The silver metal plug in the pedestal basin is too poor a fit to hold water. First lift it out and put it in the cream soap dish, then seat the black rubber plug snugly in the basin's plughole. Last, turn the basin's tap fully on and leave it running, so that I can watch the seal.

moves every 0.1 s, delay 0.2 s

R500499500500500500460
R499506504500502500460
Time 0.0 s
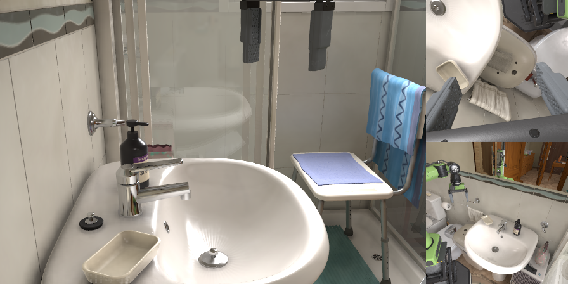C518 R523522401500600500575500434094e582473376

R497517511499506501460
R495529519498510502460
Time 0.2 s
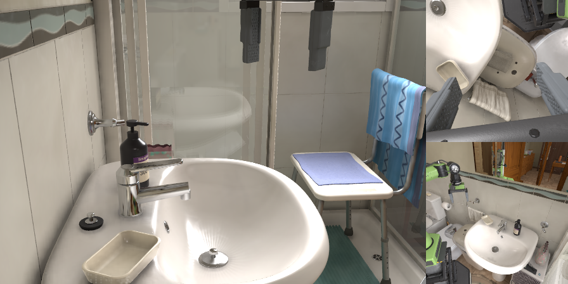C518 R523523401500600500575500434090e581473376

R493539526498514503464
R491545529498516503500
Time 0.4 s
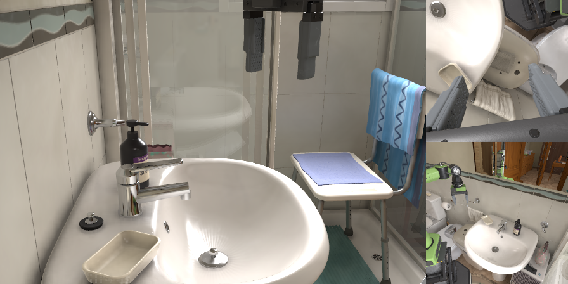C518 R522527403499600499572500430068e581473377

R490546529498516503500
R490547529498516504500
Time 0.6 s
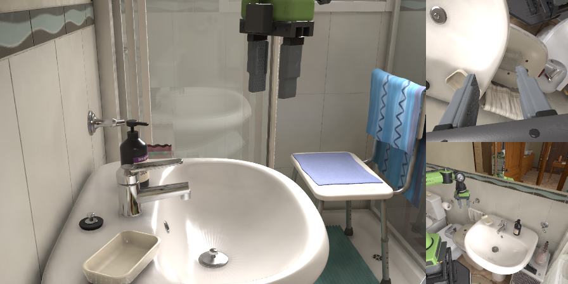C518 R519538411497600497561500421040e578475381

R491547530498517504500
R491546530498517504500
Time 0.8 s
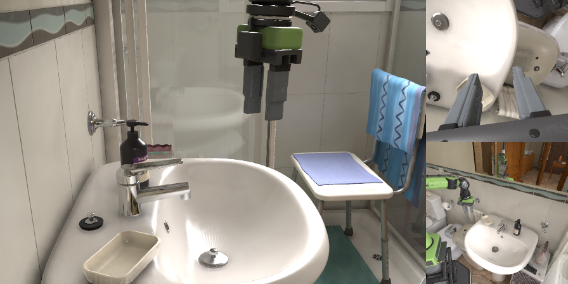C518 R518546415495600496554500416040e576476383

R490546530499516504500
R490547530499516504500
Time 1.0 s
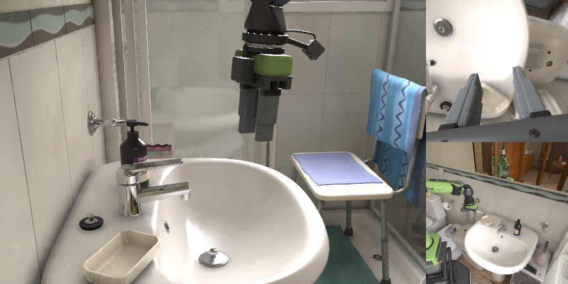C518 R515558423491599495541499409040e571480391

R491546530500516504500
R491546530500517505500
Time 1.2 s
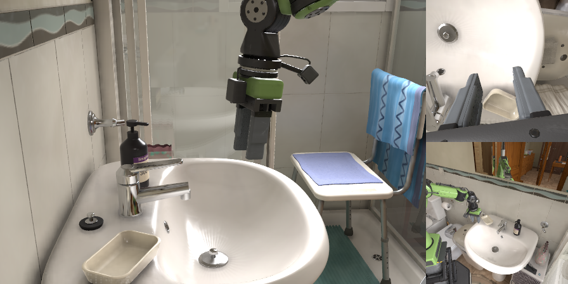C518 R513568429488599495530499405040e567483396

R490546531500517505500
R490546531500516505500e487528531
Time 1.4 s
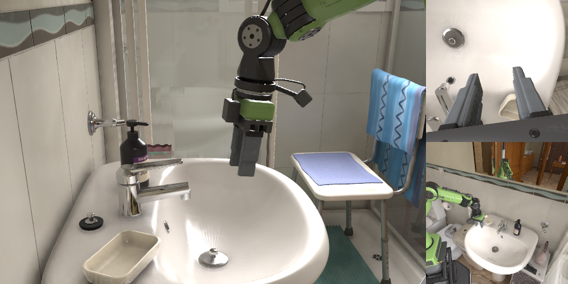C518 R511578436485599497518499402040e563488402

R490546531501516504500e488531530
R491546531501517504500e488533528
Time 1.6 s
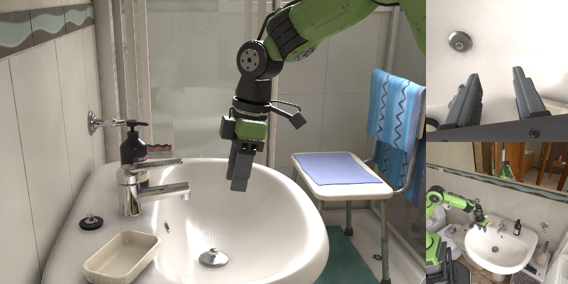C518 R509588442481598498506499400040e560494408

R490546531501517504500
R490546531501516505500
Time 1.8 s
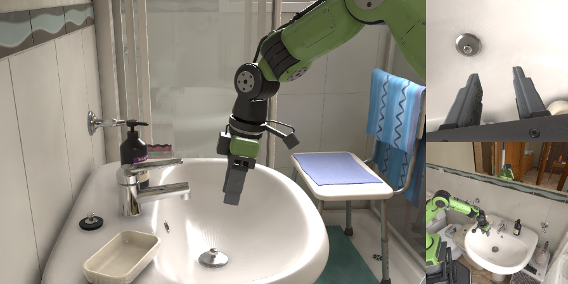C518 R507596447480598500497500400040e559497411

R490546530502516505500
R492540526502514504500
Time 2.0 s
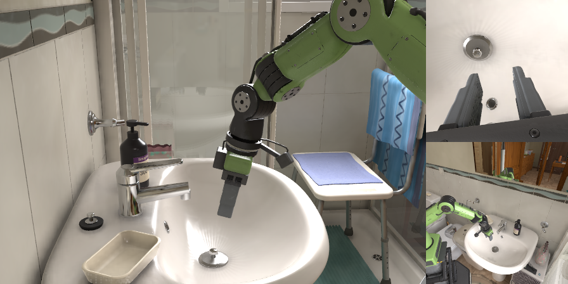C518 R505606454477597503485499401040e556505417

R494530521502511503500
R496518514501507502500
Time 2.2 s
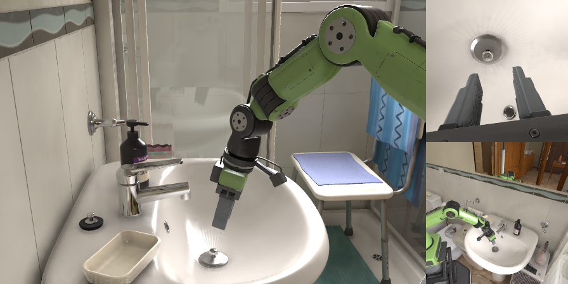C518 R503616460475597506474500403040e554514422

hold
hold
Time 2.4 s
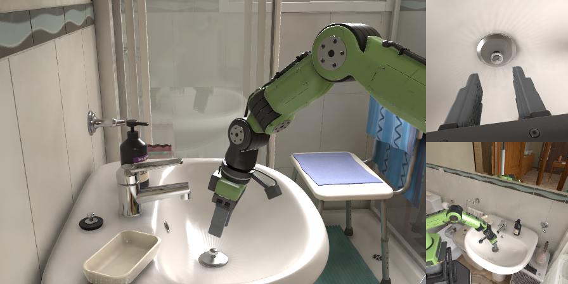C518 R502622464474596509467500406040e552522426

R500498499
hold
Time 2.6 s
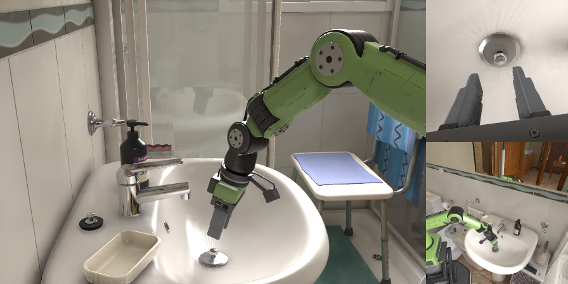C518 R502623465474596509466500406040e552523426

hold
hold
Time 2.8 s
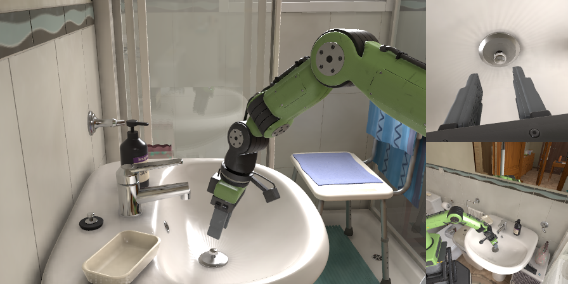C518 R501623465473596509466500406040e552523426

R501498499
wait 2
R500499499
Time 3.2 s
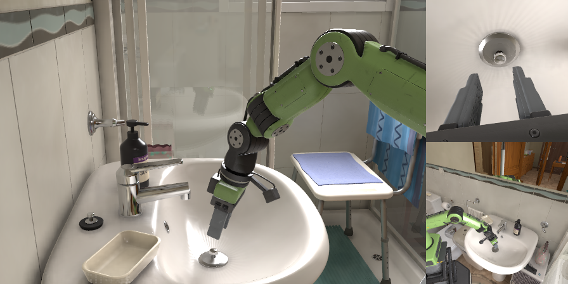C518 R501623464473596509466500406040e552522426

R498506499
R496515498
R495523498
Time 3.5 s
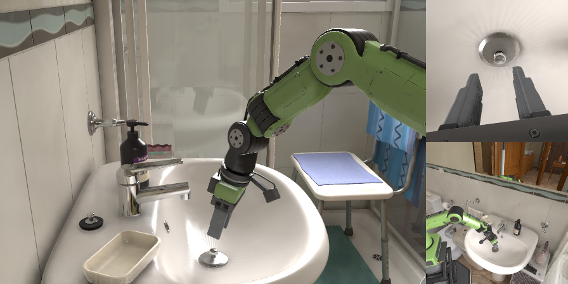C518 R501623464473596509466500406040e552523426

R494526498
R494524499
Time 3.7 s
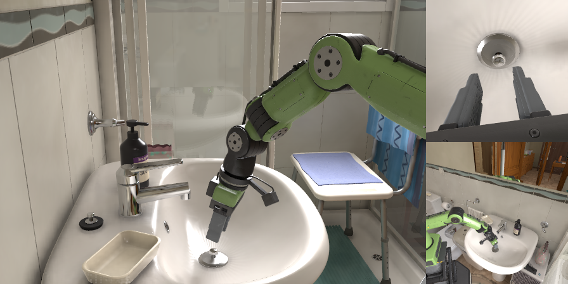C518 R500627464473596509466500406040e550527426

R495517500
R498508500
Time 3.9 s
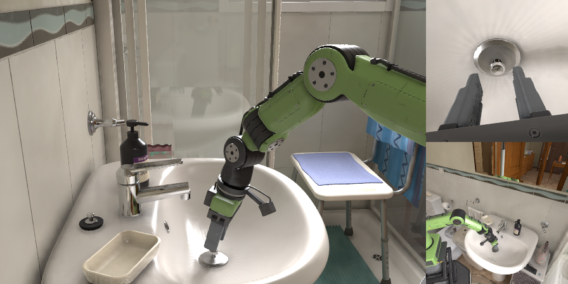C518 R499633464474596509466500406040e549532427

hold
hold
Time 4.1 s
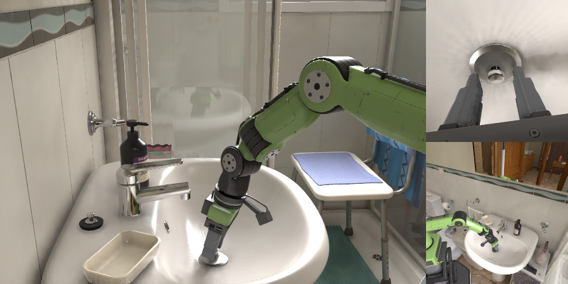C518 R498636464474596509466500406040e548534427

R501498500500500500476
hold
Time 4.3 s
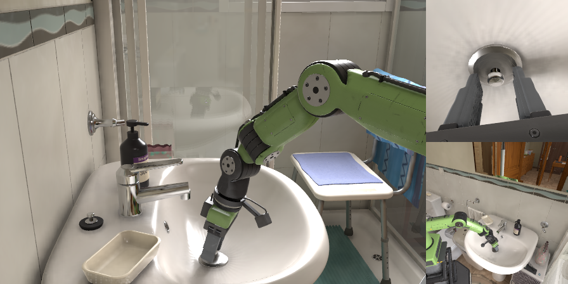C518 R498636464473596509466500406040e548535427

hold
R500499499
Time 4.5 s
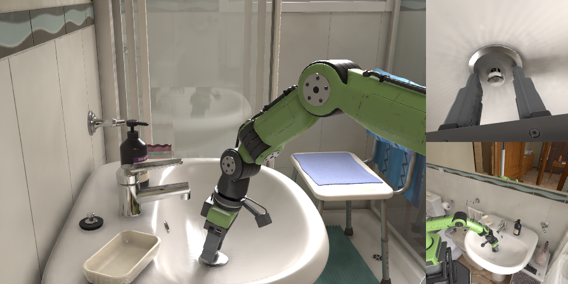C518 R498636464474596509466500406040e548535427

hold
hold
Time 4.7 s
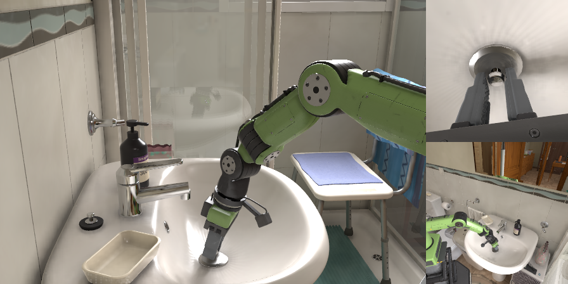C518 R498636464474596509466500406020e548535427

hold
R500499499500500500495
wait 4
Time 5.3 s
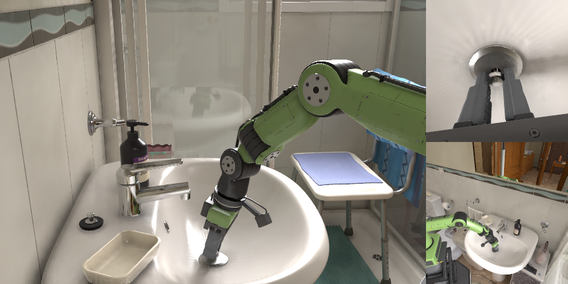C518 R498636464474596509466500406019e548535427

hold
R501487498
R501474496
R498462489
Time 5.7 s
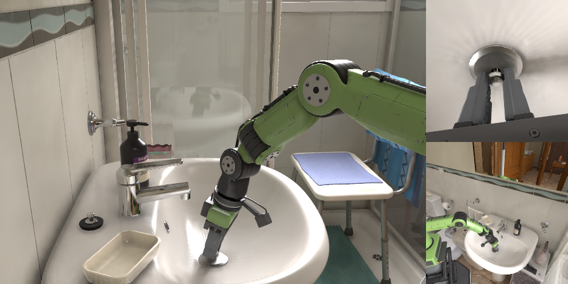C518 R498636464474596509466500406019e548535427

R493457480
R488455473500501500500
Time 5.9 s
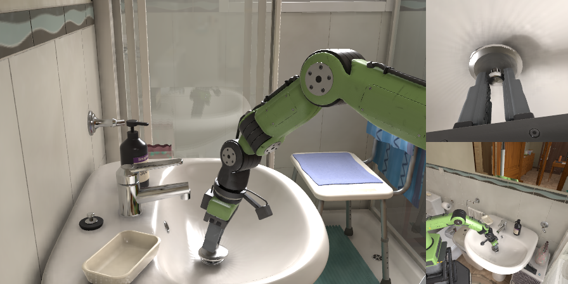C518 R498630463474596509466500406019e549530426

R486457469
R485458468500501500500
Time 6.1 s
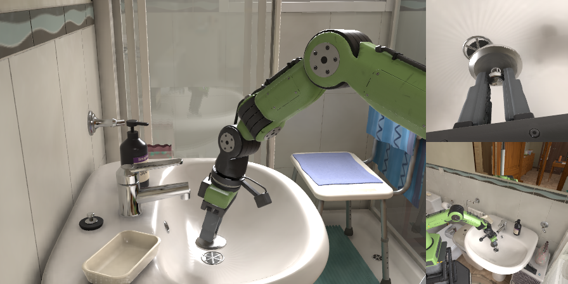C518 R496620458473596510466500406019e549522423

R485458467500501500500
R484459467500501500500
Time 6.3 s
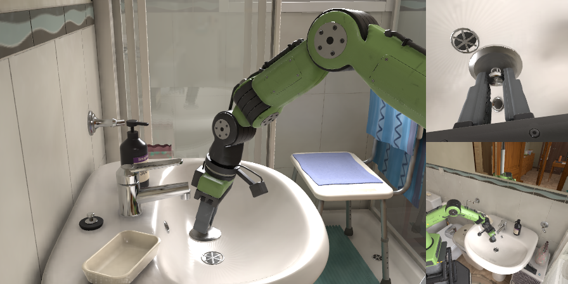C518 R493612452473596510465500406019e549515418

R483460466
R480464464
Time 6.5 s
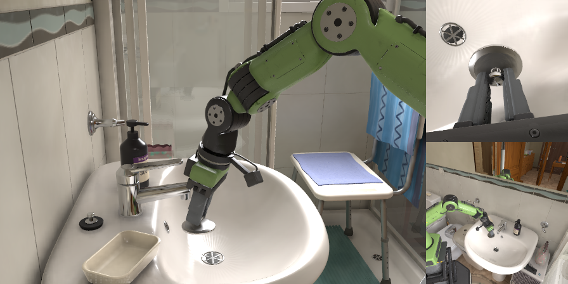C518 R490603445473596510464500407019e549508412

R476469462
R471477461
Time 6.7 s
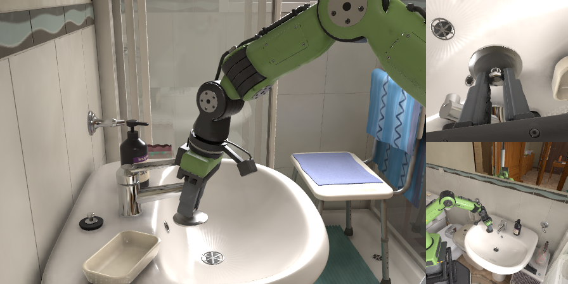C518 R485593436473596510464500407019e548501404

R468484460
R466493460
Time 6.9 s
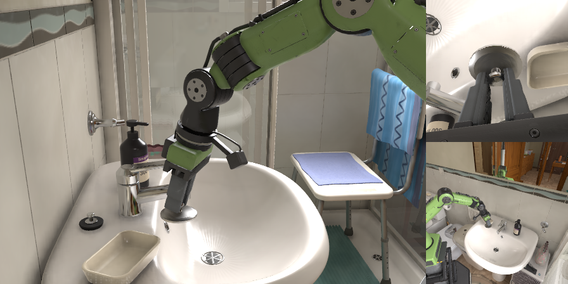C518 R479588428473596510464500407019e546500399

R466499462
R472503469
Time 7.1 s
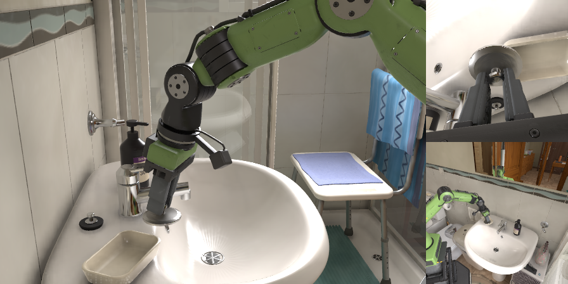C518 R471587419474596510464500407019e542501394

R479504478
R490502489
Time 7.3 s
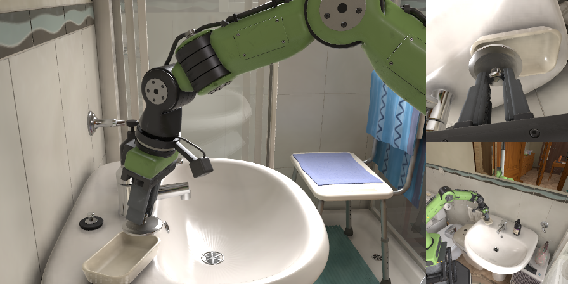C518 R465588412474596510464500407019e538505390

hold
R501498500
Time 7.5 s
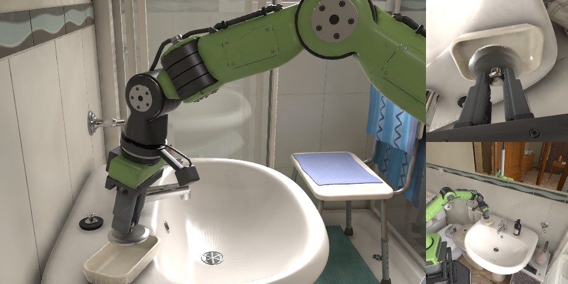C518 R462589409474596510464500407019e536507388

hold
R501500500
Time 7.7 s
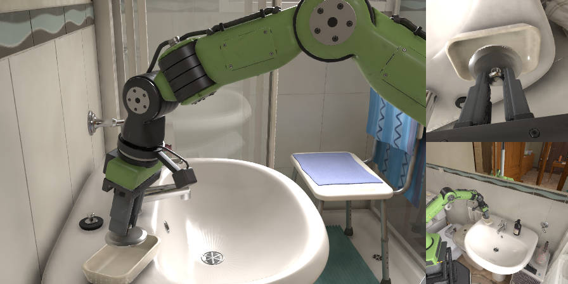C518 R462589409473596510464500407019e536507388

R499506502
R496514503
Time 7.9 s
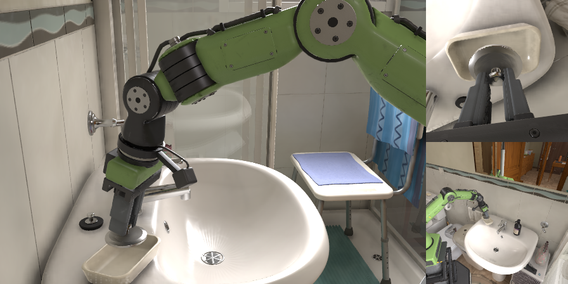C518 R462589409473596510464500407019e536507388

R495521503
R497523502
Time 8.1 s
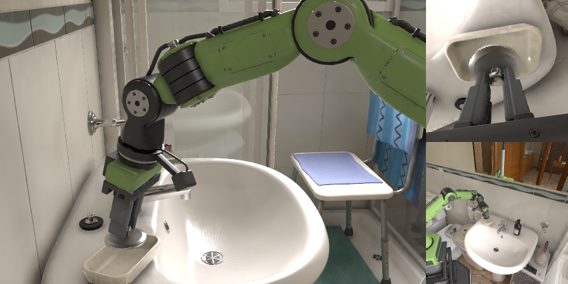C518 R461592410474596510464500407019e534509389

R499520501
R501516500500500500514
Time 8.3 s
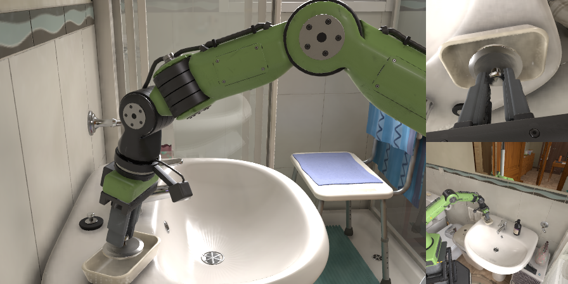C518 R460596410474596510464500407019e533511389

R502508500
hold
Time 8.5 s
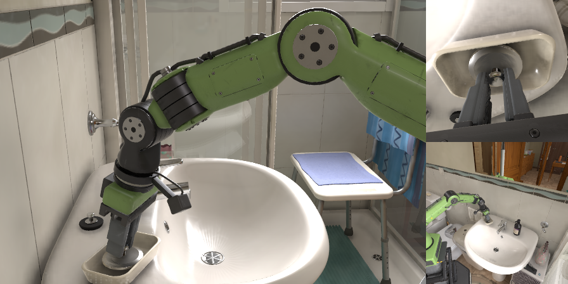C518 R460601410474596510464500407020e531515390

hold
hold
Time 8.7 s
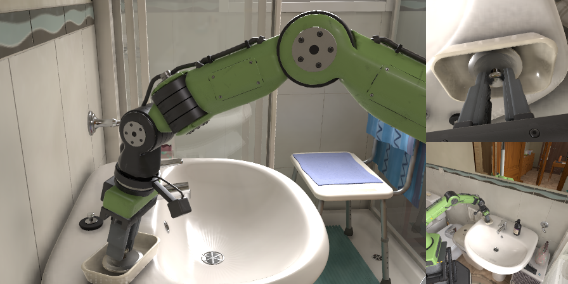C518 R460601410473596510464500407019e531515390

hold
hold
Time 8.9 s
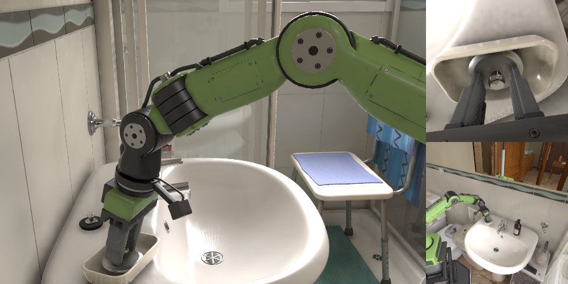C518 R460602410474596510464500407033e531515390

hold
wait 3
R502498500
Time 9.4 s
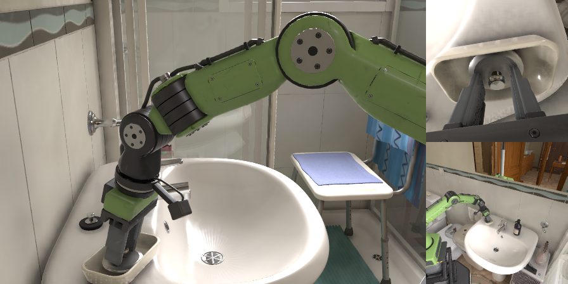C518 R460602410474596510464500407033e531515390

hold
hold
hold
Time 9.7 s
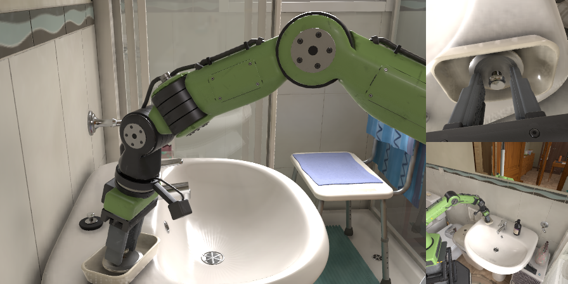C518 R460602410474596510464500407033e531515390

R503487500
R503475502500500501500
R497469513502503505500
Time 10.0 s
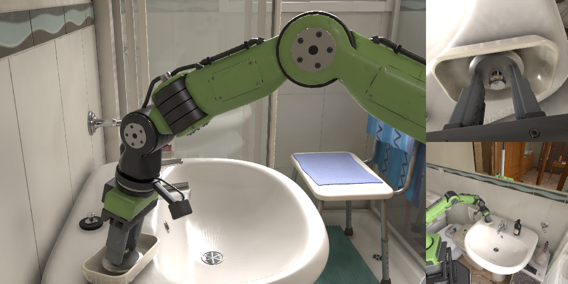C518 R460601410474596510464500407033e531515390

R490474526504506510500e508493509
R483484538506508513500
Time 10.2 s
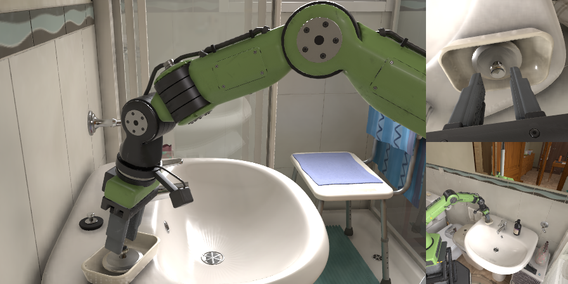C518 R460594412471595512463500407033e534511390

R480493544507509514500
R478497545508509514500
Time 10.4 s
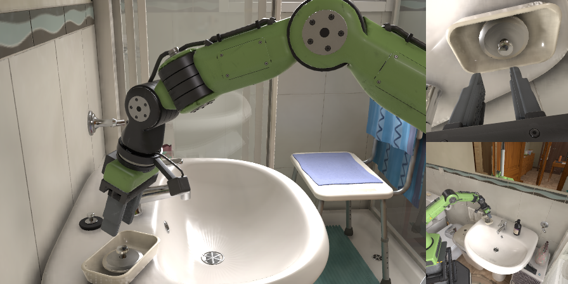C518 R456590420463591517458500409033e535511393

R478497543508509514500
R482497536507507512500
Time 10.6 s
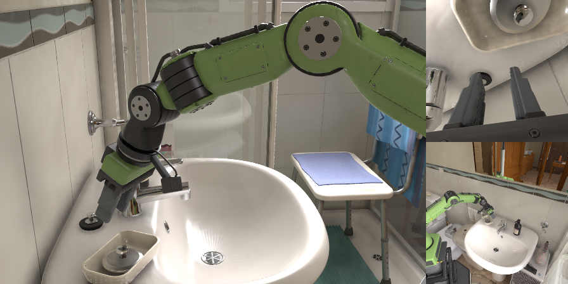C518 R453590427458588523453500412033e534512394

R488498527505505509500
R494498514503503505500
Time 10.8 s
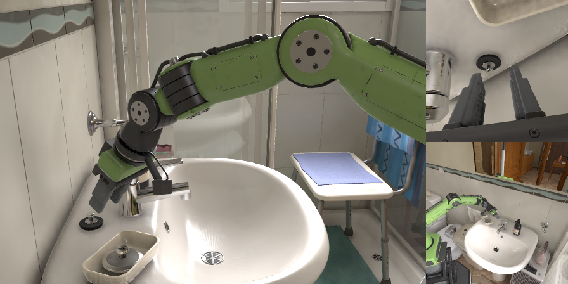C518 R447590437450581531447500415033e532518397

hold
hold
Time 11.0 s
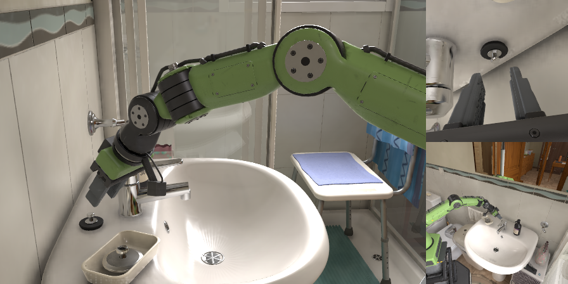C518 R445590441448578534445500416033e532520398

hold
hold
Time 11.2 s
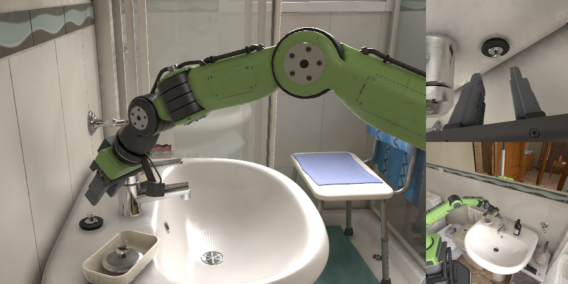C518 R445589441448578534445500417033e532520398

R497506503
R491513506
R486521509
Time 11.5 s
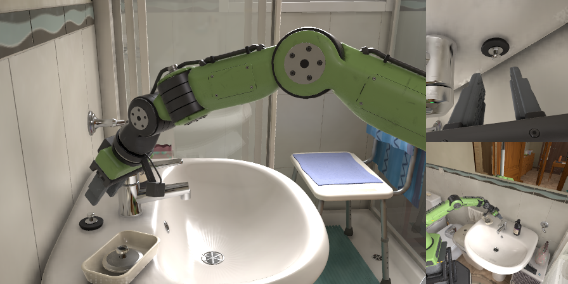C518 R445589441448578535445500417033e532520397

R484524511
R486521510
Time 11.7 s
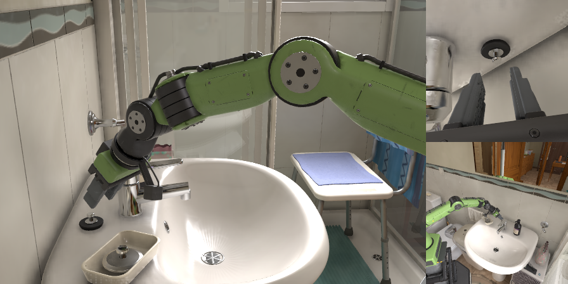C518 R442593442448578534445500417033e529529398

R490515507
R496506503
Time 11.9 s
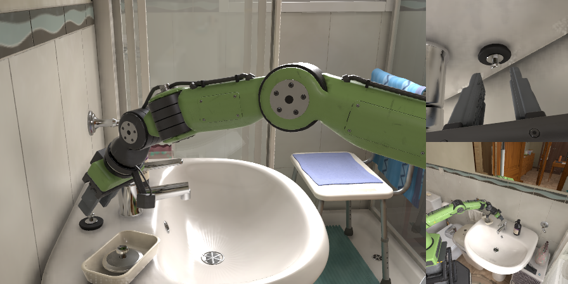C518 R439599445448578534445500417033e526540398

R500501501
hold
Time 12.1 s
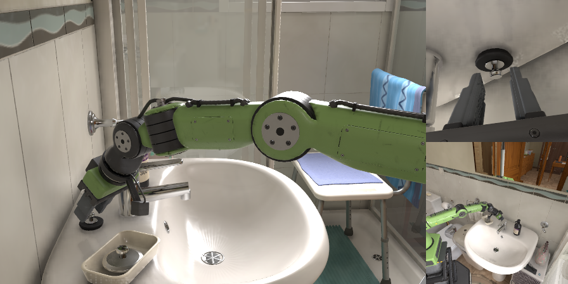C518 R437601446448578534445500417033e526544398

R501498500500500501467
hold
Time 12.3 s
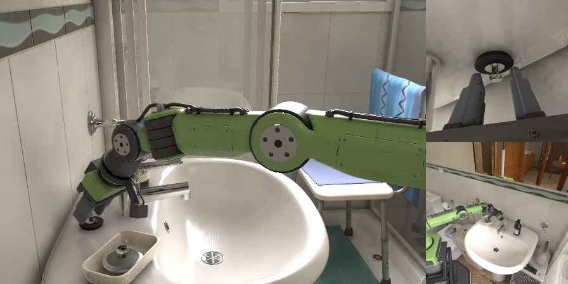C518 R437602446448578534445500417033e526546398

hold
hold
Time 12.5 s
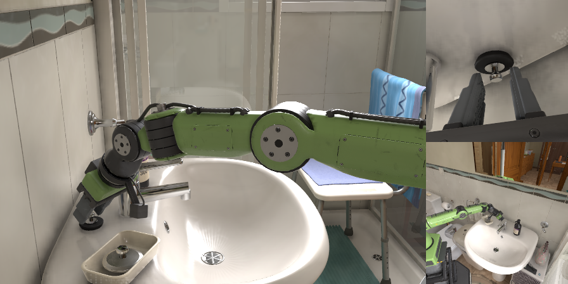C518 R437602446448578534445500417033e526546398

hold
hold
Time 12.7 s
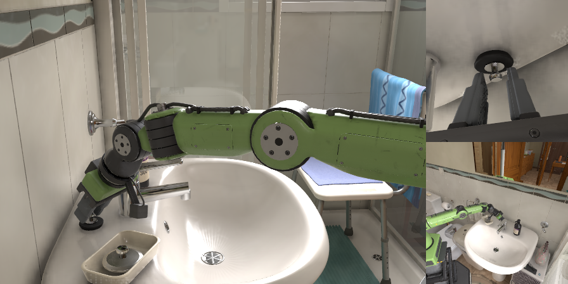C518 R437602446447578534445500417015e526545399

hold
hold
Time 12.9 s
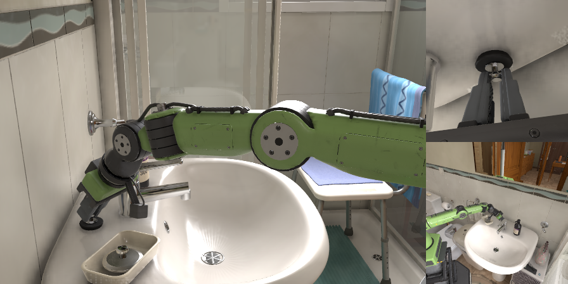C518 R437602446447578534445500417013e526545399

R505488498
R509478497501501500500
R519475495501503501500
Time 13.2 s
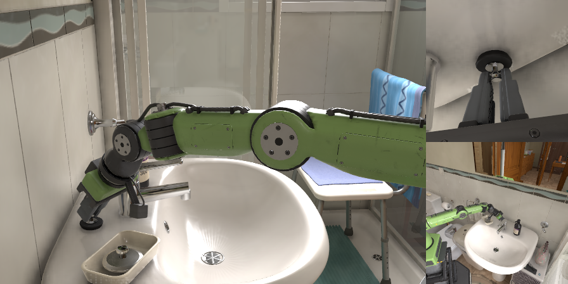C518 R437602446447578534445500417013e526545399

R527481492501505502500e516447502
R533484491502506502500
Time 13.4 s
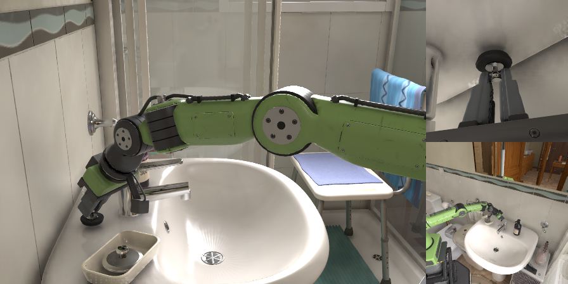C518 R438598446447577535444500417013e527538398

R542488489502507502500
R550492490502509502500
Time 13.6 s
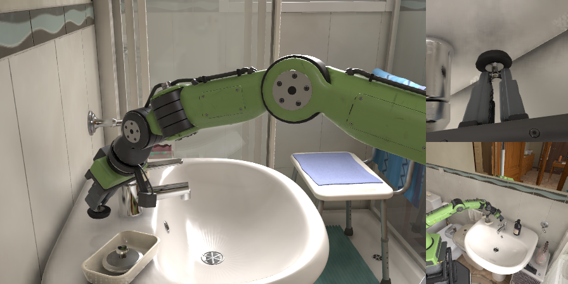C518 R445593444447576539441500419013e532521399

R555499493500509500500
R555507498498507498500
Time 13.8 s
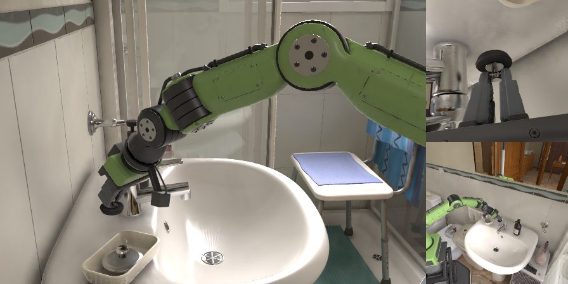C518 R454591442448574543436500423013e537511398

R553516505495505495500
R550523511493503493500
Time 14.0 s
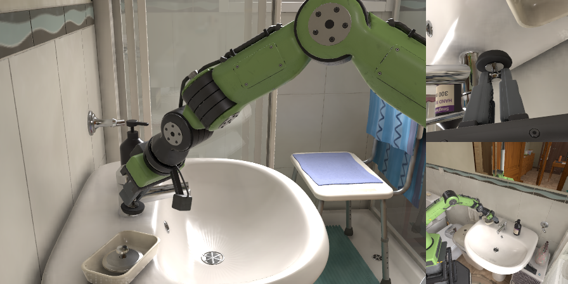C518 R465591440450574546432500427013e542505399

R546528516492501492500
R542531519493501492500e513507527
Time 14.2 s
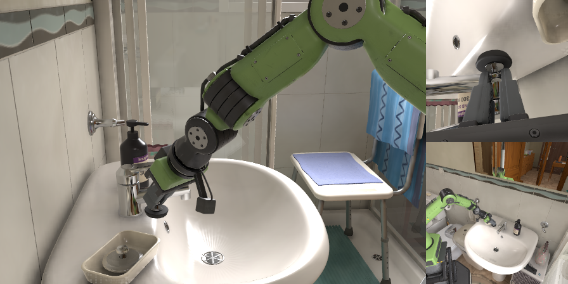C518 R473593441453576545430500428013e544504400

R538533522494501494500e510513528
R533534524497502497500e507517527
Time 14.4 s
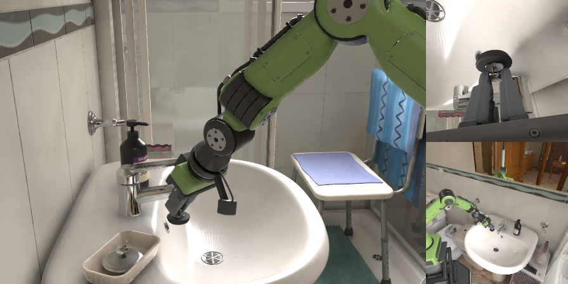C518 R483599445458581542429500429013e547503404

R528536527500502500500e504523526
R523534527502503502500
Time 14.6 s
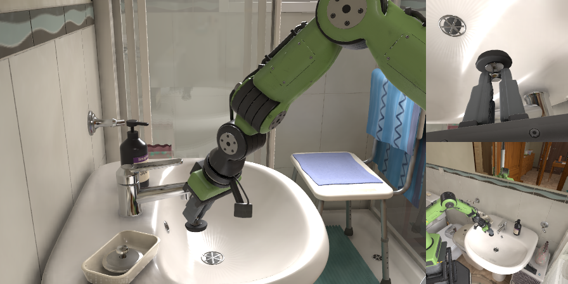C518 R490606449462584538429500430013e549506410

R517528524503503503500
R512519517
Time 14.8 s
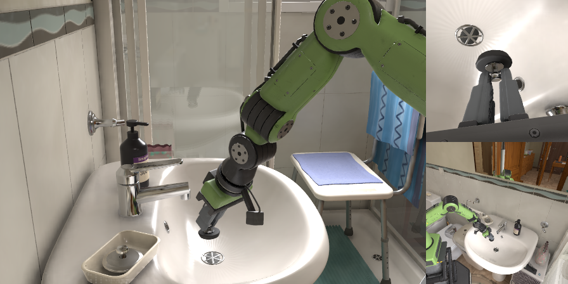C518 R496614455463585539428500431013e550510415

R506509508501501501500
hold
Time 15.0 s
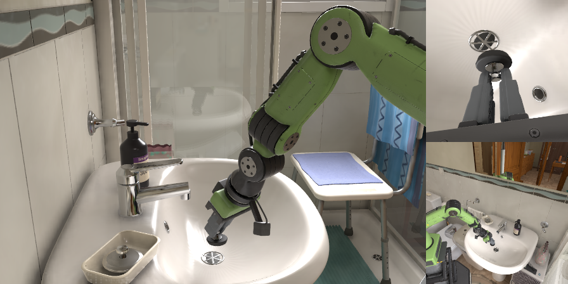C518 R500621461463583541426500433013e550515420

hold
R501498500
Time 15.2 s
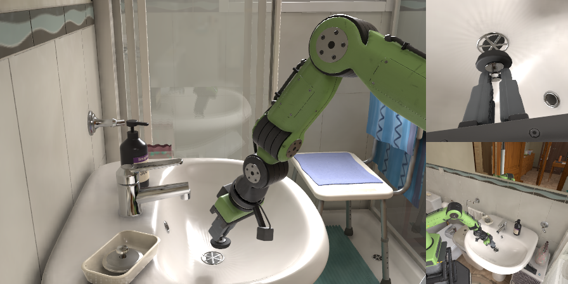C518 R501623463462583542426500433013e550518421

R499500502
R494508508
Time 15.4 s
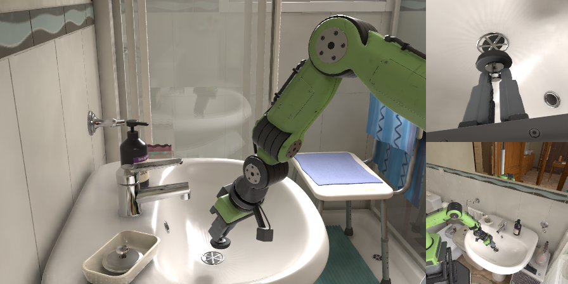C518 R501623463462583542426500433013e550518421

R489517513
R490524513
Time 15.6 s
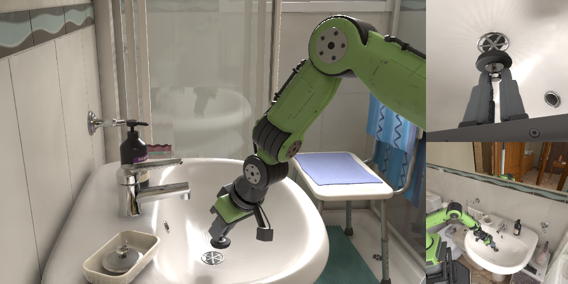C518 R501624464462583542426500433013e550520422

R494524508
R498517503
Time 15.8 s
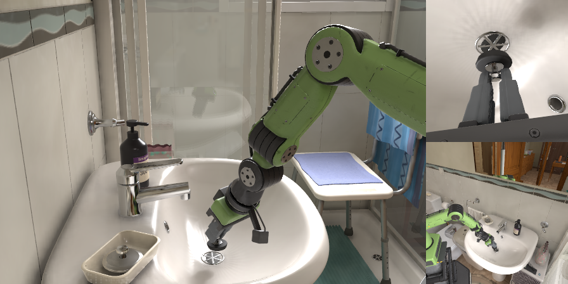C518 R498628467462583542426500433013e548526424

R500509500
R501504498
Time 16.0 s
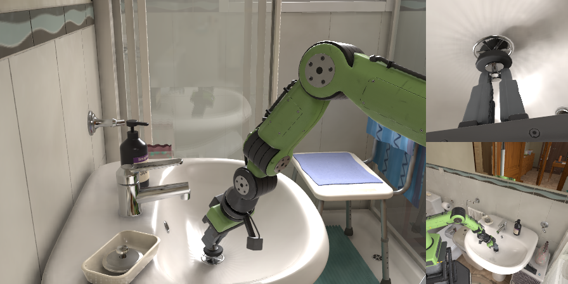C518 R497634468463583542426500433013e547530424

R501503498
R501505498
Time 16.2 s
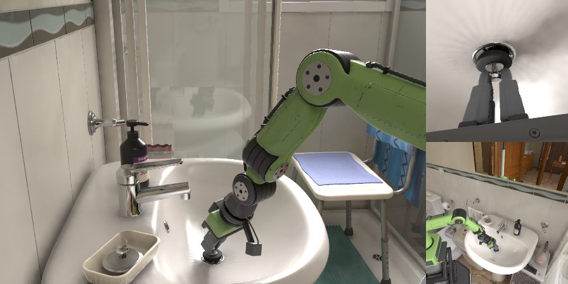C518 R497635468462583542426500433013e547531424

R500508499500500500500
R500511500502500502500
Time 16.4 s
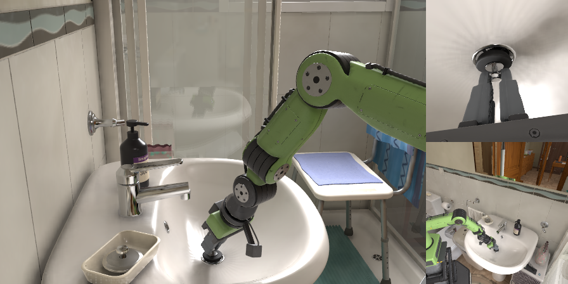C518 R497635468462582543426500433013e547531424

R499513501503500503500
hold
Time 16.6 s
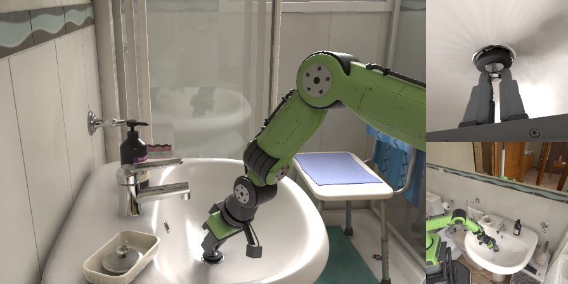C518 R497635468461581543426500433013e546532424

hold
hold
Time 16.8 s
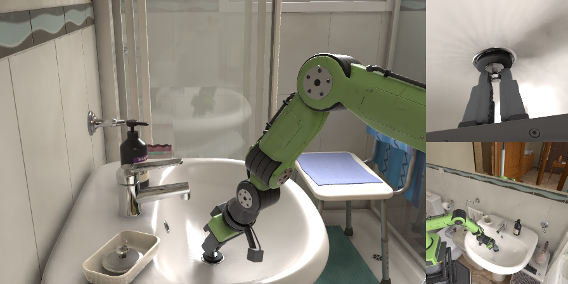C518 R497636468459579546426500433013e546533425

R500504500
R501499499
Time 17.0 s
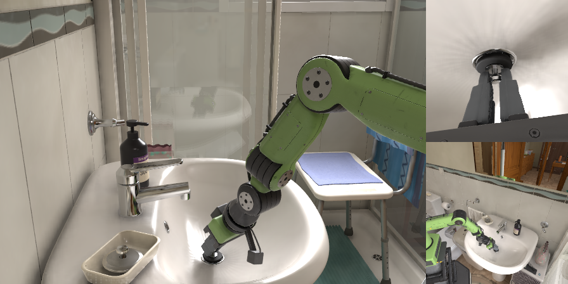C518 R497636468459579546425500433013e546533425

R501498499
hold
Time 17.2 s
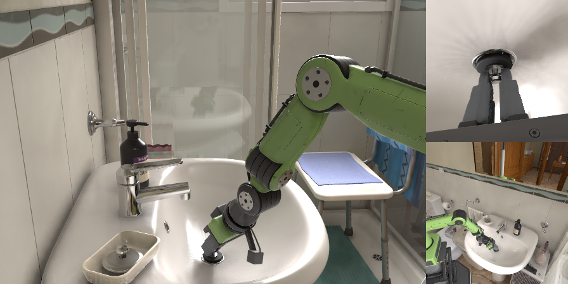C518 R497636468459579546426500433013e546533425

R501497500
hold
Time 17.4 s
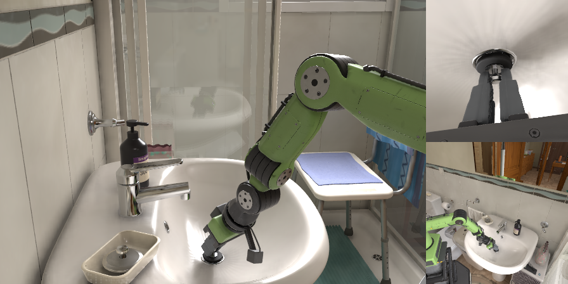C518 R497636468459580545426500433013e546532425

R501497500500500500517
hold
hold
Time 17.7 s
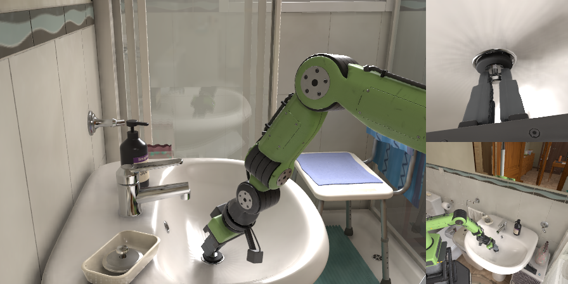C518 R497636468460580545426500433013e546532425

R501499499
R501498498500500500522
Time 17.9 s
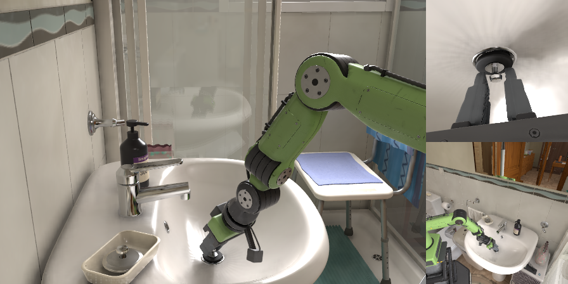C518 R497636468460580545425500433030e546532425

R503488496
R505475493501499501500
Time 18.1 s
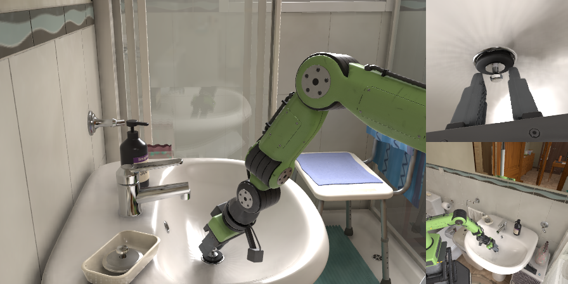C518 R497636468460580545425500433036e546532425

R506463491502495502500e514467498
R505457490503490503500e521463499
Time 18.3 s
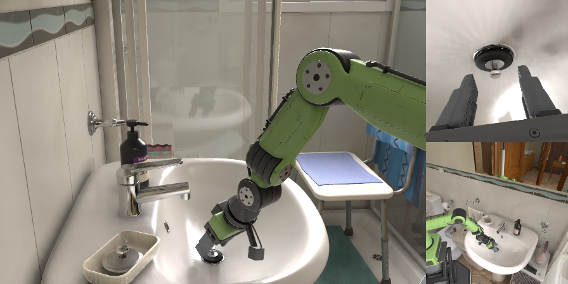C518 R498633468459579545426500433052e547530424

R502457491504485504500
R499461492504483505500
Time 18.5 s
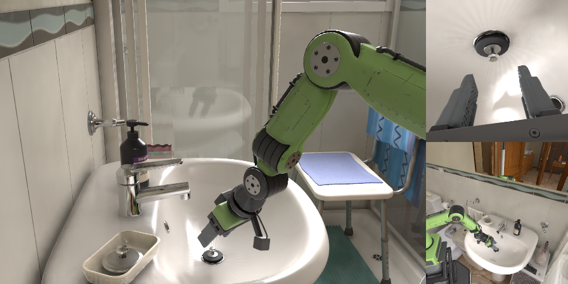C518 R499625465456578545429500430052e549523423

R498462494504482506500
R498463494504482506500
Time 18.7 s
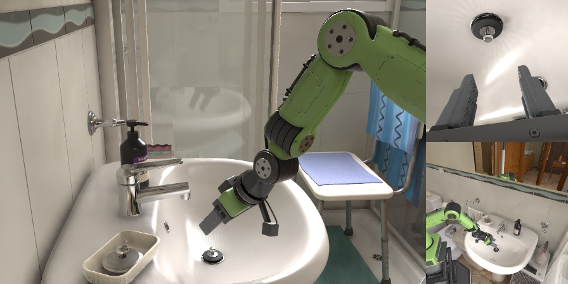C518 R499616464449575542437500422052e554516423

R497464494504482506500
R495465494503482507500
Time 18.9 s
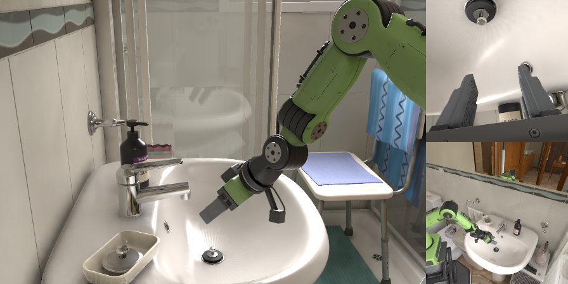C518 R499607462439571535450500413052e562509424

R493468495502482507500
R491469497502482507500
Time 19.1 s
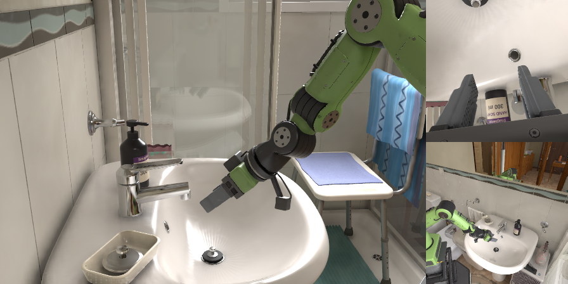C518 R498599461431567528462500407052e567506425

R488471499501482507500
R486473500501482507500
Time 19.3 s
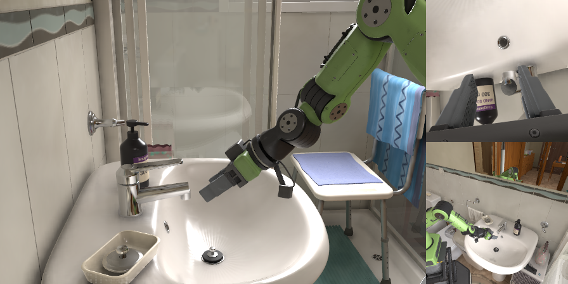C518 R496595460427564522471500404052e569505426

R484474501501482507500
R483477501500484506500
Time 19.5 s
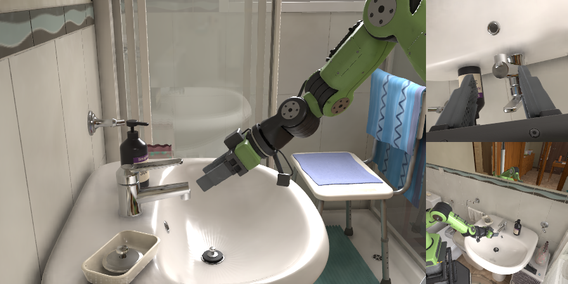C518 R493587460420559510487500401052e573506428

R476484500500487505500
R470493499500492504500
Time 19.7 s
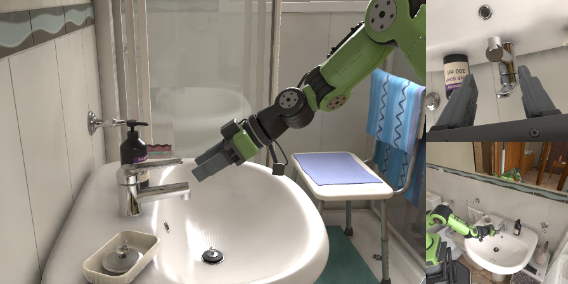C518 R490584461418556503497500400052e574507430

R470500497500496502500
R475502497
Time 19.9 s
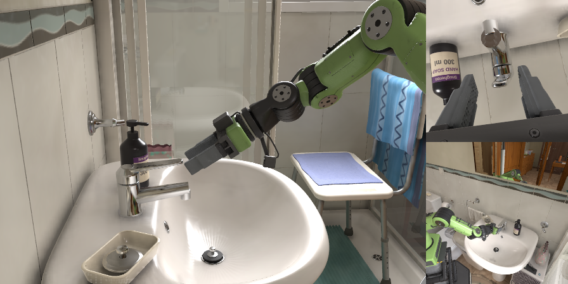C518 R485581461416554495505500400052e573511432

R486501498
hold
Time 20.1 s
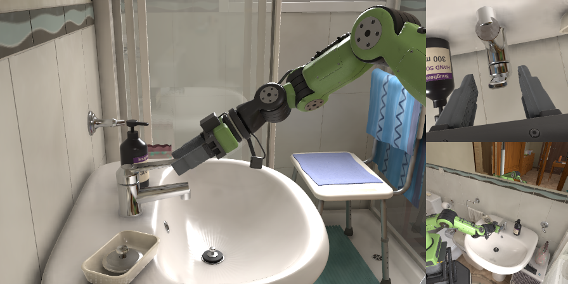C518 R478582460416553493508500400052e570515433

hold
hold
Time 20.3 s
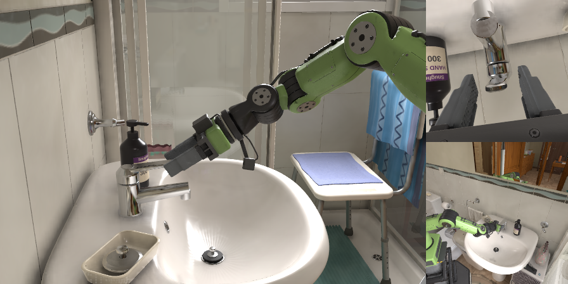C518 R476582460416553493508500400052e568517433

hold
hold
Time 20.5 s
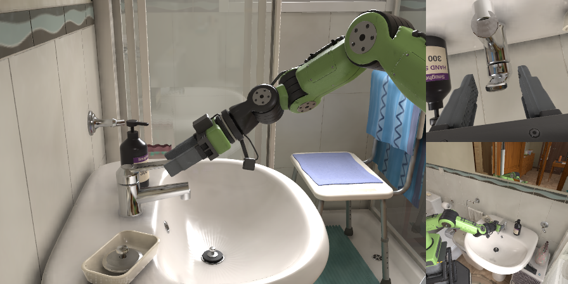C518 R476582460415553494507500400052e568517433

R500500499
R500500498
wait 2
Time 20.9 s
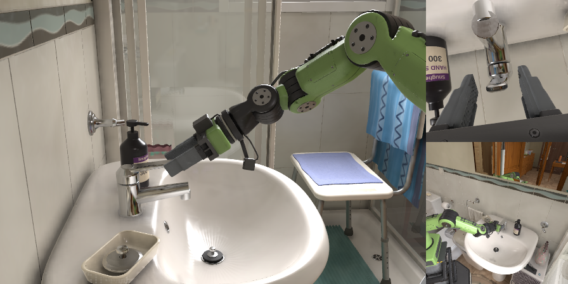C518 R476582460415553494507500400052e567517433

hold
R501498499500500500460
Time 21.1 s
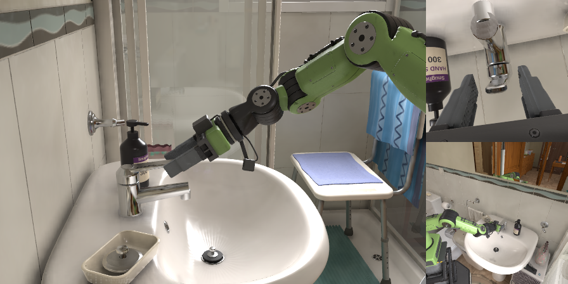C518 R476582460415553494507500400052e567517433

R501498499500500500460
R500499499500500500460
R500499499
R500499499500500500462
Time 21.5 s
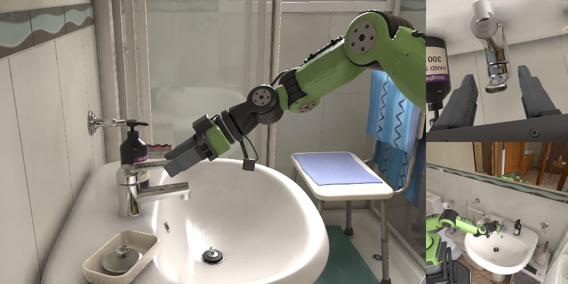C518 R476582460415553494507500400045e567517433

hold
hold
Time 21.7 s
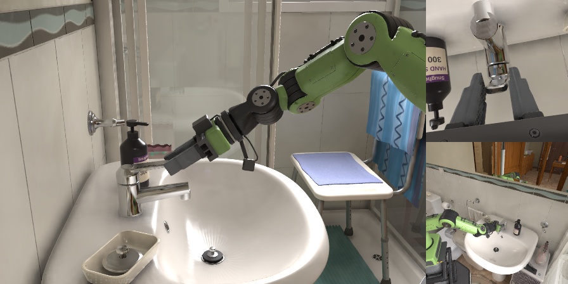C518 R476582460416553494507500400026e567517433

hold
R500497499501500498500
R499494499501500495500
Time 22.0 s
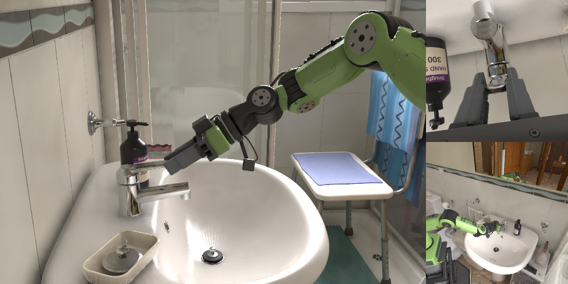C518 R476582460416553494507500400025e567517433

R498490499501500491500
R496487499501500487500
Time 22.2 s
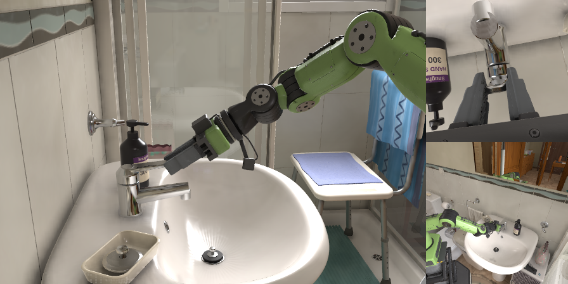C518 R476582460417555494507500400026e567517432

R495485499501500486500
R494485499502500485500
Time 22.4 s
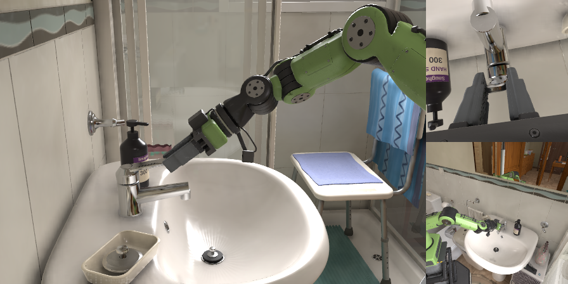C518 R475581460422562494507499400026e566514430

R493485499502500485500
R493486499502500486500
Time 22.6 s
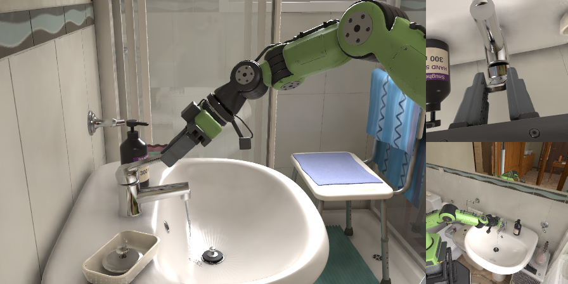C518 R474577460431573494507499400026e561512426

R493487499502500487500
R493488499502500488500
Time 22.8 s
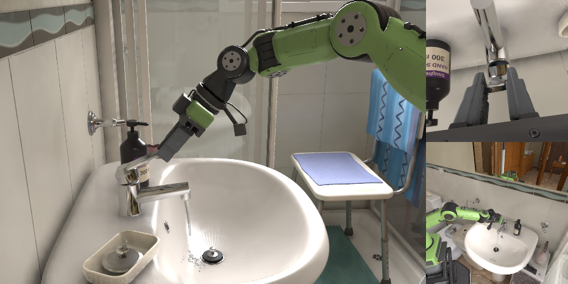C518 R473576460438578495507499400026e559512425

R494490499501499490500
R495491499501499493500
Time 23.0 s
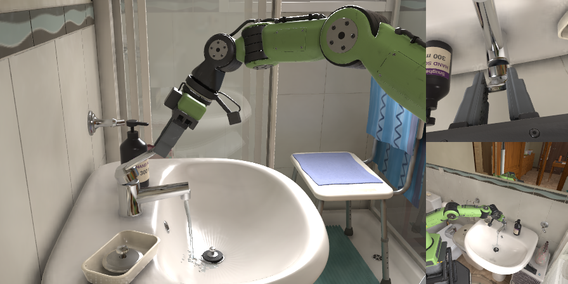C518 R471573460448585496507500400025e553517423

R497494499501500496500
R497494499
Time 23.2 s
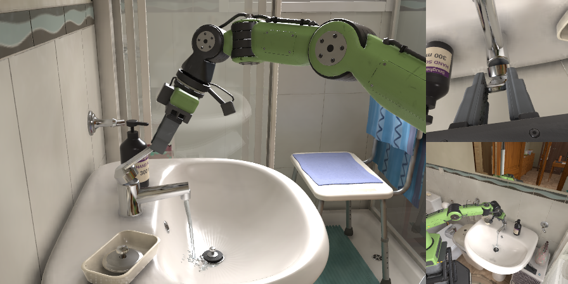C518 R471572460454589496508499400025e549522422

hold
hold
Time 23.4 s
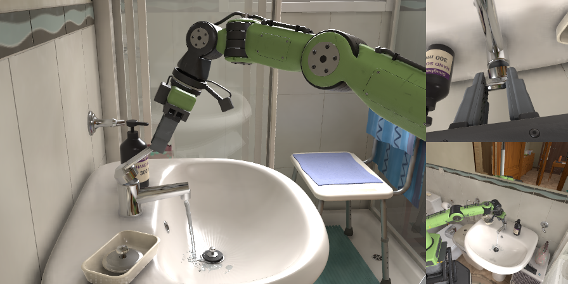C518 R471572460456590496507500400025e547524422

hold
hold
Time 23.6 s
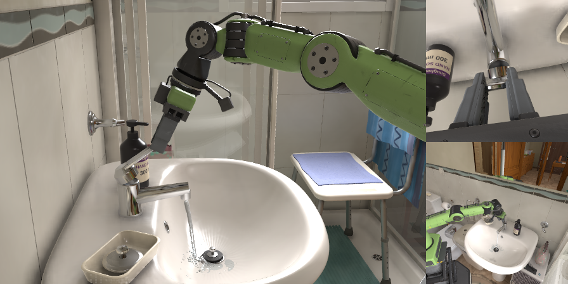C518 R471572460456590496507500400025e547524422

hold
R497494499501500502520
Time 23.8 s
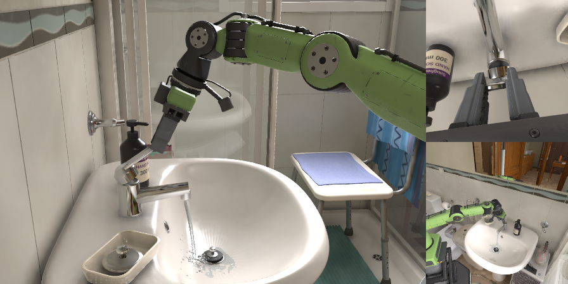C518 R471572460456590496507500400025e547524422

hold
hold
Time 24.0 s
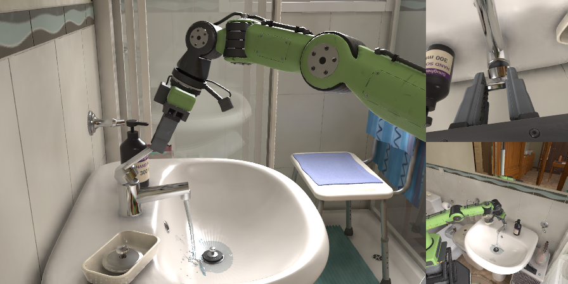C518 R471572460456590496507500400025e547524422

R500498499500500501500
hold
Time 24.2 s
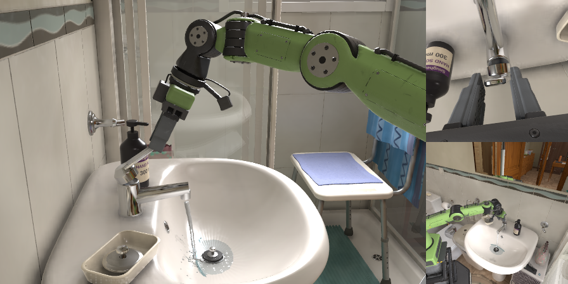C518 R470571459455589497507500400041e547524422

hold
R504497500500500500540
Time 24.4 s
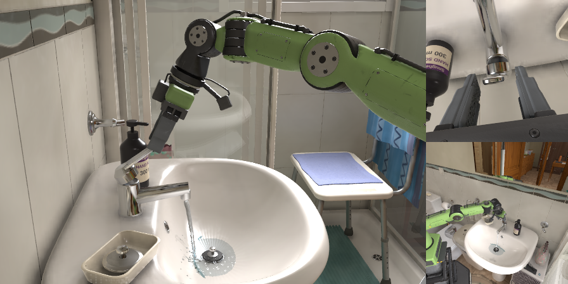C518 R470571459455589497507500400045e547524422

R514492501500500500540
R527487501500500500535
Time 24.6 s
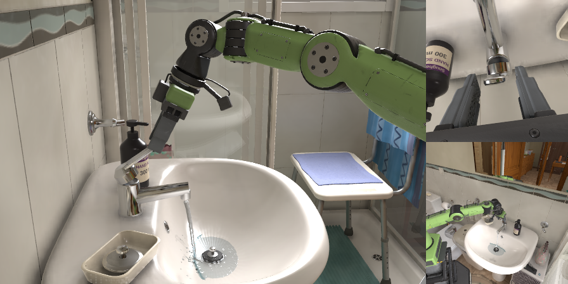C518 R470571460455589497507500400059e548523422

R541483501
R549484502
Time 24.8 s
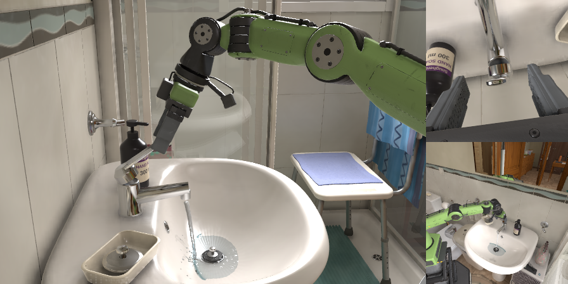C518 R473569460455589497507500400081e549521422

R552486502
R548490502
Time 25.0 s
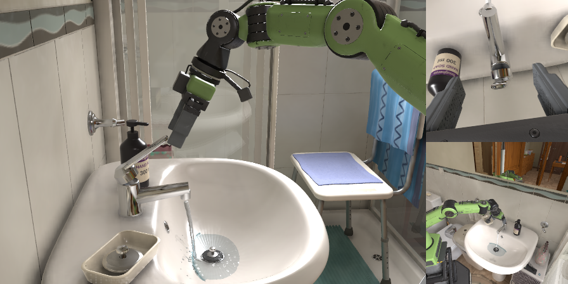C518 R485565461455589497507501400094e560506421

R539493501
R527495500
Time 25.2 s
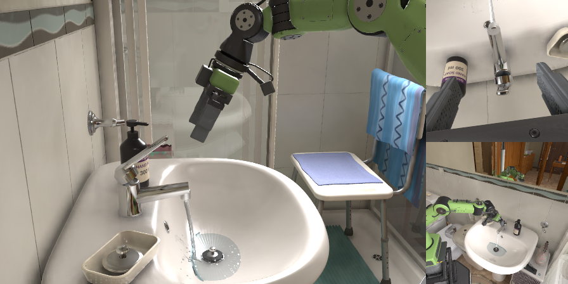C518 R496563462455589497507500400094e567500420

R513497499
hold
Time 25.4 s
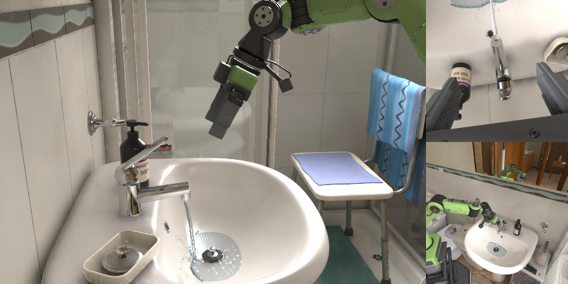C518 R502562462455589497507500400094e570496419

hold
hold
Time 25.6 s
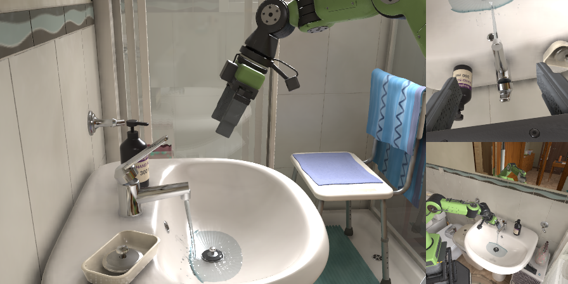C518 R503562462455589497507500400094e571496418

hold
hold
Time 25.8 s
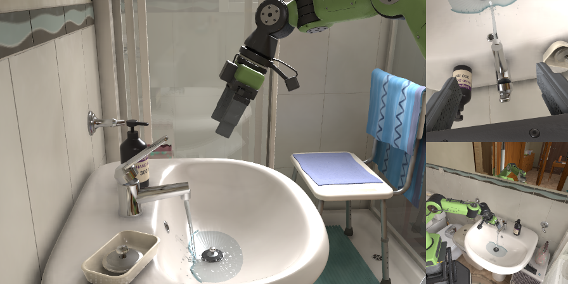C518 R502562462455589497507500400094e571496419

hold
hold
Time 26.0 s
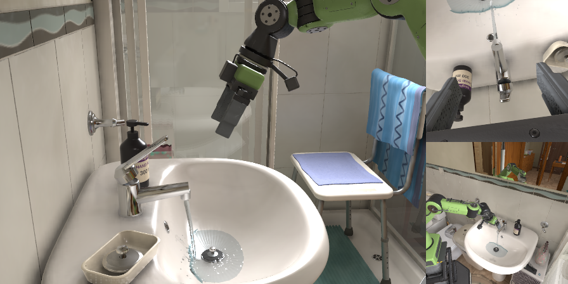C518 R502562462455589497507500400094e571496419

hold
hold
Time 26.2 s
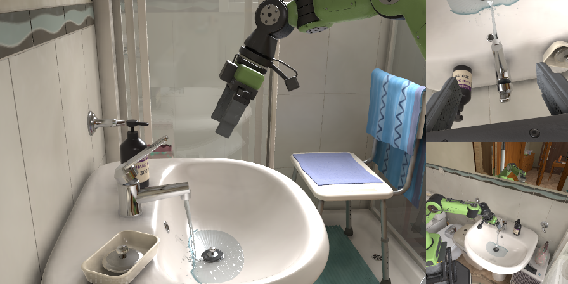C518 R502562462455589497507500400094e571496419

hold
hold
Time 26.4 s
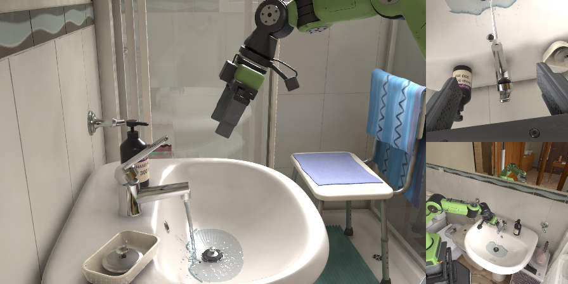C518 R502562462455589497507500400094e571496419

hold
hold
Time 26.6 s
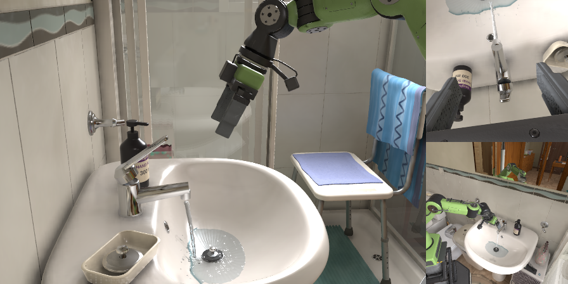C518 R502562462455589497507500400094e571496419

hold
hold
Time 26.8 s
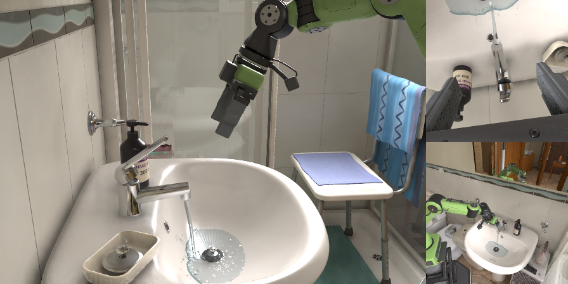C518 R502562462455589497507500400094e571496419

hold
hold
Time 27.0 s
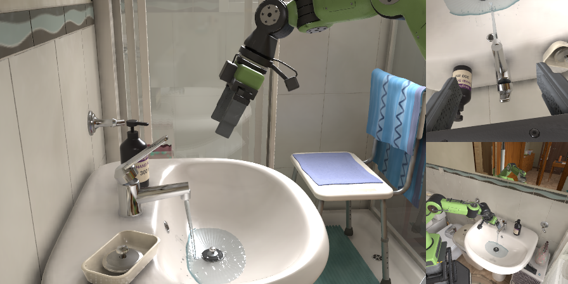C518 R502562462455589497507500400094e571496419

done
